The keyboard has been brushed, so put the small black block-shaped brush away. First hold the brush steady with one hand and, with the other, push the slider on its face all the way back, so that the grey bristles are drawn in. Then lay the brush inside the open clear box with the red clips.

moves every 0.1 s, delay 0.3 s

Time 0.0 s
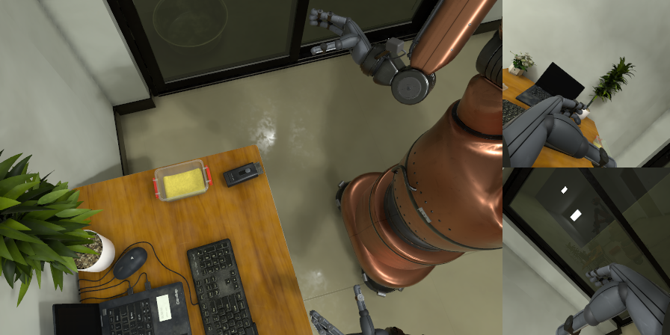C570 R530648379400497505505509599081t513490603i518589604m503590605r489590602e606591386 L541693252451497587587496549081t513510603i518411604m503411605r489410602e616627234

hold
Rm500499500
Ri498500500m500484499r500491501
Ri496500500m500463488r500464495
Ri496500500m501453468r502447473
Ri497500500m502465463r502457456
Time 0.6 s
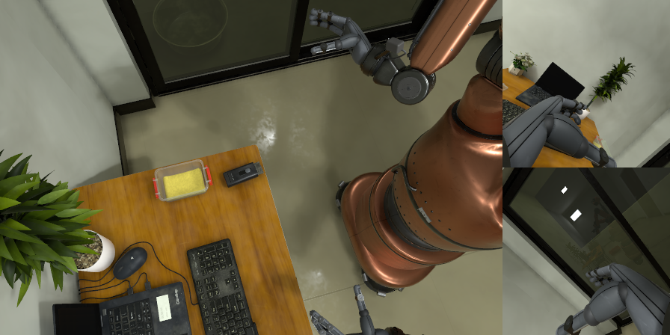C570 R530648379400497505505509599081t513490603i518589604m503589605r489590602e606591386 L541693252451497587587496549081t513510603i518411604m503411605r489410602e616627234

Rr502481464
Rm501496489r501496482
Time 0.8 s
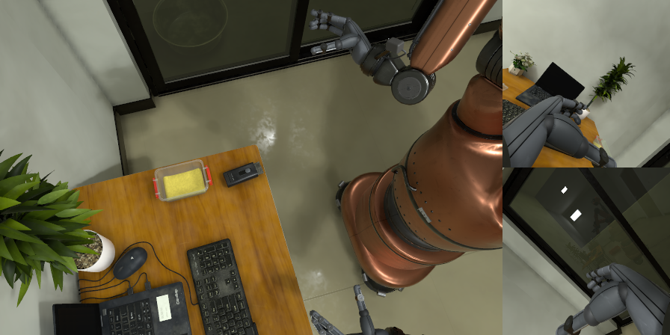C570 R530648379400497505505509599073t513490603i515589604m503561599r489565601e606591386 L541693252451497587587496549081t513510603i518411604m503411605r489410602e616627234

Rm500499495r500499494
Rm500500496r500500495
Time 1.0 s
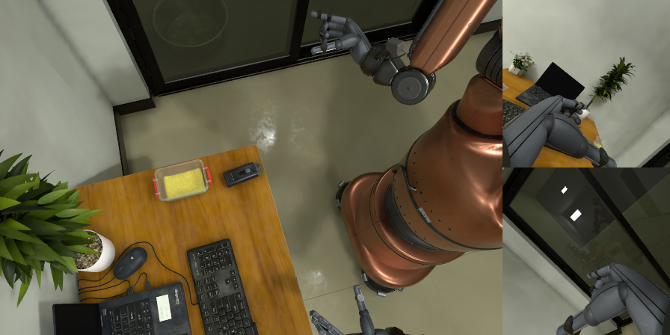C570 R530648379400497505505509599061t513490603i513589604m505538572r491534569e606591386 L541693252451497587587496549081t513510603i518411604m503411605r489410602e616627234

Lt506497501i500497499m500499500
Lt531478501i501492497m500492499r500497499
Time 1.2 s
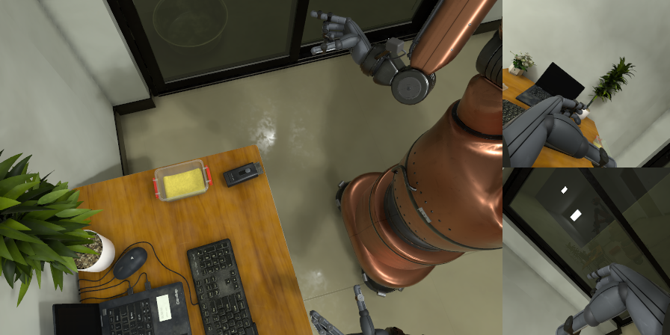C570 R530648379400498505505509599061t513489603i513589604m505536566r492533560e606591386 L541693252451497587587496549081t513510603i518411604m503411605r489410602e616627234

Lt548452489i503479488m500481496r499489496
Lt542431472i504474481m500470487r497477488
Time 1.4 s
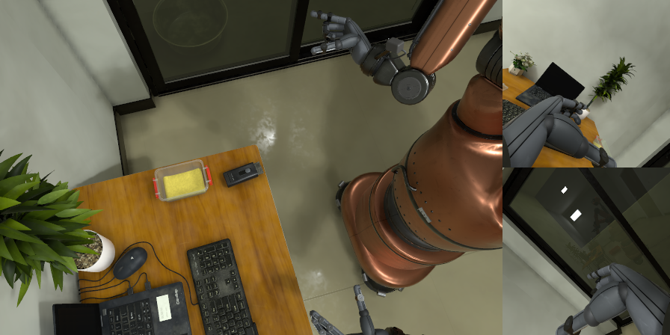C570 R530648379400498505505509599061t513489603i513589604m505536564r491533557e606591386 L541693252451497587587496549081t513510603i518411604m503411605r489410602e616627234

Lt509426460i504477481m500472483r496475483
Lt489447468i502488488m500485489r497482486
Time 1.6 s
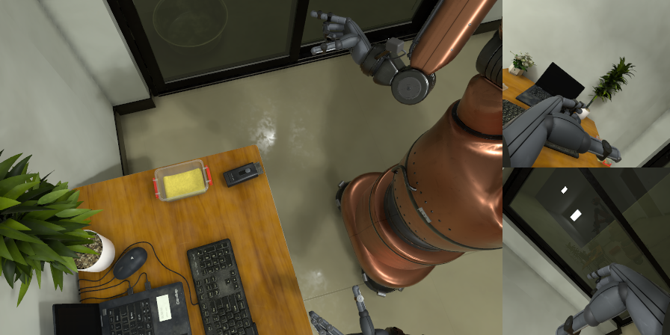C570 R530648379400498505505509599061t513489603i513589604m505536563r491533556e606591386 L541693252451497587587496549081t532499605i518406602m503405605r489408602e616627234

Lt484471481i501496496m500492493r499493493
Lt494491494i499501501m500497498
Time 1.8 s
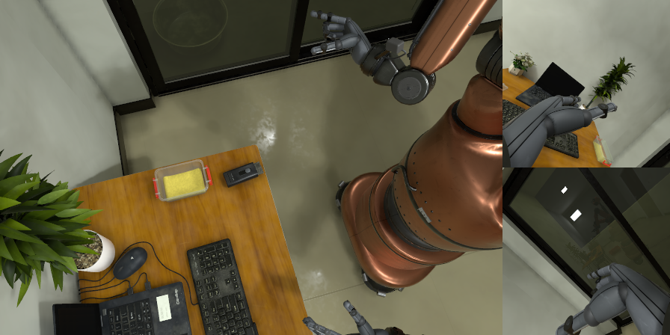C570 R530648379400498505505509599061t513489603i513589604m505536563r491533556e606591386 L541693252451497587587496549056t566455588i521389591m503385598r488393595e616627234

Lt496504504i494520515m500515510r500509508
Lt492518511i492549523m500561515r502543517
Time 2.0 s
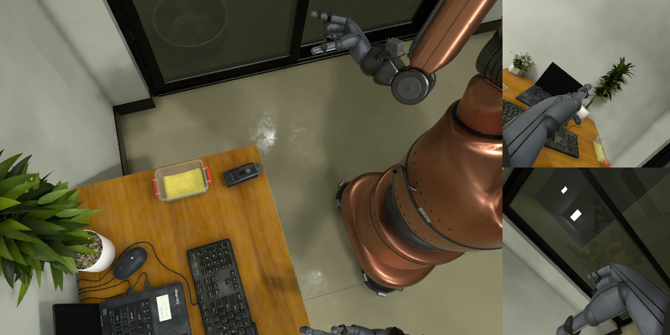C570 R530648379400498505505509599061t513489603i513589604m505536563r491533556e606591386 L541693252451497587587496549028t556420566i522382585m503376590r486381585e616627234

Lt482529510i494567517m501584487r505576498
Lt472536501i498554505m502567462r505571466
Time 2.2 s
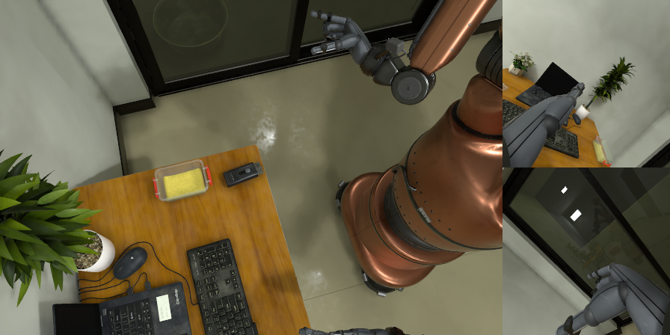C570 R530648379400498505505509599061t513489603i513589604m505536563r491533556e606591386 L541693252451497587587496549022t552417565i520387590m503377591r486383586e616627234

Lt472537496i500529498m502530461r503540458
Lt476538495i500512498m501506481
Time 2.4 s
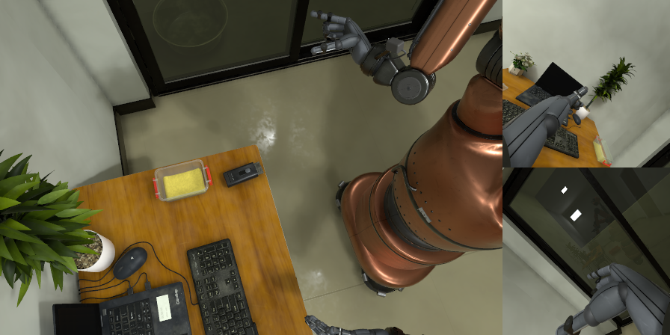C570 R530648379400498505505509599061t513489603i513589604m505536563r491533556e606591386 L541693252451497587587496549000t548426572i515414605m503415605r487409600e616627234

Lt480536493
Lt481536492i500508498m500500498r500500495
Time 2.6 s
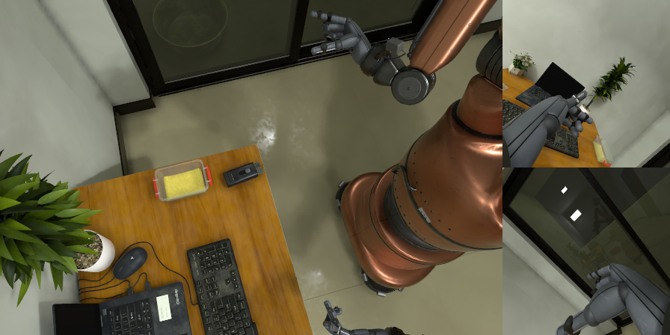C570 R530648379400498505505509599061t513489603i513589604m505536563r491533556e606591386 L541693252451497587587496549000t542425575i513448607m505462568r491465567e616627234

R499501499498501500500 L500500502499500500500t482536492i499508498
R497504497495504500500 L499500505498500500500t481537491i499507498
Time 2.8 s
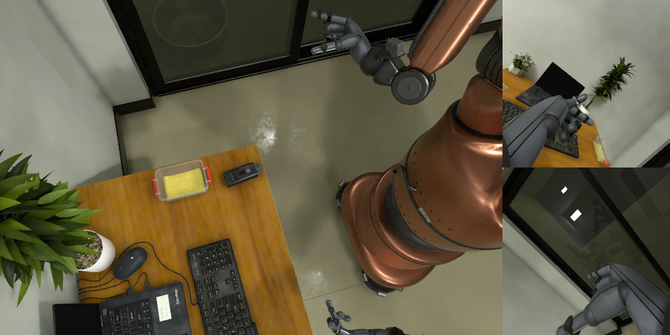C570 R530648379400498505505509599061t513489603i513589604m505536563r491533556e606591386 L541693252451497587587496549000t541426576i512446608m505463564r492466560e616627234

R494507493491507500500 L497500508497499499500t490537487i498502499
R492511490488511500500 L495500512496499499500t493527495i498503499
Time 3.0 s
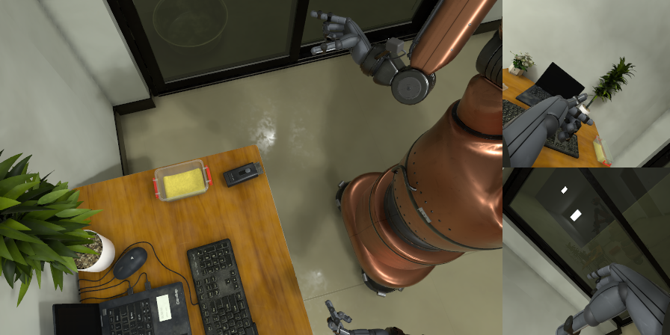C570 R530648379400498506505510599061t513489603i513589604m505536563r491533556e606591386 L541693253451497587587496549000t533425581i513451607m505463563r491466556e616627234

R489514488484514500500 L495500516495499499500t495511498i498500499
R487516485480516500500 L494501519493499499500t497503499i498501499
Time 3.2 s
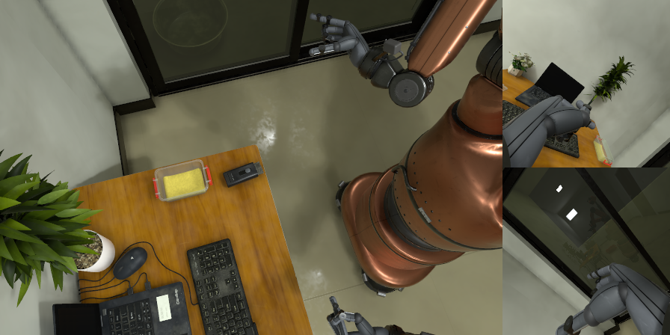C570 R530649378400498509509514599061t513489603i513589604m505536563r491533556e605591385 L540693254451499587587497549000t528445570i514456606m505463562r491466556e616627234

R486517484478517499500 L492501523492499499500t498502499
R485518484478518499500 L491501526491499499500t499502499
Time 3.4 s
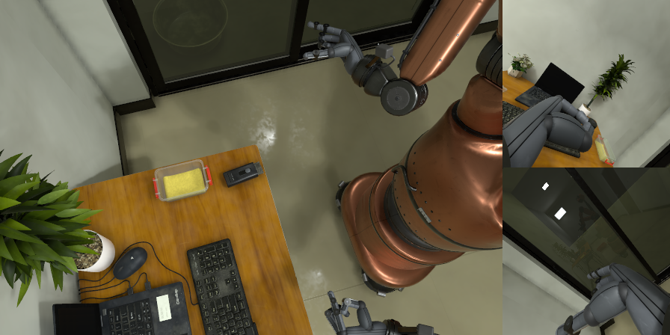C570 R528652376402499518518524595061t513489603i513589604m505536563r491533556e601593382 L539693257450502587587498550000t524460568i514457605m505463562r491466556e615626235

R485518485478518500500 L491501529490498499500i498499500
R485518485478517500500 L490501530489498498500t500501499
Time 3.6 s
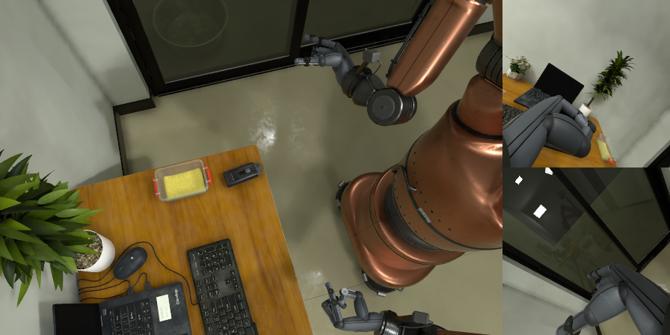C570 R524656373405503531529539587061t513489603i513589604m505536563r491533556e597595378 L538693261449507586586500551000t522462567i514460605m505463562r491466556e614624237

R485517486478517499500 L489501532489498498500t499500499
R485517486478518500500 L489501532489498498500
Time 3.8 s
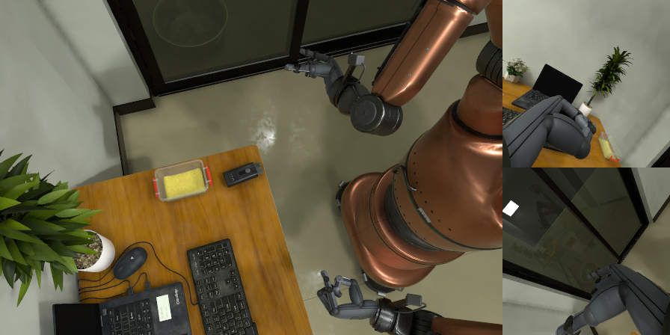C570 R521660370410510543541553574061t513489603i513589604m505536563r491533556e593598374 L535694267448514585586503552000t521463567i514460604m505463562r491466556e613623240

R484517486478518500500 L490502532489498498500i499498500e489491525
R484516486478517499500 L490502532489498498500t499500499
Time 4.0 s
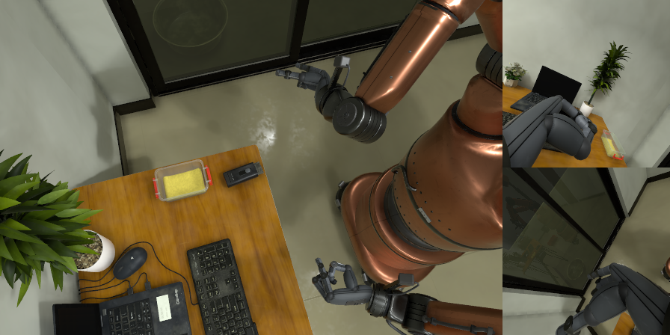C570 R518664367416519552550564558061t513489603i513589604m505536563r491533556e588601372 L533694274447521582585506553000t521464568i515461604m505463562r491466556e611621244

R484516487478517500500 L489501532488498498500
R485517487479518500500 L489501532488498498500i499499500
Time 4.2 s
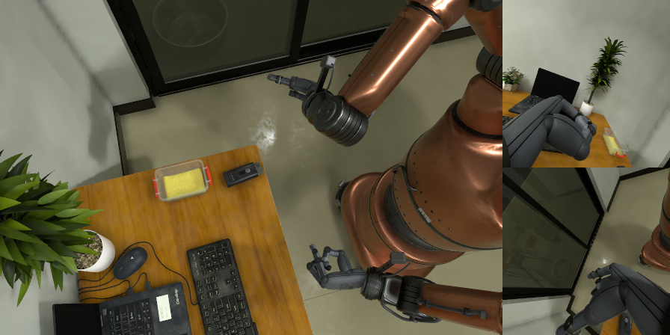C570 R515668364424528559557572539061t513489603i513589604m505536563r491533556e584604370 L531695281446529579584509553000t521464568i515461604m505463562r491466556e609619248

R485517487479518500500 L490502532489498499500t499499499
R484516486478517500500 L490502532489498499500i499499500
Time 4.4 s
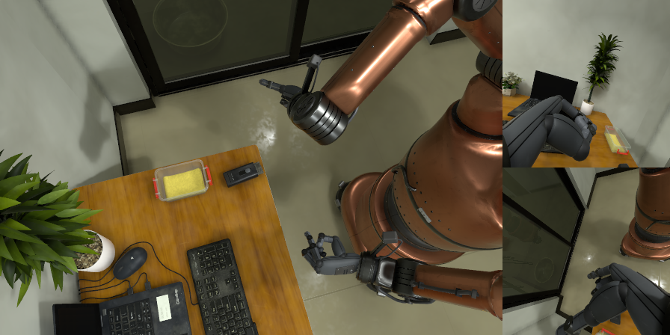C570 R512672361433539563562577518061t513489603i513589604m505536563r491533556e581608369 L528696288446536576583512554000t520464568i515462604m505463562r491466556e606617254

R484516488478517500500 L489501532489498498500i499497501
R484517488478518500500 L489501532489498498500
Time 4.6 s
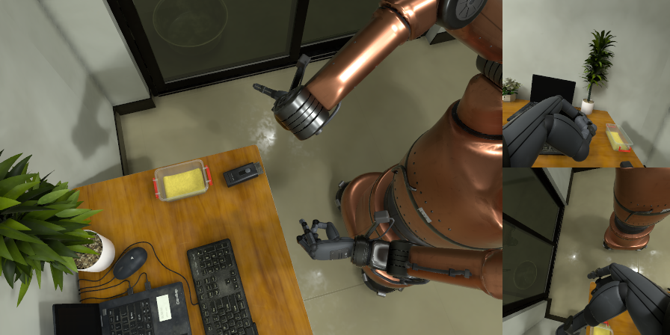C570 R509677358442549565563578497061t513489603i513589604m505536563r491533556e577613368 L526697295445544571583516554000t520464568i515462604m505463562r491466556e604615260

R484517488478518500500 L489501532489498498500i499498501e494496539
R485517488478517500500 L489502532489498498500
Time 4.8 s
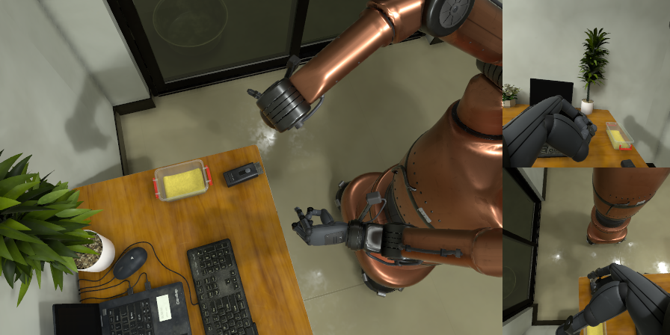C570 R505681355451560563561575476061t513489603i513589604m505536563r491533556e573618369 L523697301445550567582520553000t519464568i515462604m505463562r491466556e602615266

R485517489478517500500e488523513 L489501533489498499500t499500500
R485517489478517500500e488527518 L490501532489498499500
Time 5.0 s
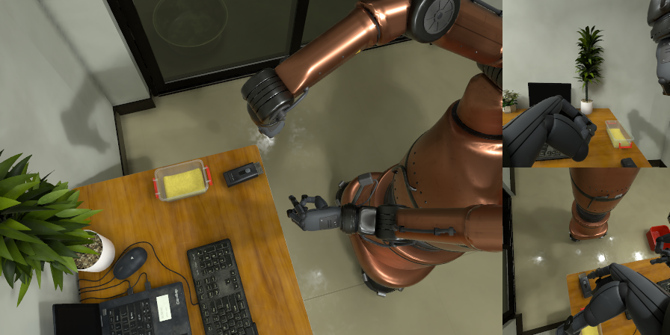C570 R502685352459571558556569455061t513489603i513589604m505536563r491533556e570623369 L521698308445556561582523553000t519463567i515461604m505463562r491466556e601614274

R485517489478518500500e489529521 L490501531489498498500t499500500
R485518490478518500500e490529521 L491502529489498498500
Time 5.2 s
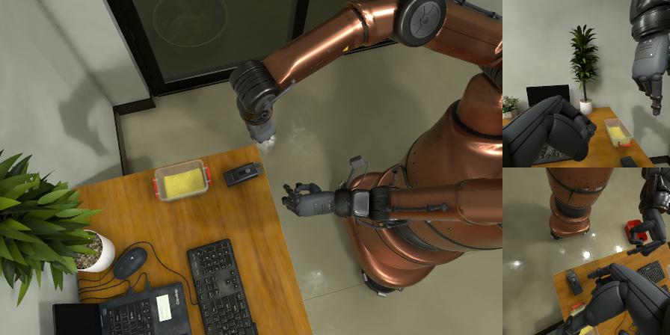C570 R498690349469582548547557433061t513489603i513589604m505536563r491533556e566630373 L518699317445563554581527551000t519463567i514460605m505463562r491466556e599613287

R485518490478518500500e493528521 L492501527491498499500
R486517490478518500500e494527522 L493501523492498499500
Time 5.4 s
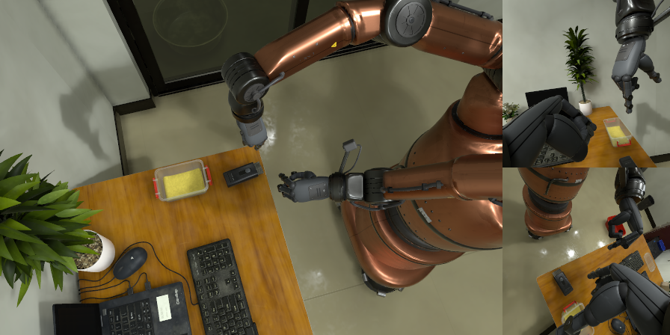C570 R495694346475589537537545419061t513489603i513589604m505536563r491533556e563637377 L515699324445568548581530550000t518463567i514460605m505463562r491466556e599613295

R487516490480516500500 L494501518493498499500
R489514491483513500500e499521516 L495500515495499499500
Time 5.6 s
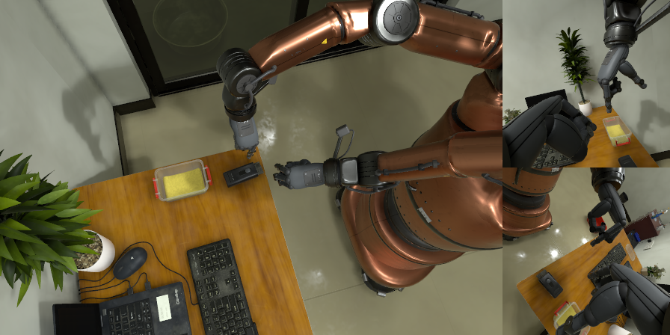C570 R492698344478593528528534410061t513489603i513589604m505536563r491533556e562640379 L514700328445571543581533549000t518463567i514460605m505463562r491466556e599614299

R492511493487510500500e499519513 L496500511496499500500
R495507496491507500500 L497500508497499500500
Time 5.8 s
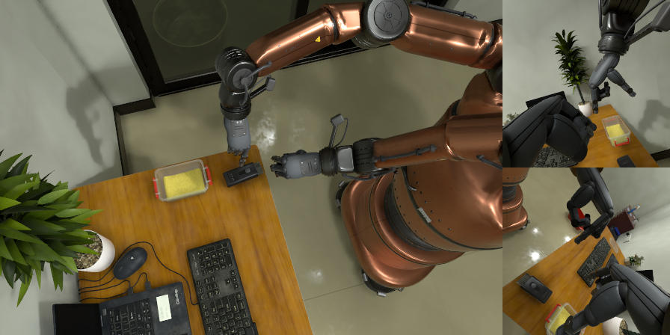C570 R489702341482597515516518403061t513489603i513589604m505536563r491533556e561646384 L512700333445574538581535548000t518463567i514460605m505463562r491466556e600615306

R497503498495504500500 L499500505
hold
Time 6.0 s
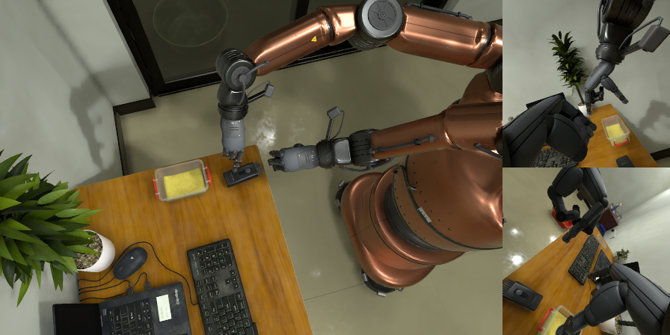C570 R487705339483598506507507400061t513489603i513589604m505536563r491533556e561651387 L511700336445576536580536547000t518463567i514460605m505463562r491466556e600616311

hold
R501500500
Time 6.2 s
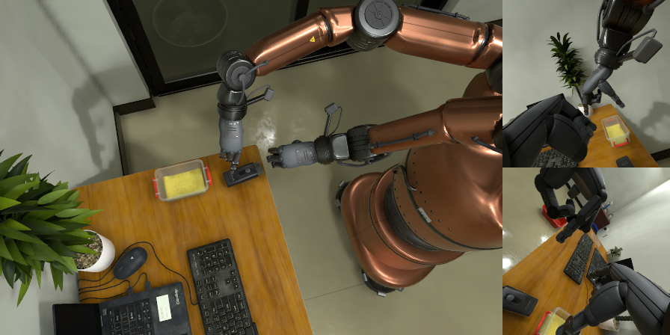C570 R486706338483599501502501400061t513489603i513589604m505536563r491533556e561654389 L511701337445577534580537547000t518463567i514460605m505463562r491466556e601617313

hold
hold
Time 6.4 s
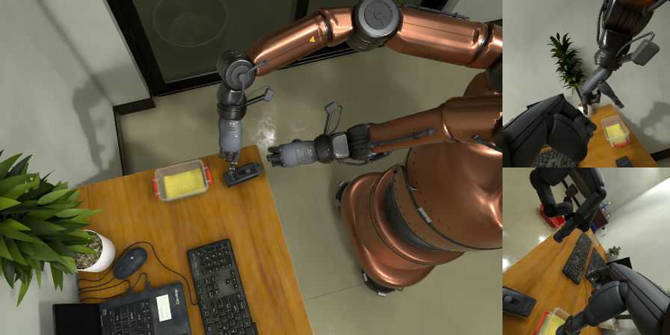C570 R486706338483599500501500400061t513489603i513589604m505536563r491533556e561654389 L511701337445577534580537547000t518463567i514460605m505463562r491466556e601617314

R500501500 L500501500
R500506500e500506501 L500506500e500507500
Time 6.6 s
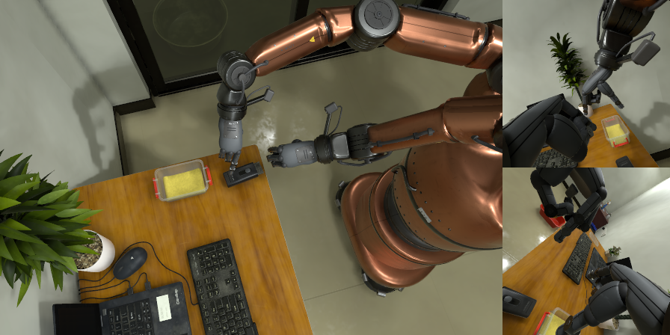C570 R486706338483599500501500400061t513489603i513589604m505536563r491533556e561654389 L511701337445577534580537547000t518463567i514460605m505463562r491466556e601617314

R500513500e500513501 L500513500e500513500
R500519500e500518501 L501519500e499519500
R500523499e500521501 L500523500e498522500
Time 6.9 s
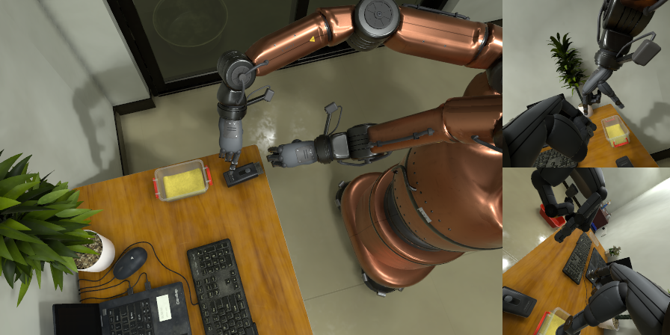C570 R486706338483599500501500400061t513489603i513589604m505536563r491533556e561654390 L511701337445577534580537547000t518463567i514460605m505463562r491466556e601617314

R501523499e500522501 L500523500e498523500
R500520500e500520501 L500520500e500520500
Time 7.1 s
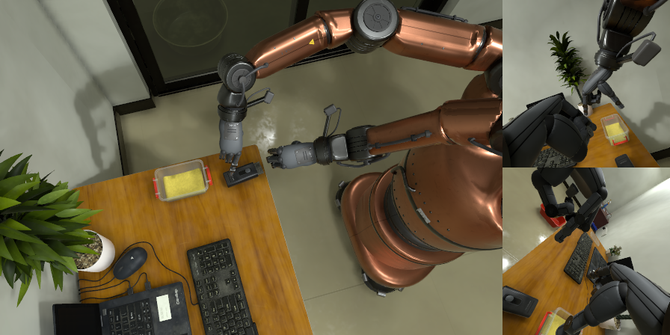C570 R486709338483599500501500400061t513489603i513589604m505536563r491533556e561657390 L511704337445577534580537547000t518463567i514460605m505463562r491466556e601620314

R500517500e500518501 L501517501e501518500
R501517500e500518501 L501518501e501518500
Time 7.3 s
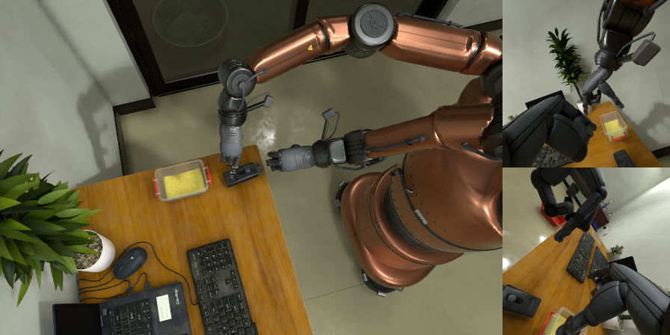C570 R486715338483599500501500400061t513489603i513589604m505536563r491533556e561662390 L511709337445577534580537547000t518463567i514460605m505463562r491466556e600625314

R500519500e500519501 L500519500e500519500
R500518500e500518500 L500518500e500519500
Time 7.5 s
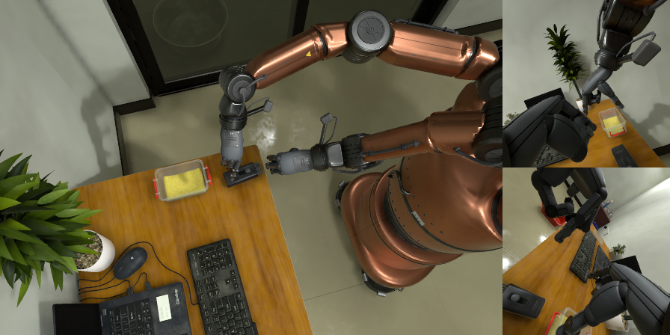C570 R486719338483599500501500400061t513489603i513589604m505536563r491533556e561666390 L511714337445577534580537547000t518463567i514460605m505463562r491466556e600629314

R500518500e500518501 L500518500e501519500
R500519500e500519501 L501519500e501519500
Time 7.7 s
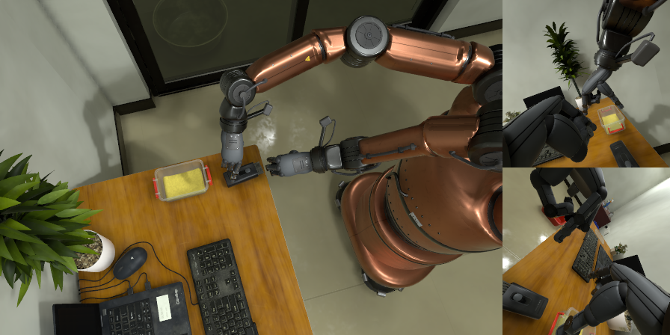C570 R486723338483599500501500400061t513489603i513589604m505536563r491533556e561671390 L511718338445576534580537547000t518463567i514460605m505463562r491466556e600633314

R500519500e500519501 L501519500e500519500
R500518499e500518501 L500517500e500518500
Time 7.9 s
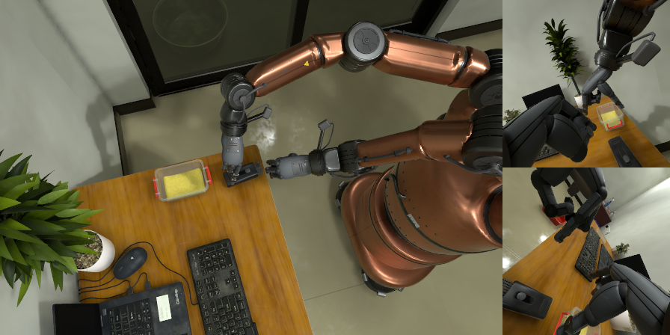C570 R486728338483599500501500400061t513489603i513589604m505536563r491533556e561675390 L511722338445577534580537547000t518463567i514460605m505463562r491466556e600638314

R501516500e500517501 L500516500e501517499
R501517500e500518501 L500518500e501519499
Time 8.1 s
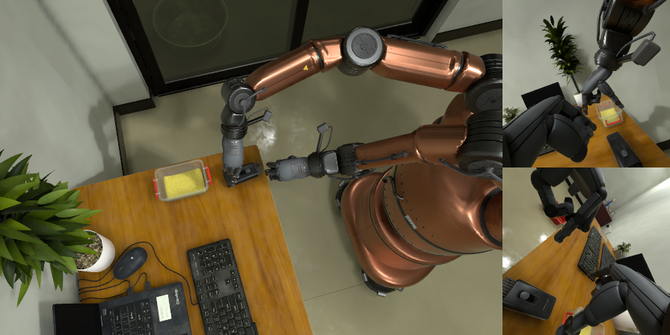C570 R486732338483599500501500400061t513489603i513589604m505536563r491533556e561679390 L511727338445576534580537547000t518463567i514460605m505463562r491466556e600642314

R500518500e500519501 L501519500e501520500
R500516500e500518500 L500515500e502517500
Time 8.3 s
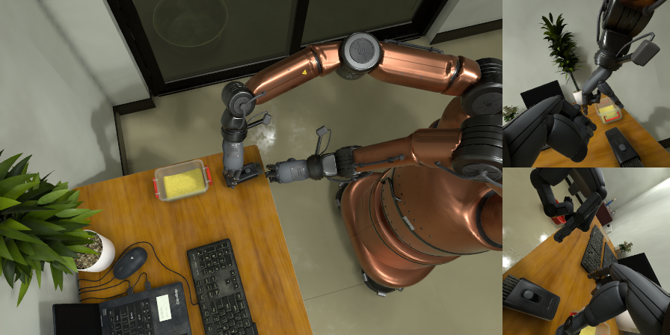C570 R486737338483599500501500400061t513489603i513589604m505536563r491533556e561685390 L511732338445577534580537547000t518463567i514460605m505463562r491466556e600648314

R500509500e500512500 L500509500e503511499
Le502505499
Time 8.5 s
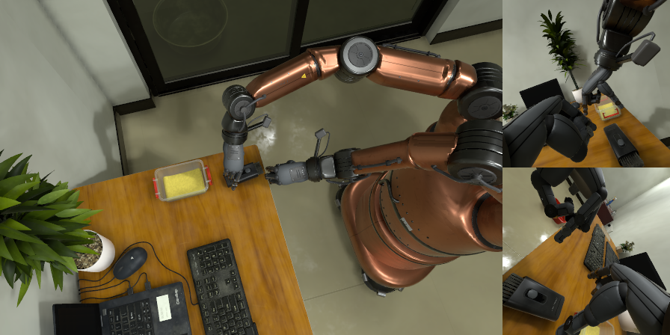C570 R486740338483599500501500400061t513489603i513589604m505536563r491533556e561687390 L511735338445576534580537547000t518463567i514460605m505463562r491466556e600650314

hold
hold
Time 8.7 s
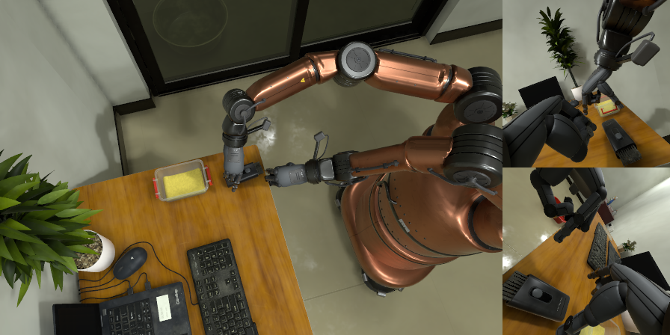C570 R486744338483599500501500400061t513489603i513589604m505536563r491533556e561691390 L511738338445577534580537547000t518463567i514460605m505463562r491466556e600654314

hold
hold
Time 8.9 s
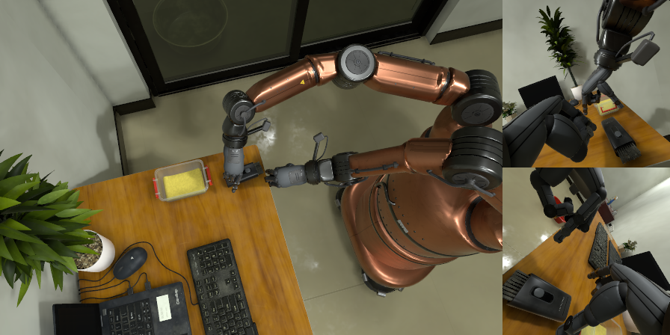C570 R486744338483599500501500400061t513489603i513589604m505536563r491533556e561693389 L511739338445576534580537547000t518463567i514460605m505463562r491466556e601655314

R499506502t500508501i500493501
R498512504t500505501i500496501m500500499
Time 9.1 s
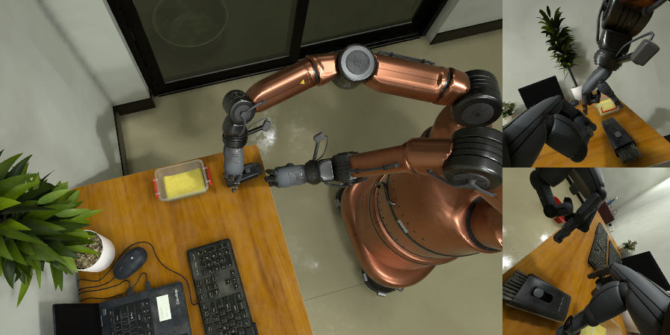C570 R486744338483599500501500400061t513489603i513589604m505536563r491533556e561693389 L511739338445577534580537547000t518463567i514460605m505463562r491466556e601655314

R497518505500499500500t500520503i500481503m500500498r500501498
R497520505t500505501i500494501m500500499r500501500
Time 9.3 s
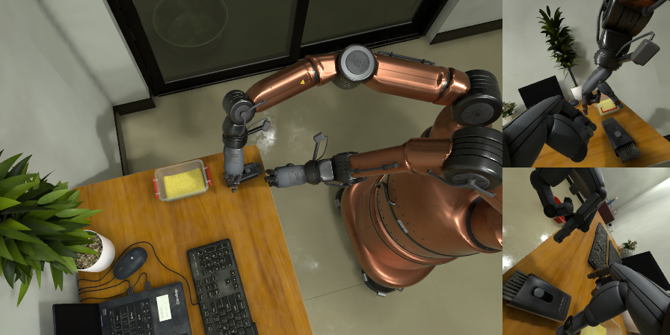C570 R486745338483599500501500400058t513491604i513587604m505536563r491533556e561693389 L511739338445576534580537547000t518463567i514460605m505463562r491466556e601655314

R497520503t500517501i500482501m500500499r500500499
R497518502t500496499i500505499m500500501r500500501
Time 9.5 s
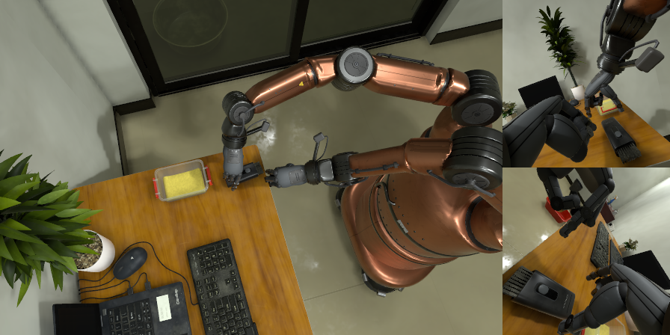C570 R485748339483599500502500400052t513495604i513583605m505536562r491534555e560694389 L511739338445576534580537547000t518463567i514460605m505463562r491466556e601655314

R498515500t500506500i500494500m501500500r500499500
R498512500t500492499i500509499m500500501r500500501
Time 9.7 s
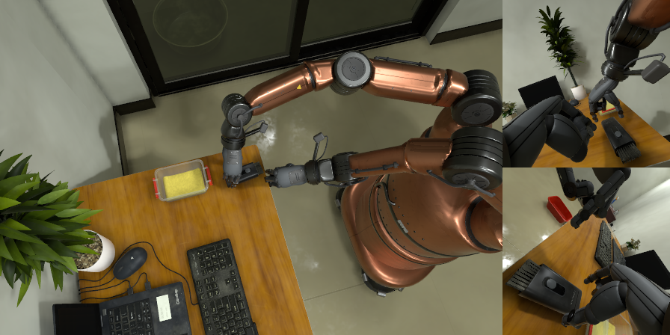C570 R484753340483599500502500400040t513503606i513574607m505536561r491534555e560698388 L511739338445577534580537547000t518463567i514460605m505463562r491466556e601655314

R499507500t500506500i500494500m500500499r500500499
Rt500493499i500507499m500500501r500500501
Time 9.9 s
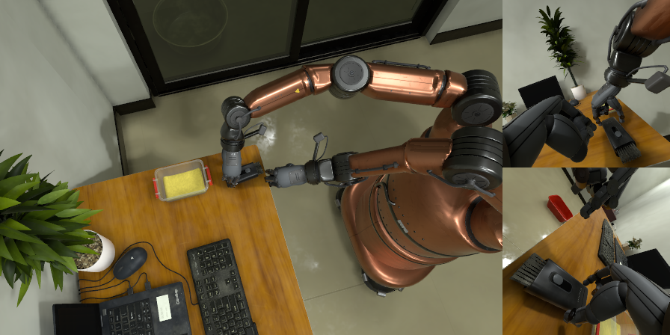C570 R484756340483599500502500400036t513506606i513573607m505536562r491534555e560700387 L511739338445577534580537547000t518463567i514460605m505463562r491466556e601655314

hold
Rm500500501r500500501
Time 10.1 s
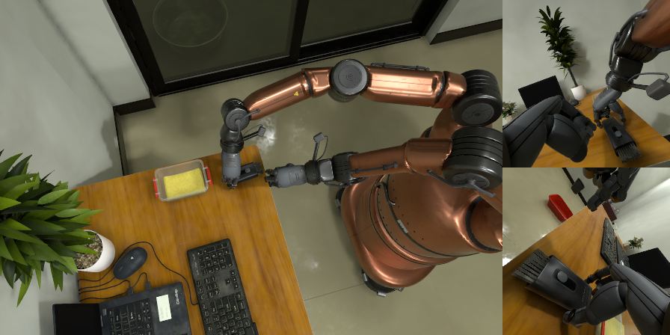C570 R483759340483599500502500400038t513505606i513574607m505536562r491534555e559702386 L511739338445577534580537547000t518463567i514460605m505463562r491466556e601655314

Rt500502499i500498499
Rt500510500i500490500
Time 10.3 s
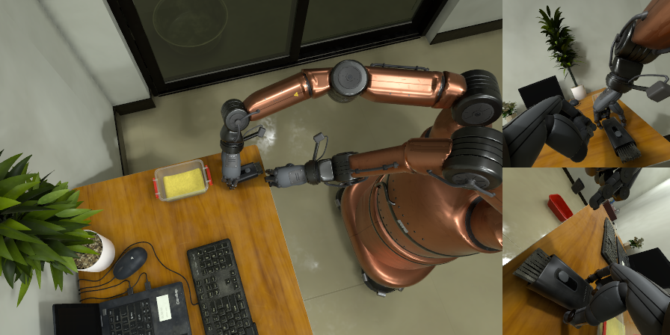C570 R483759340483599500502500400042t513502605i513576606m506536562r491534556e559703386 L511739338445576534580537547000t518463567i514460605m505463562r491466556e601655314

Rt500510500i500489500
Rt500510500i500489500
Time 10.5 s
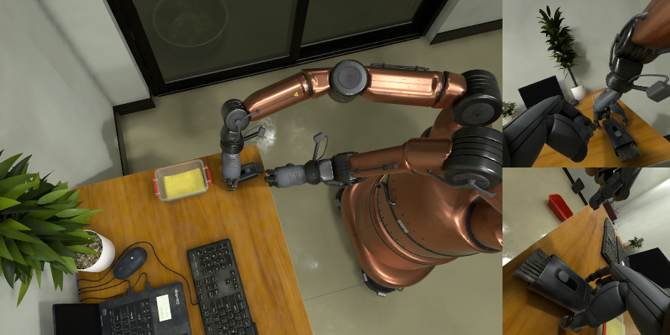C570 R483759340483599500502500400045t513500605i513578606m505536563r491534556e559703386 L511739338445577534580537547000t518463567i514460605m505463562r491466556e601655314

Rt500508500i500489500
Rt500502500i500496500m500500499r500500499
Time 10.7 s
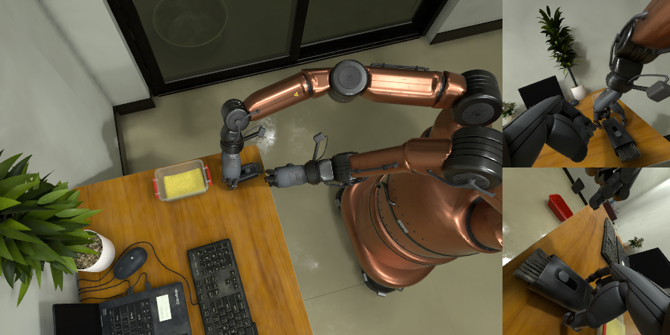C570 R483759340483599500502500400035t513506605i513572606m505536563r491534556e559703386 L511739338445576534580537547000t518463567i514460605m505463562r491466556e601655314

Rt501509499i501490498m500500497r500500497
Rt501516498i502485497
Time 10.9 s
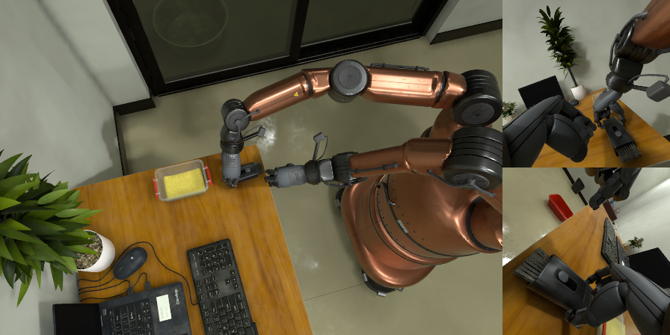C570 R483759340483599500502500400031t512509605i513568606m505536563r491534556e559703386 L511739338445577534580537547000t518463567i514460605m505463562r491466556e601655314

Rm500500497
Rt501519497i502483497m500500497r500500498
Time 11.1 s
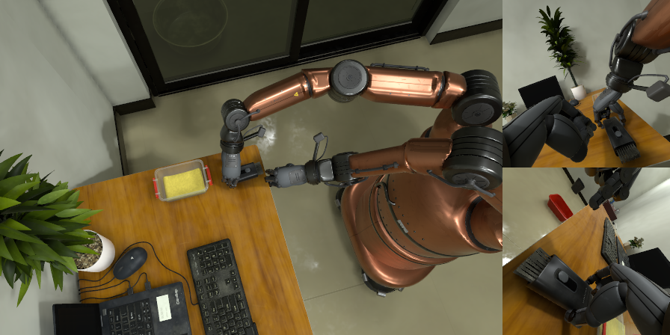C570 R483759340483599500502500400031t512508605i512567606m505536562r491534555e559703386 L511739338445576534580537547000t518463567i514460605m505463562r491466556e601655314

Rt501519497i502482497r500500498
Rm500500497r500500498
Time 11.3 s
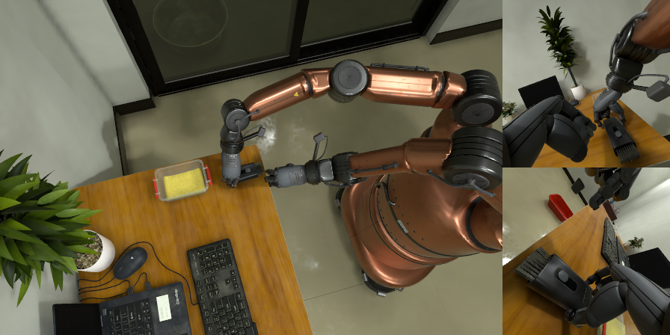C570 R483759340483599500502500400029t513509605i513566605m505536559r491534553e559703386 L511739338445577534580537547000t518463567i514460605m505463562r491466556e601655314

Rr500500498
hold
Rm500500498r500501498
L500500500
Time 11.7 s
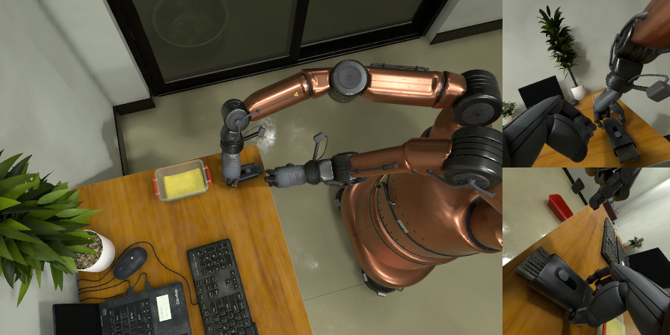C570 R483759340483599500502500400029t513510605i514566605m505537556r491534551e559703386 L511739338445577534580537547000t518463567i514460605m505463562r491466556e601655314

L496505504
Rm500501498r500501498 L492511509
L487518514
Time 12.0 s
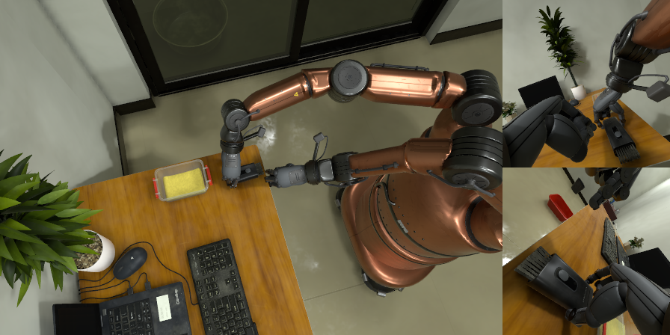C570 R483759340483599500502500400029t513510605i514566606m505537555r491534549e559703386 L511739338445577534580537547000t518463567i514460605m505463562r491466556e601655314

L484522517
L486521515
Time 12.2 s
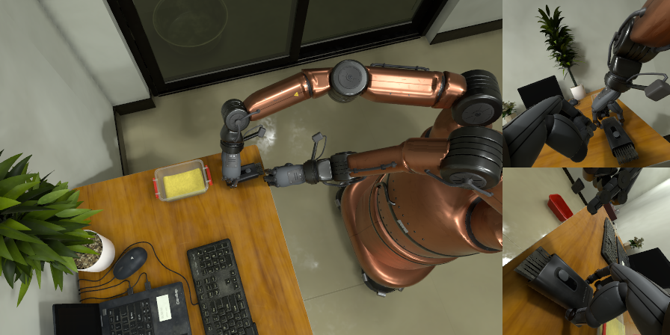C570 R483759340483599500502500400029t513510605i514566606m505537554r491535549e559703386 L509741339445576534580537547000t518463567i514460605m505463562r491466556e600656314

L490518511
L494515506
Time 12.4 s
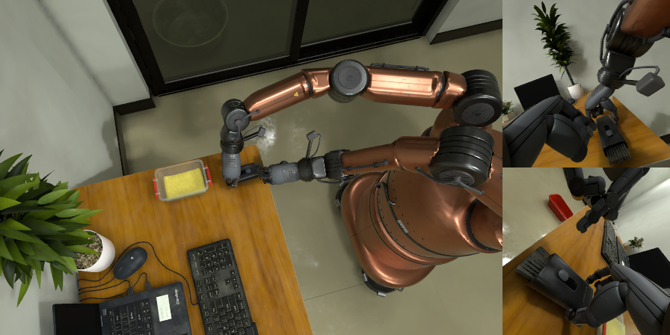C570 R483759340483599500502500400029t513510605i514566606m505538553r491536547e559703386 L505747343445577534580537547000t518463567i514460605m505463562r491466556e597664318

L497512502
L497509500
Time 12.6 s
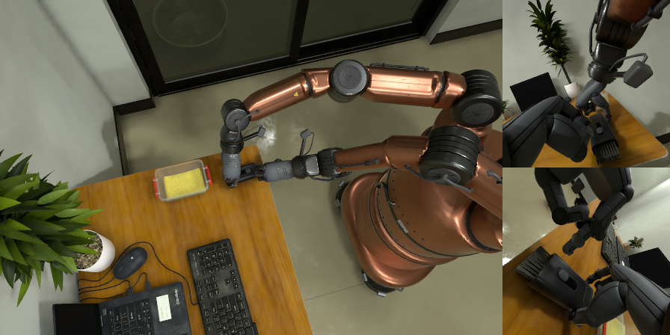C570 R483759340483599500502500400029t513510605i514566606m505538553r491536547e559703386 L503750345445577534580537547000t518463567i514460605m505463562r491466556e596667320

L495507499
L493503498
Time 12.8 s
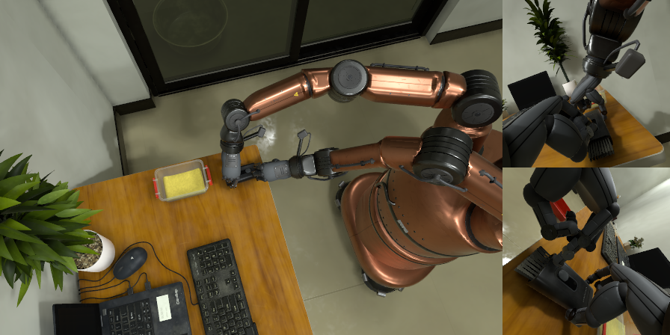C570 R483759340483599500502500400029t513510605i514566606m505538553r491536547e559703386 L502753346445577534580537547000t518463567i514460605m505463562r491466556e594671321

L492501497
L491500497
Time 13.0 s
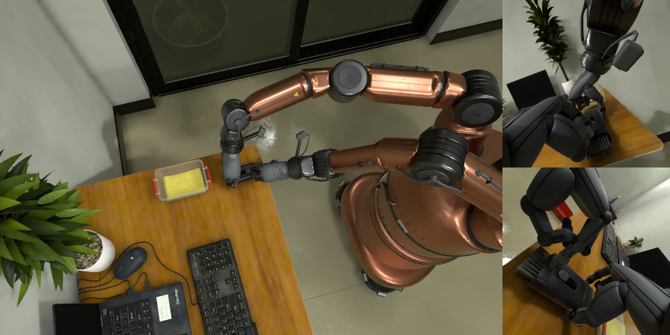C570 R483759340483599500502500400029t513510605i514566606m505538553r491536547e559703386 L501755346445577534580537547000t518463567i514460605m505463562r491466556e594673321

L490500497i500498501
L490500497i499494502
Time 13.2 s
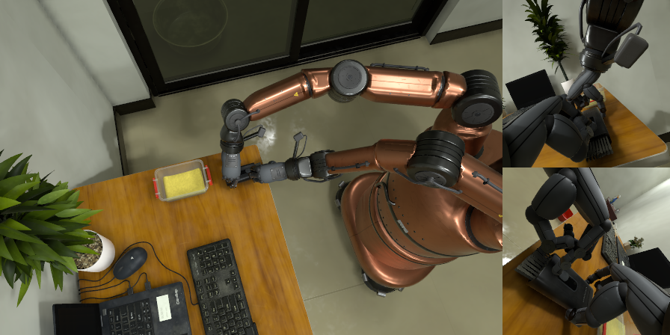C570 R483759340483599500502500400029t513510605i513567606m505538553r491536547e559703386 L500756346445577534580537547000t518463567i515461604m505463562r491466556e593674321

Rt504518497i501481496r500501500 L491500497
L495500498i499496501
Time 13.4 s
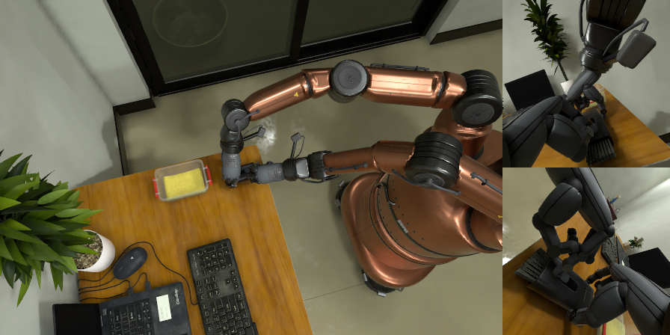C570 R483759340483599500502500400029t511511604i513567606m505538553r491536547e559703385 L498756345445577534580537547000t518463567i515465602m505463562r491466556e592675320

L499499499
L503493500i499497501
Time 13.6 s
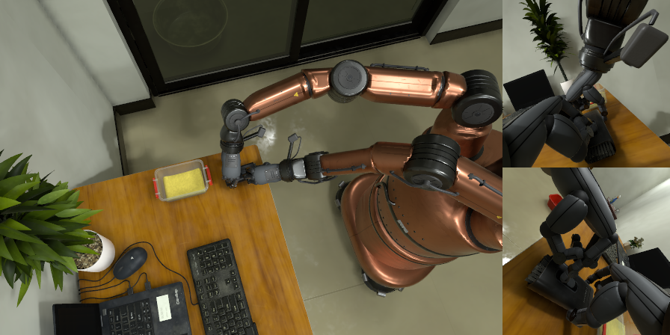C570 R483759340483599500502500400029t511511605i513567606m505538553r491536547e559703385 L495756345445577534580537547000t518463567i515462604m505463562r491466556e592676320

L506487501
L512483500i500497501
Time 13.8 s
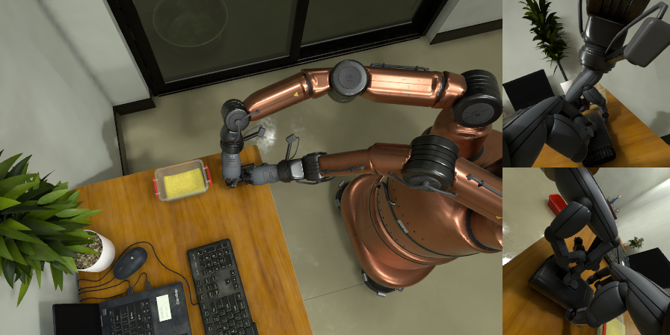C570 R483759340483599500502500400029t513510605i512566605m505538553r491536547e559703386 L495756344445577534580537547000t518463567i515462604m505463562r491466556e591677320

L517481498i500499500
L523481496
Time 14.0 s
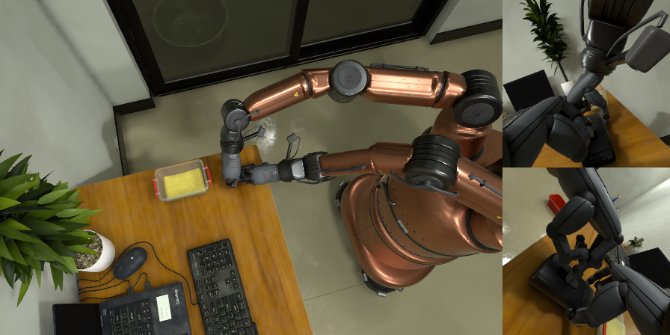C570 R483759340483599500502500400029t514510605i512566605m505538553r491537547e559703386 L495754344445576534580537547000t518463567i515461604m505463562r491466556e592676319

L525482495
Rt499518497 L521486496
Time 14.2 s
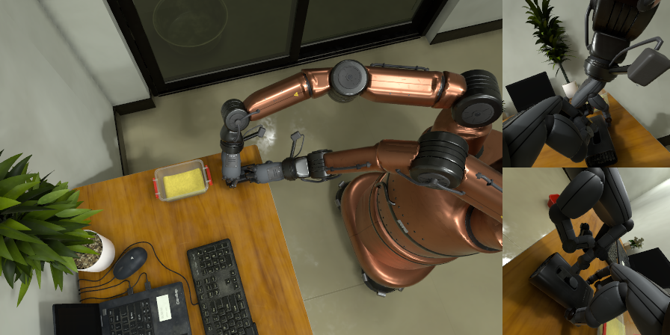C570 R483759340483599500502500400029t514510605i512566605m505538553r491537547e559703386 L498750344445576534580537547000t518463567i515460605m505463562r491466556e593672319

L514490497i500499500
L507495498
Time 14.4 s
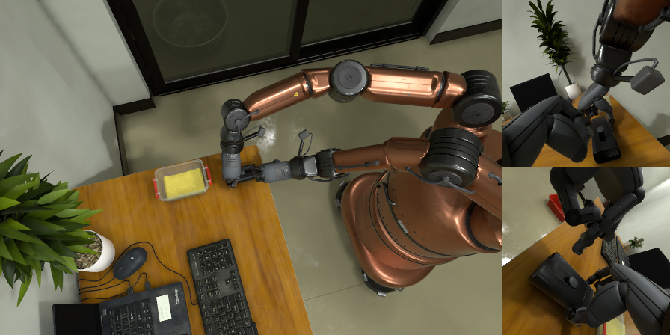C570 R483759340483599500502500400029t514510605i512566605m505538553r491537547e559703386 L504746343445576534580537547000t518463567i515462604m505463562r491466556e596666318

Li500499500
Li499497501
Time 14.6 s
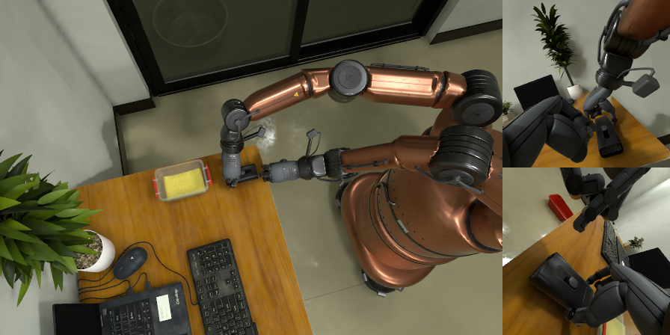C570 R483759340483599500502500400029t514510605i512566605m505538553r491537547e559703386 L508743342445576534580537547000t518463567i515462604m505463562r491466556e598661317

hold
Rt500514498i502486498 L501499499i500499501
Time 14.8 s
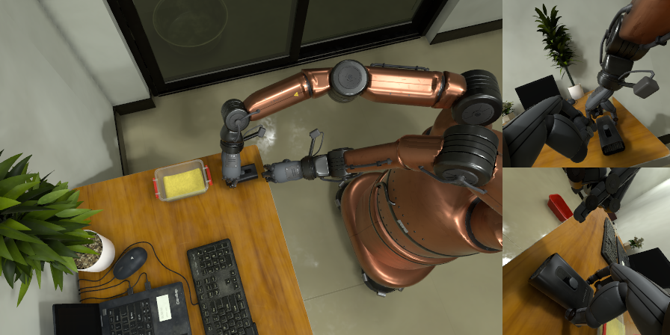C570 R483759340483599500502500400029t513510604i512566605m505538553r491537547e559703386 L509743342445576534580537547000t518463567i515463604m505463562r491466556e599659317

Rt500505500i501495500 L504497494499501500500i500499500
Rt500499500i500501500 L508494487498502500500i500499500
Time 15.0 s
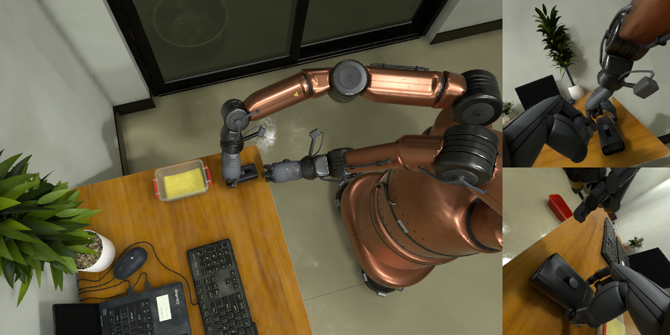C570 R483759340483599500502500400029t513510604i512566605m505538553r491537547e559703386 L509743342445576534580537547000t518463567i515462604m505463562r491466556e599659317

Rt500497500i499503500 L514490478497503500500
Rt500495500i499505500 L520486470496503500500i500501500
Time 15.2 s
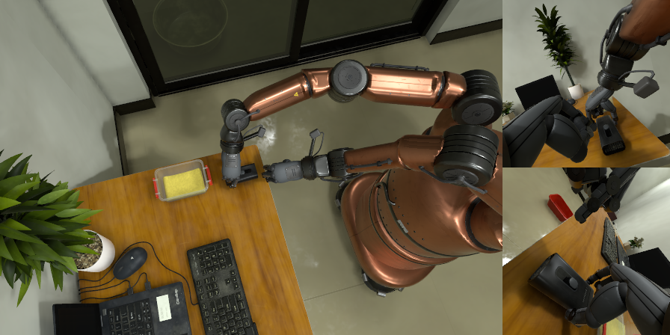C570 R483759340483599500502500400030t513510604i512566605m505538553r491537547e559703386 L509743342445577534580537547000t518463567i515461604m505463562r491466556e599659317

Rt500488500i500513500m500499504r500499503 L523484466495503501500
R500499500500500501500t500491500i501511500m500500505r500498505 L523484465495504501500i500501500e514476477
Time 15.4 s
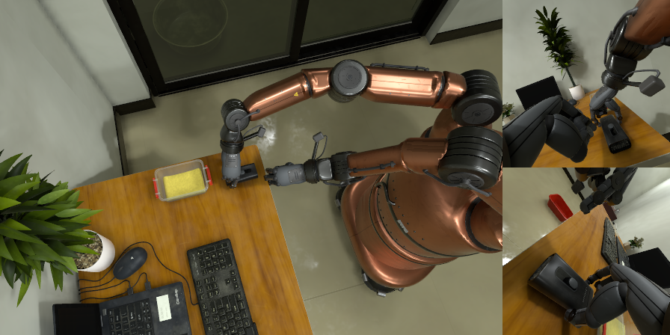C570 R483759340483599500502500400032t513508605i512568605m505538553r491537547e559703386 L511741338446577533581538545000t518463567i515460604m505463562r491466556e600657314

R500500500500500503500t500495500i501506500m500500506r500498506 L522485466495504500500i500499500e515478476
R502500500500501506500m500500505r500499505 L520486470495503500500
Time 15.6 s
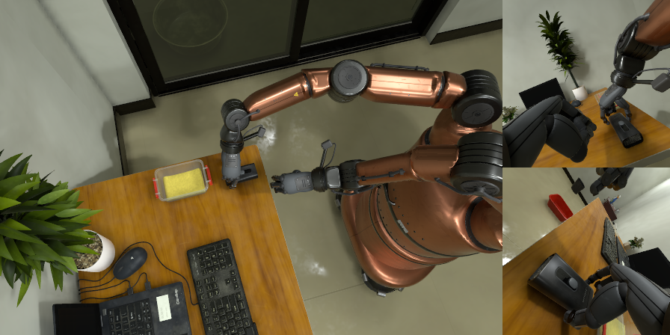C570 R483759340483599500502500400036t513506605i512571606m505538553r491536547e559703386 L516738331446578532582539542000t518463567i515460604m505463562r491466556e602652310

R503500501500503510500t500501500m500500504 L516490477497502500500
R503499501500504513500m500500503r500500502 L510493485498502500500
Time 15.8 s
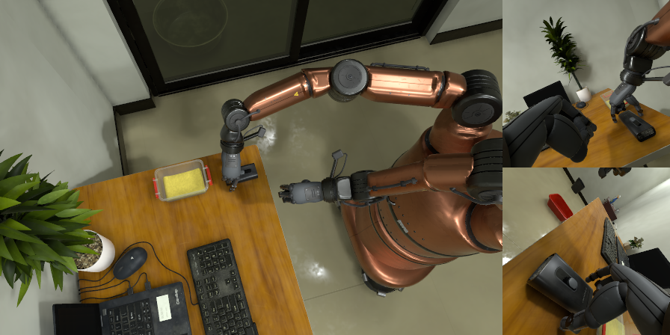C570 R483759340482598500502500400048t513498605i512580606m505537557r491535551e559703386 L521734323447579530583542537000t518463567i515461604m505463562r491466556e605647304

R504500501501504515500 L505496492i500499500
R505500501501504516500
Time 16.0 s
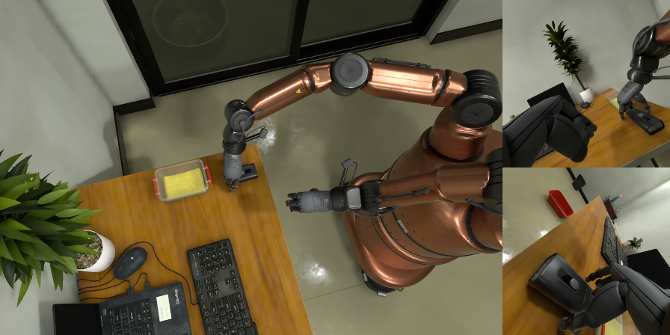C570 R484759340476597500501501400048t513498605i513580606m505537560r491534554e560701390 L525731317447580529583543534000t518463567i515462604m505463562r491466556e608643299

R505501501500504516500 Li500499500
R504501500500503514500 Li500499500
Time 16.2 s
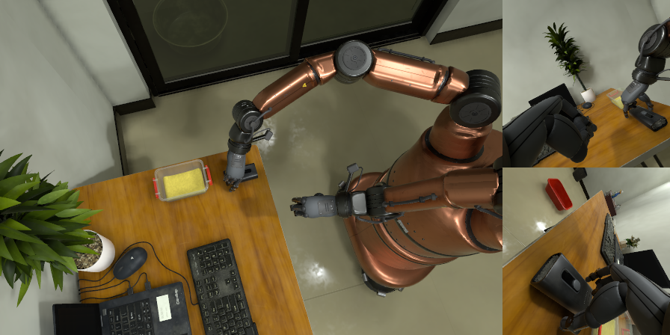C570 R484759340463593502497501400047t513499605i513580606m505537562r491534555e563696400 L527730314447580528584543533000t518463567i515462604m505463562r491466556e610640295

R503500500500502510500
R502500500500501507500 Li500499500
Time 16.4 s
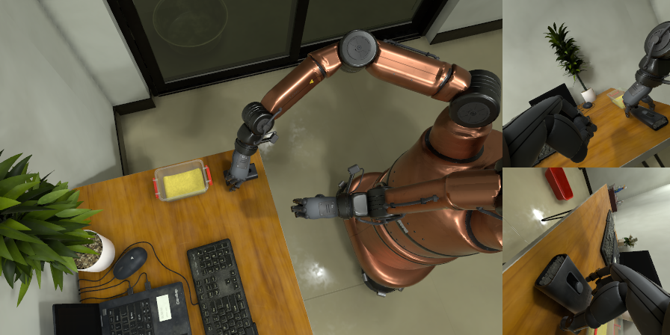C570 R485759341452588504494501400047t513499605i513580606m505537562r491534555e565692404 L527730314447580528584543533000t518463567i515463604m505463562r491466556e610640295

hold
hold
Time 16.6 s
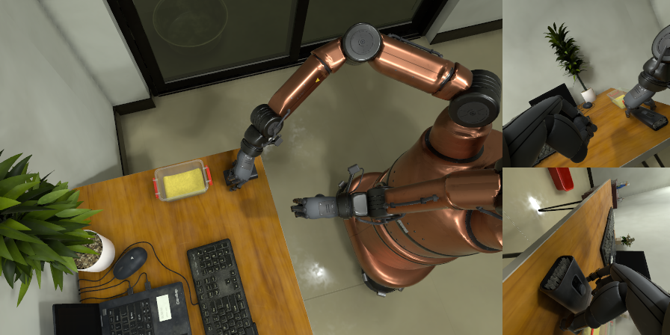C570 R485759341447584504493500400047t513499605i513580606m505537562r491534555e566690405 L527730314447580528584543533000t518463568i515463604m505463562r491466556e610640295

Li500499500
hold
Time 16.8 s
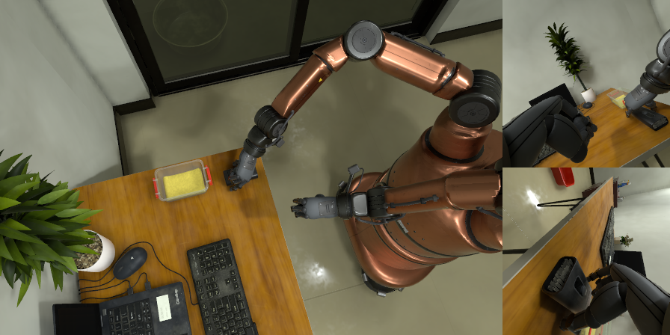C570 R485759341443582504492500400047t513499605i513580606m505537562r491534555e566688405 L527730314447580528584543533000t518463568i515463604m505463562r491466556e610640295

Rt500505500i500496500
Rt500511500i500490500
Rt500511500i500490500
Rt500510500i500491500
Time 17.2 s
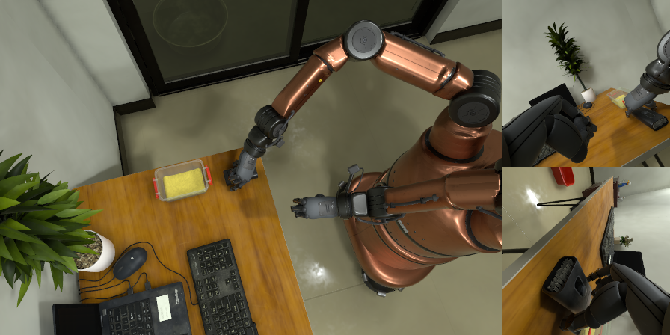C570 R485759341443582504492500400047t513499605i513580606m505537562r491534555e566688405 L527730314447580528584543533000t518463568i515463603m505463562r491466556e610640295

Rt500509500i500490500
Rt499500500i500498500
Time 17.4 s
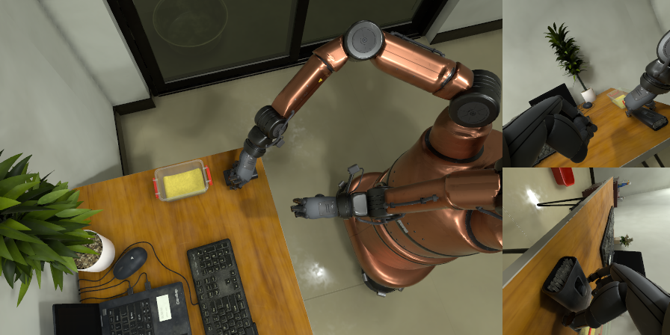C570 R485759341443582504492500400037t513506605i513573606m505537562r491534555e566688405 L527730314447580528584543533000t518463568i515463603m505463562r491466556e610640295

Rt500505499i501493499m500500498r500500498
Rt501511499i502488499m500500497
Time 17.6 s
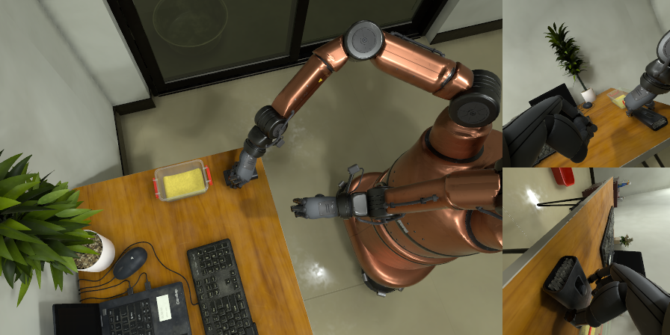C570 R485759341443582504492500400032t513509605i513570606m505537562r491534555e566688405 L527730314447580528584543533000t518463568i515463603m505463562r491466556e610640295

R500499500t501513499i501488499r500500498
Rt501516498i501485498m500500497r500500498
Rr500500498
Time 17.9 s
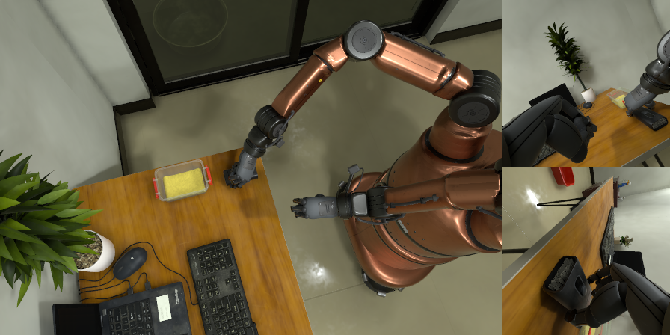C570 R485759341443582504492500400031t513509605i513568606m505537561r491534554e566688405 L527730314447580528584543533000t518463568i515463603m505463562r491466556e610640295

Rm500500497r500500498
Rr500500498
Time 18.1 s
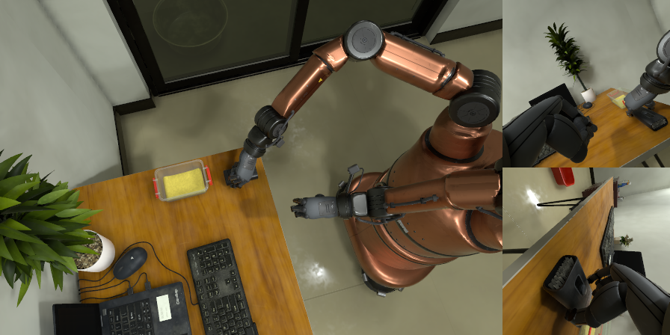C570 R485759341443582504492500400030t513510605i513568606m505537559r491534553e566688405 L527730314447580528584543533000t518463568i515463603m505463562r491466556e610640295

hold
Rm500500498r500500498
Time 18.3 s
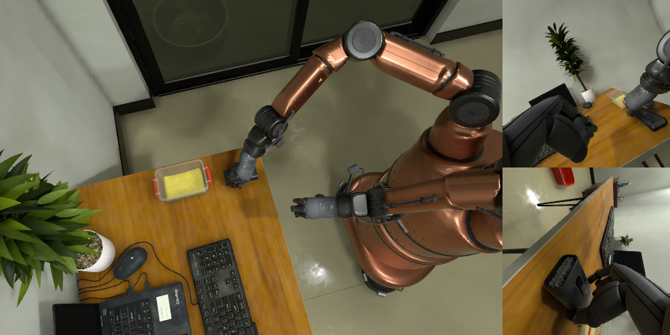C570 R485759341443582504492500400029t513511605i513568606m505537557r491534551e566688405 L527730314447580528584543533000t518463568i515463603m505463562r491466556e610640295

R500498500
R499492500m500500498r500501498
R497484500
R494476499500501501500
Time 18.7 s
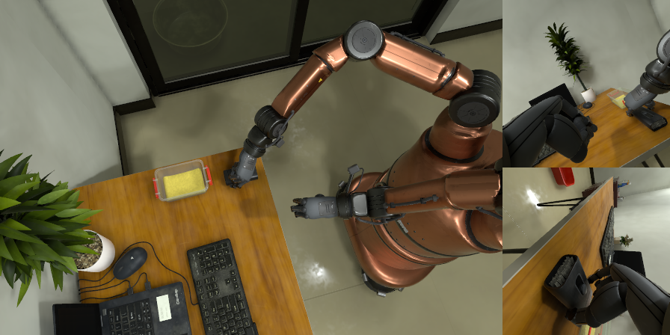C570 R485759341443582504492500400029t513511605i513568606m505537555r491534550e566688405 L527730314447580528584543533000t518463568i515463603m505463562r491466556e610640295

R491470498500502502500m500501499r500501499
R484467497500503504500
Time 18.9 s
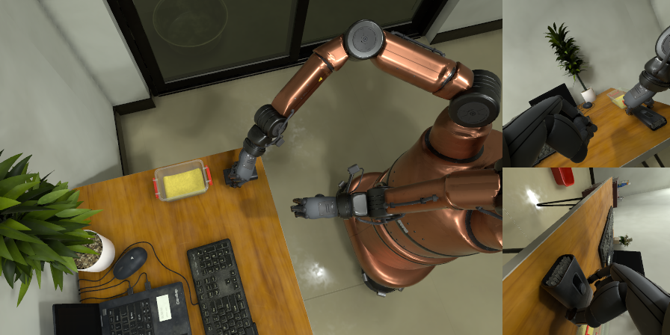C570 R485757341443582504492500400029t513511605i513568606m505537554r491535548e567687405 L527730314448580528584543533000t518463568i515463603m505463562r491466556e610640295

R477468497499505506500
R469470497499508509500
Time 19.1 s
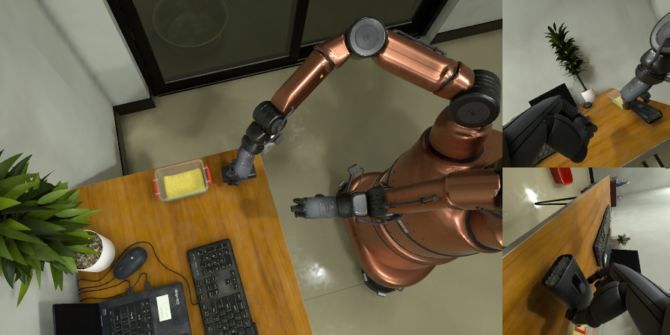C570 R483749340442581505491500400030t513511605i513568606m505537553r491535548e567683404 L527730314447580528584543533000t518463568i515463603m505463562r491466556e610640295

R462472496499509512500
R457479494499509513500
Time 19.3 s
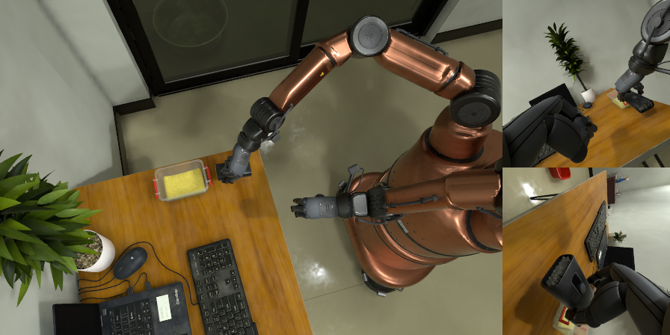C570 R479744340440579506488499401030t513511605i513568606m505538553r491536547e567682403 L527730314447580528584543533000t518463568i515463603m505463562r491466556e610640295

R455489494499510512500
R457497494500509511500
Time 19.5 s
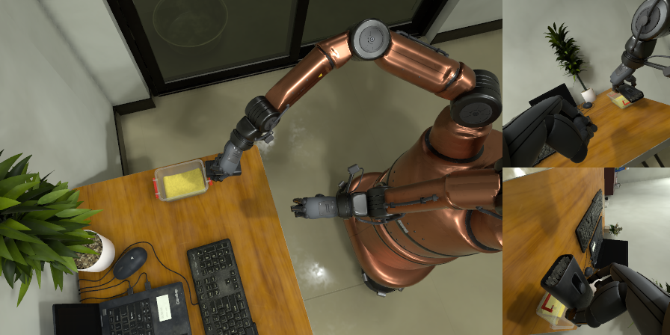C570 R469736339433573511481496402030t513511605i513568606m505538553r491536547e565679396 L527730314447580528584543533000t518463568i515463603m505463562r491466556e610640295

R462502494500507510500
R471504496500506507500
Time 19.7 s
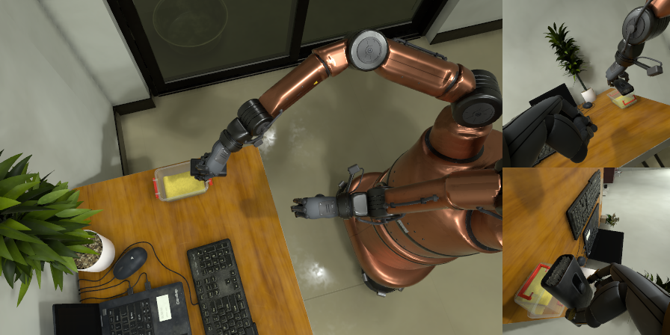C570 R461733338428568514476494403030t513511605i513568606m505538553r491536547e564680393 L527730314447580528584543533000t518463568i515463603m505463562r491466556e610640295

R481504499500504505500
R491502500
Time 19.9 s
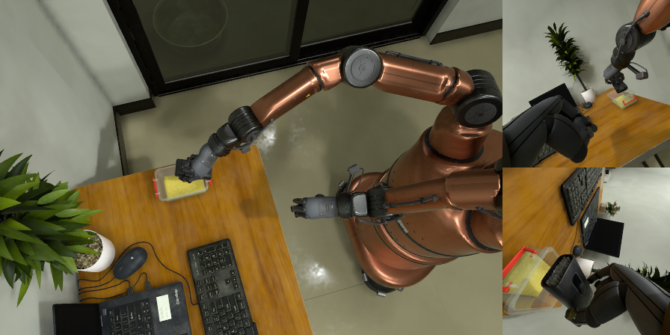C570 R452733337424563518470492405030t513511605i513568606m505538553r491536547e561685385 L527730314447580528584543533000t518463568i515463603m505463562r491466556e610640295

hold
hold
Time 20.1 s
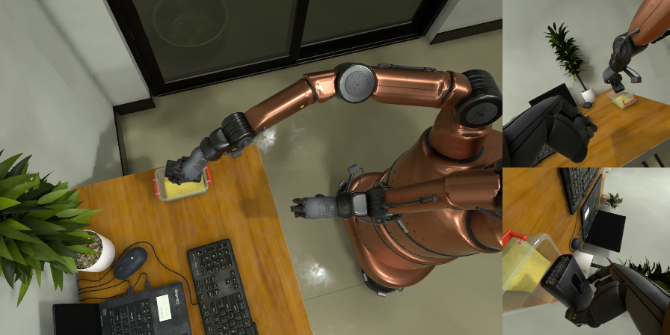C570 R446734336423560521467490406030t513511605i513568606m505538553r491536547e559692378 L527730314448580528584543533000t518463568i515463603m505463562r491466556e610640295

hold
R499507499
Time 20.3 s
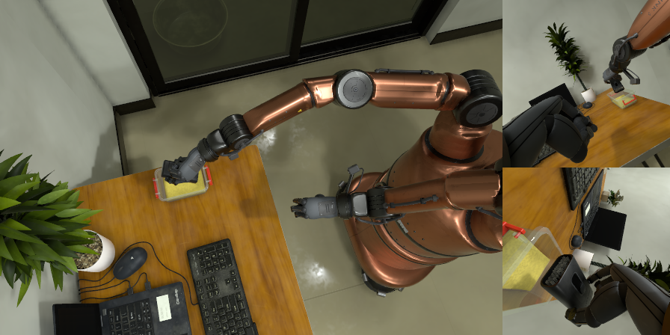C570 R445734336422559522466490406030t513511605i513568606m505538553r491536547e559695376 L527730314448580528584543533000t518463568i515463603m505463562r491466556e610640295

R499515499
R499519500
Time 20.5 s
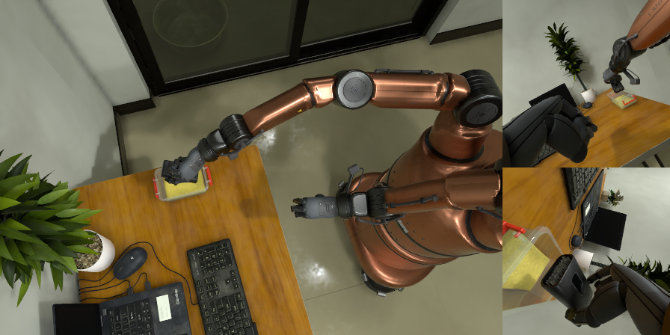C570 R445734336422558522466490406030t513511605i513568606m505538553r491536547e559696376 L527730314447580528584543533000t518463568i515463603m505463562r491466556e610640295

R499519501
R499519501
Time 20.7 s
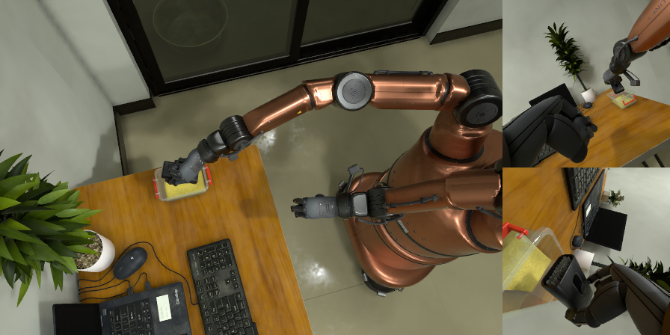C570 R445738336422559522466490406030t513511605i513568606m505538553r491536547e559699375 L527730314447580528584543533000t518463568i515463603m505463562r491466556e610640295

R500518500
R501517500
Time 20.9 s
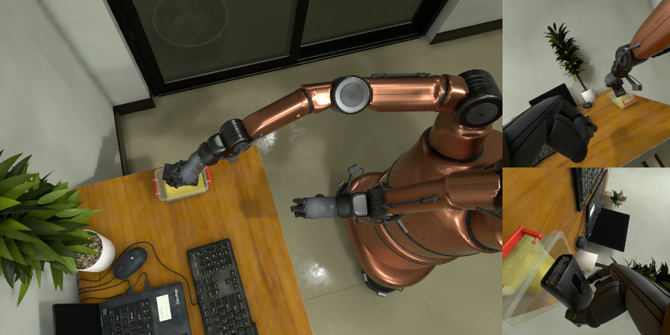C570 R444741336422558522466490406030t513511605i513568606m505538553r491536547e559700374 L527730314448580528584543533000t518463568i515463603m505463562r491466556e610640295

R501515500
R500512500
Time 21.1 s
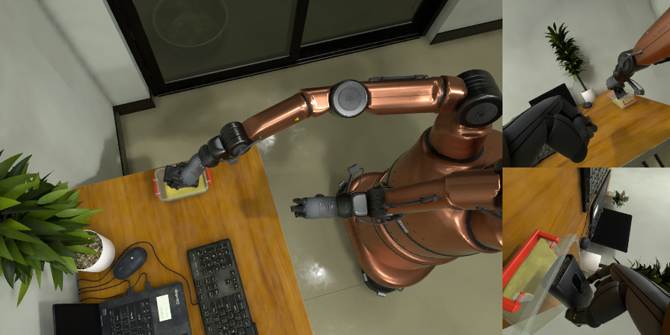C570 R444745336422559521466490406030t513511605i513568606m505538553r491536547e559704373 L527730314448580528584543533000t518463568i515463603m505463562r491466556e610640295

R500509500
R500505500
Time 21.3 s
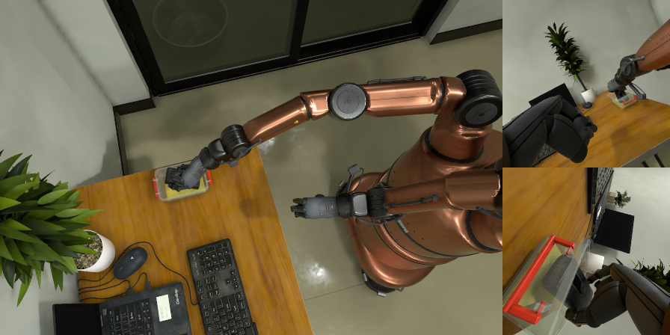C570 R444749336422558522466490406030t513511605i513568606m505538553r491536547e559707373 L527730314447580528584543533000t518463568i515463603m505463562r491466556e610640295

hold
hold
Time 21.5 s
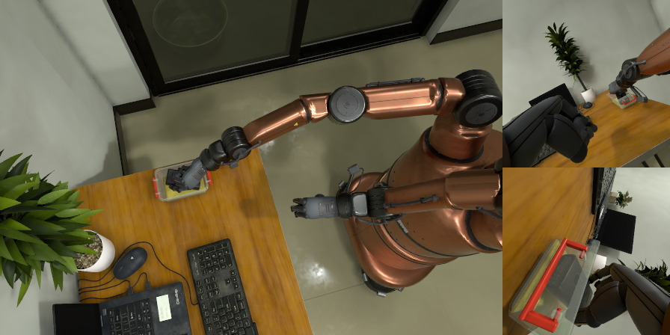C570 R444751336422558522466490406030t513511605i513568606m505538553r491536547e559710372 L527730314448580528584543533000t518463568i515463603m505463562r491466556e610640295

hold
hold
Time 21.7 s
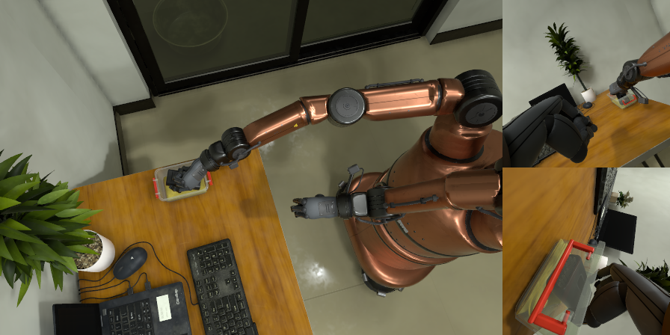C570 R444752336422558522466490406030t513511605i513568606m505538553r491536547e559711371 L527730314447580528584543533000t518463568i515463603m505463562r491466556e610640295

Rt500507499i500492499
Rt500501500i500499500
Rt500498500i500502500
Rt500498500i500503500
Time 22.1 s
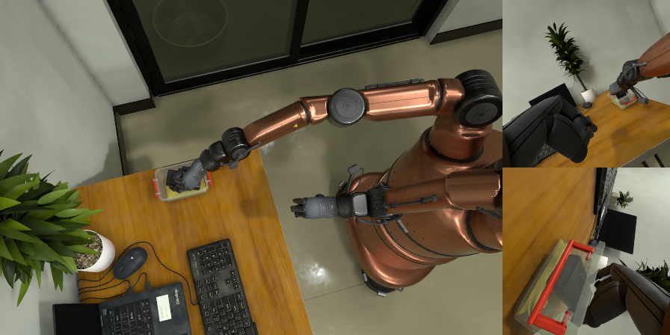C570 R444752336422558522466490406030t513511605i513568606m505538553r491536547e559711371 L527730314447580528584543533000t518463568i515463603m505463562r491466556e610640295

Rt500498500
Ri500501500
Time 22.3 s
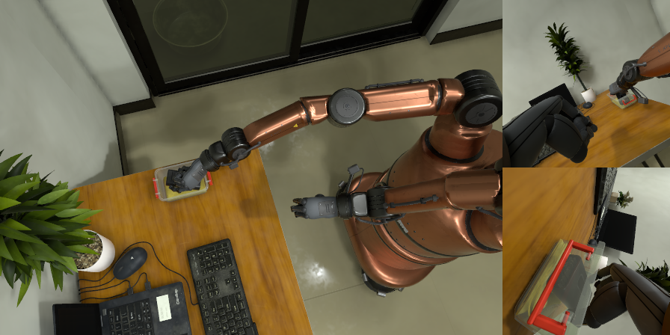C570 R444752336422558521466490406032t513509605i513570606m505538553r491536547e559711371 L527730314447580528584543533000t518463568i515463603m505463562r491466556e610640295

hold
hold
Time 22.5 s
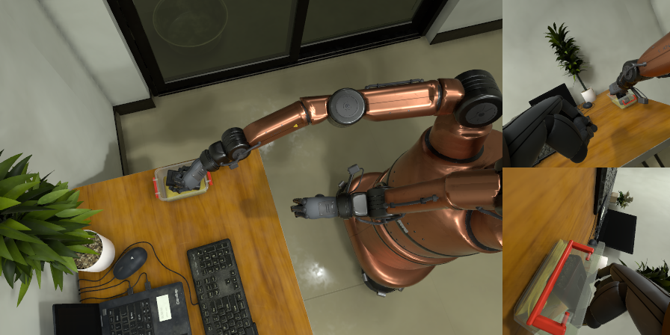C570 R444752336422558521467490406034t513508605i512571606m505538553r491536547e559711371 L527730314447580528584543533000t518463568i515463603m505463562r491466556e610640295

R501497500
R501493500t500499500i500499500
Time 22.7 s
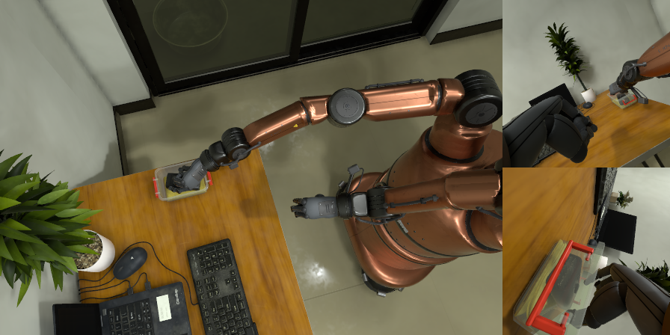C570 R444752336422558521467490406034t513508605i512572606m505538553r491536547e559711371 L527730314447580528584543533000t518463568i515463603m505463562r491466556e610640295

R500490501m500499503r500499503
R500490500m500499505r500499504
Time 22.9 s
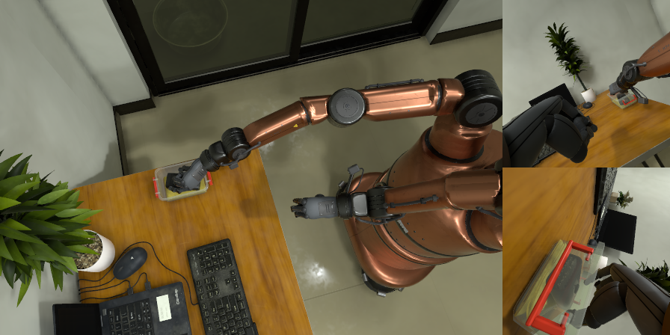C570 R444752336422558521466490406034t513508605i513572606m505538553r491536547e559711371 L527730314447580528584543533000t518463568i515463603m505463562r491466556e610640295

R500493500r500499504
Rm500500504r500499503
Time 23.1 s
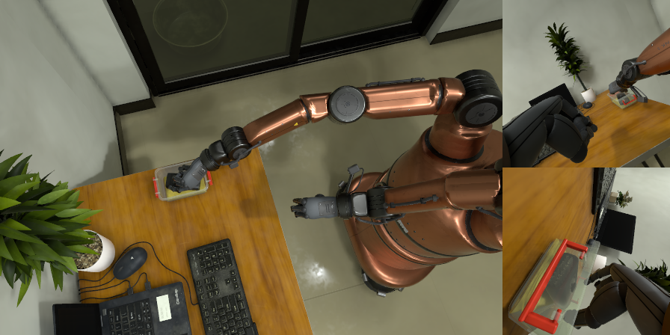C570 R444750336422558522466489406034t513508605i513571606m505538553r491536548e559709372 L527730314447580528584543533000t518463568i515463603m505463562r491466556e610640295

Ri500501500m500500504r500499503
Rr500499503
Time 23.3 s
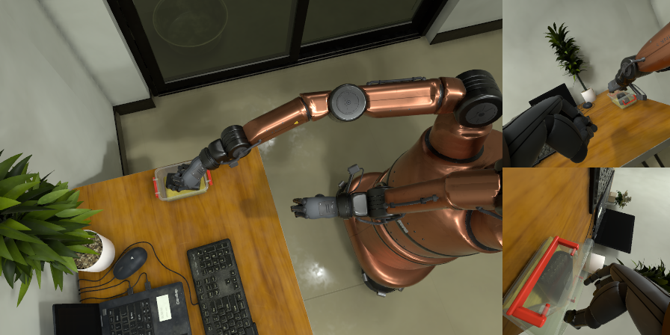C570 R444748336422558522466490406034t513507605i513571606m505537556r491535550e559708372 L527730314447580528584543533000t518463568i515463603m505463562r491466556e610640295

Rm500500503
R501495500r500500502
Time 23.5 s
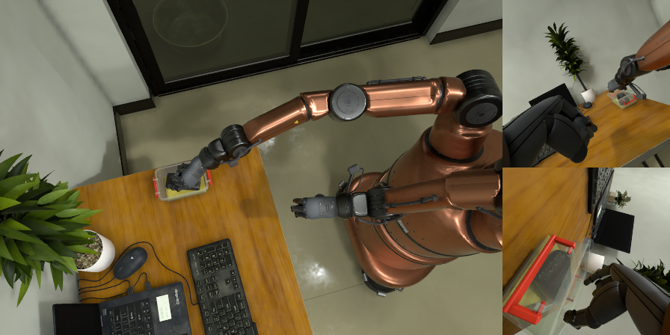C570 R444748336422558522466490406034t513507605i513571606m505537559r492534552e559707373 L527730314447580528584543533000t518463568i515463603m505463562r491466556e610640295

R501488500
R500480500
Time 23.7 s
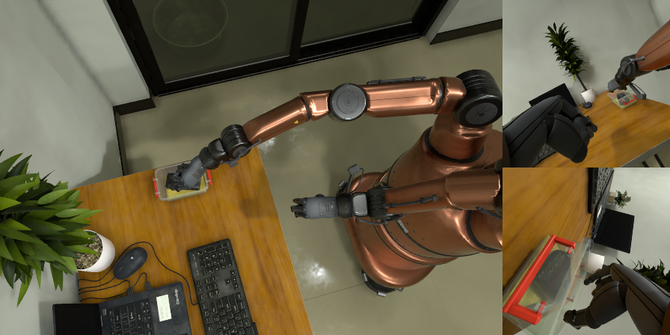C570 R444748336422558522466490406034t513507605i513571606m505537561r492534554e559707373 L527730314447580528584543533000t518463568i515463603m505463562r491466556e610640295

R501474500
R506471499499501500500
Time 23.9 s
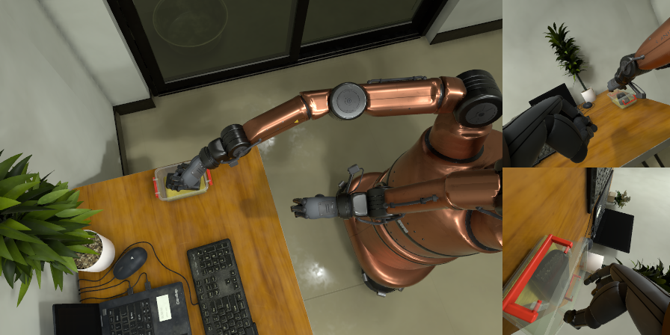C570 R444747336422558522466490406034t513507605i513572606m505537562r492534555e559707373 L527730314448580528584543533000t518463568i515463603m505463562r491466556e610640295

R515472500497502499500
R523478502496502498500
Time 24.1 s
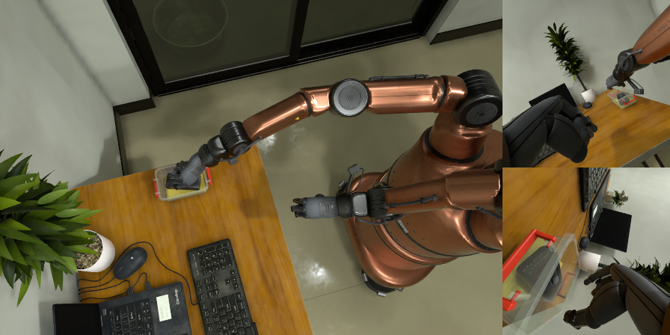C570 R444742336422558522466490406035t513507605i513572606m505537562r491534556e559703374 L527730314447580528584543533000t518463568i515463603m505463562r491466556e610640295

R527484506496503498500
R528487508496504498500e518447489
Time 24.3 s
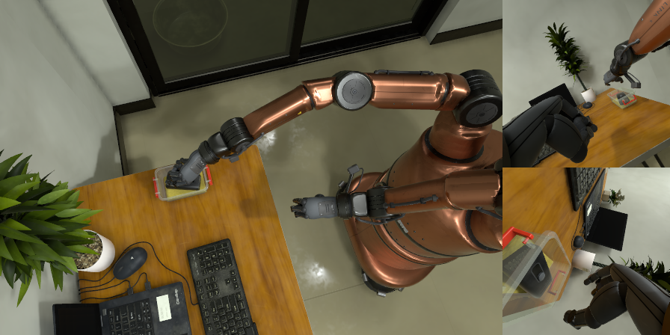C570 R446736336422559522466489407035t513507605i513572606m505537562r491534556e559696376 L527730314448580528584543533000t518463568i515463603m505463562r491466556e610640295

R531485510495505498500
R537484510494505497500
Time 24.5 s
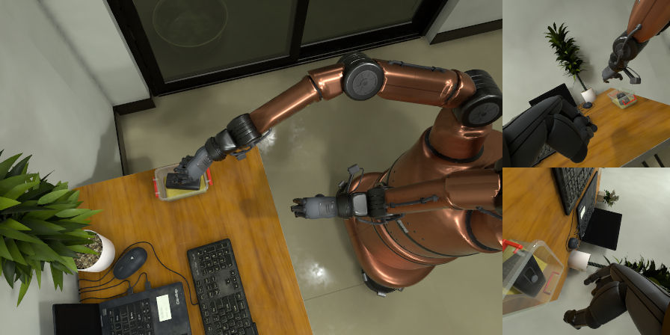C570 R453731336423561521463485408035t513507605i513572606m505537562r491534556e563676375 L527730314447580528584543533000t518463568i515463603m505463562r491466556e610640295

R539482509494505497500
R537483508495505497500
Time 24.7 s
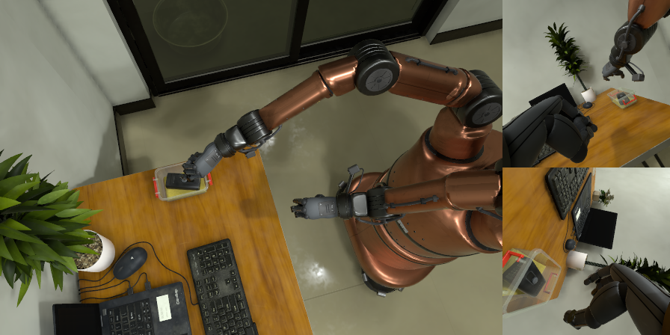C570 R458729338425562521461483410035t513507605i513572606m505537562r491534556e565671374 L527730314448580529584543533000t518463568i515463603m505463562r491466556e610640295

R529487506496504497500
R520492503497503498500
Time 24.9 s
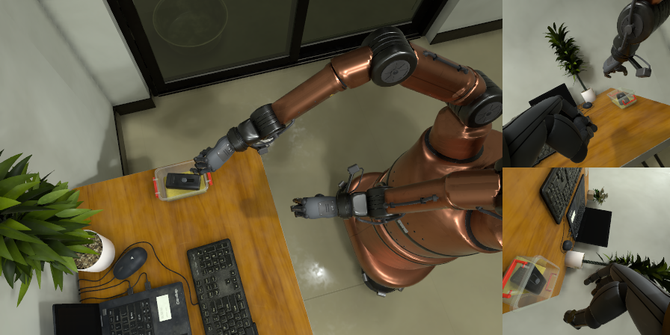C570 R467725340426565521457479412035t513507605i513572606m505537562r491534556e570661373 L527730314448580528584543533000t518463568i515463603m505463562r491466556e611640295

R511496501
R505498500
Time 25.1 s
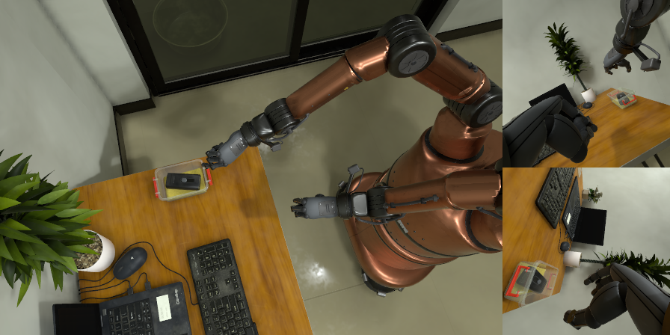C570 R476721342429567521453476415035t513507605i513572606m505537562r491534556e578650374 L527730314447580528584543533000t518463568i515463603m505463562r491466556e611640295

hold
R500500500
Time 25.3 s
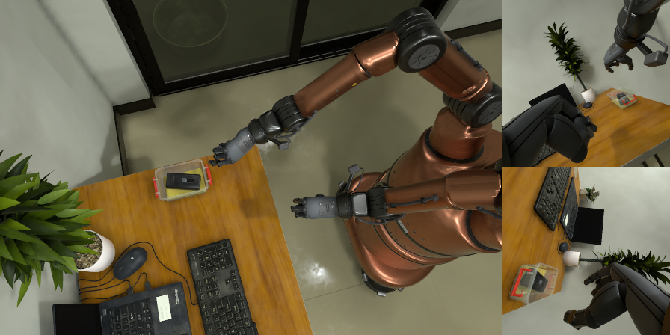C570 R478720343430568521452475416035t513507605i513572606m505537562r491534556e579648374 L527730314447580528584543533000t518463568i515463603m505463562r491466556e611640295

hold
hold
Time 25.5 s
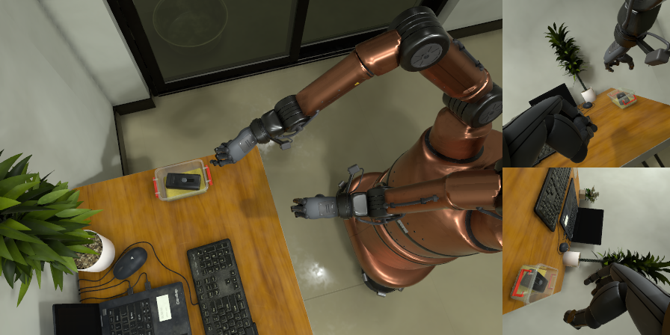C570 R479720343430568521452475416035t513507605i513572606m505537562r491534556e580647374 L527730314447580528584543533000t518463568i515463603m505463562r491466556e611640295

hold
hold
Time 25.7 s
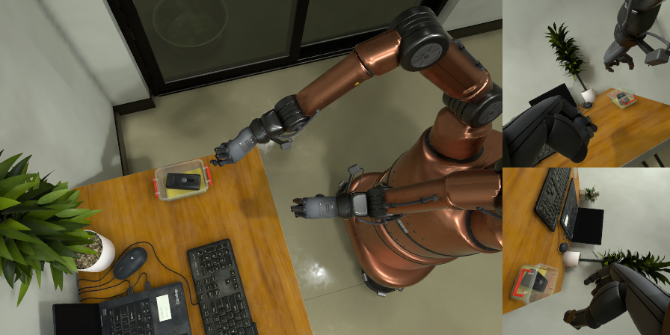C570 R478720343430568521452476416035t513507605i513572606m505537562r491534556e580647374 L527730314447580528584543533000t518463568i515463603m505463562r491466556e611640295

hold
hold
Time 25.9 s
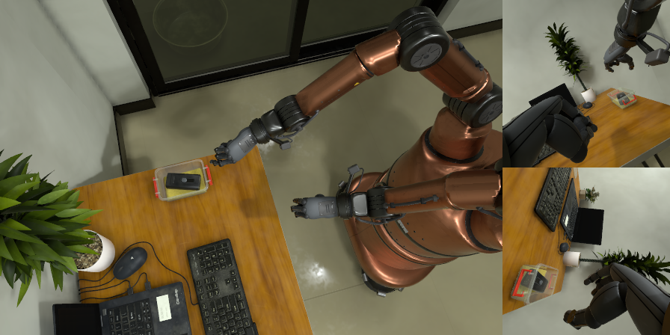C570 R478720343430568521452476416035t513507605i513572606m505537562r491534556e580647374 L527730314447580528584543533000t518463568i515463603m505463562r491466556e611640295

hold
hold
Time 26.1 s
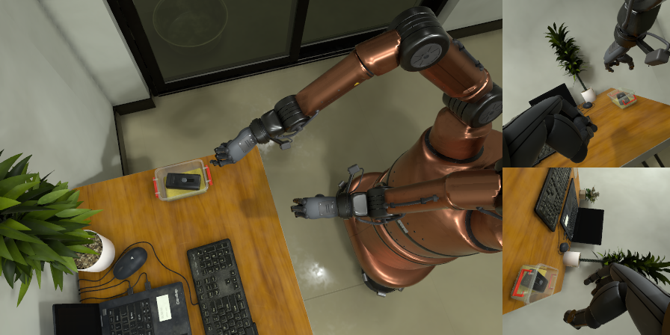C570 R478720343430568521452476416035t513507605i513572606m505537562r491534556e580647374 L527730314447580528584543533000t518463568i515463603m505463562r491466556e611640295

done
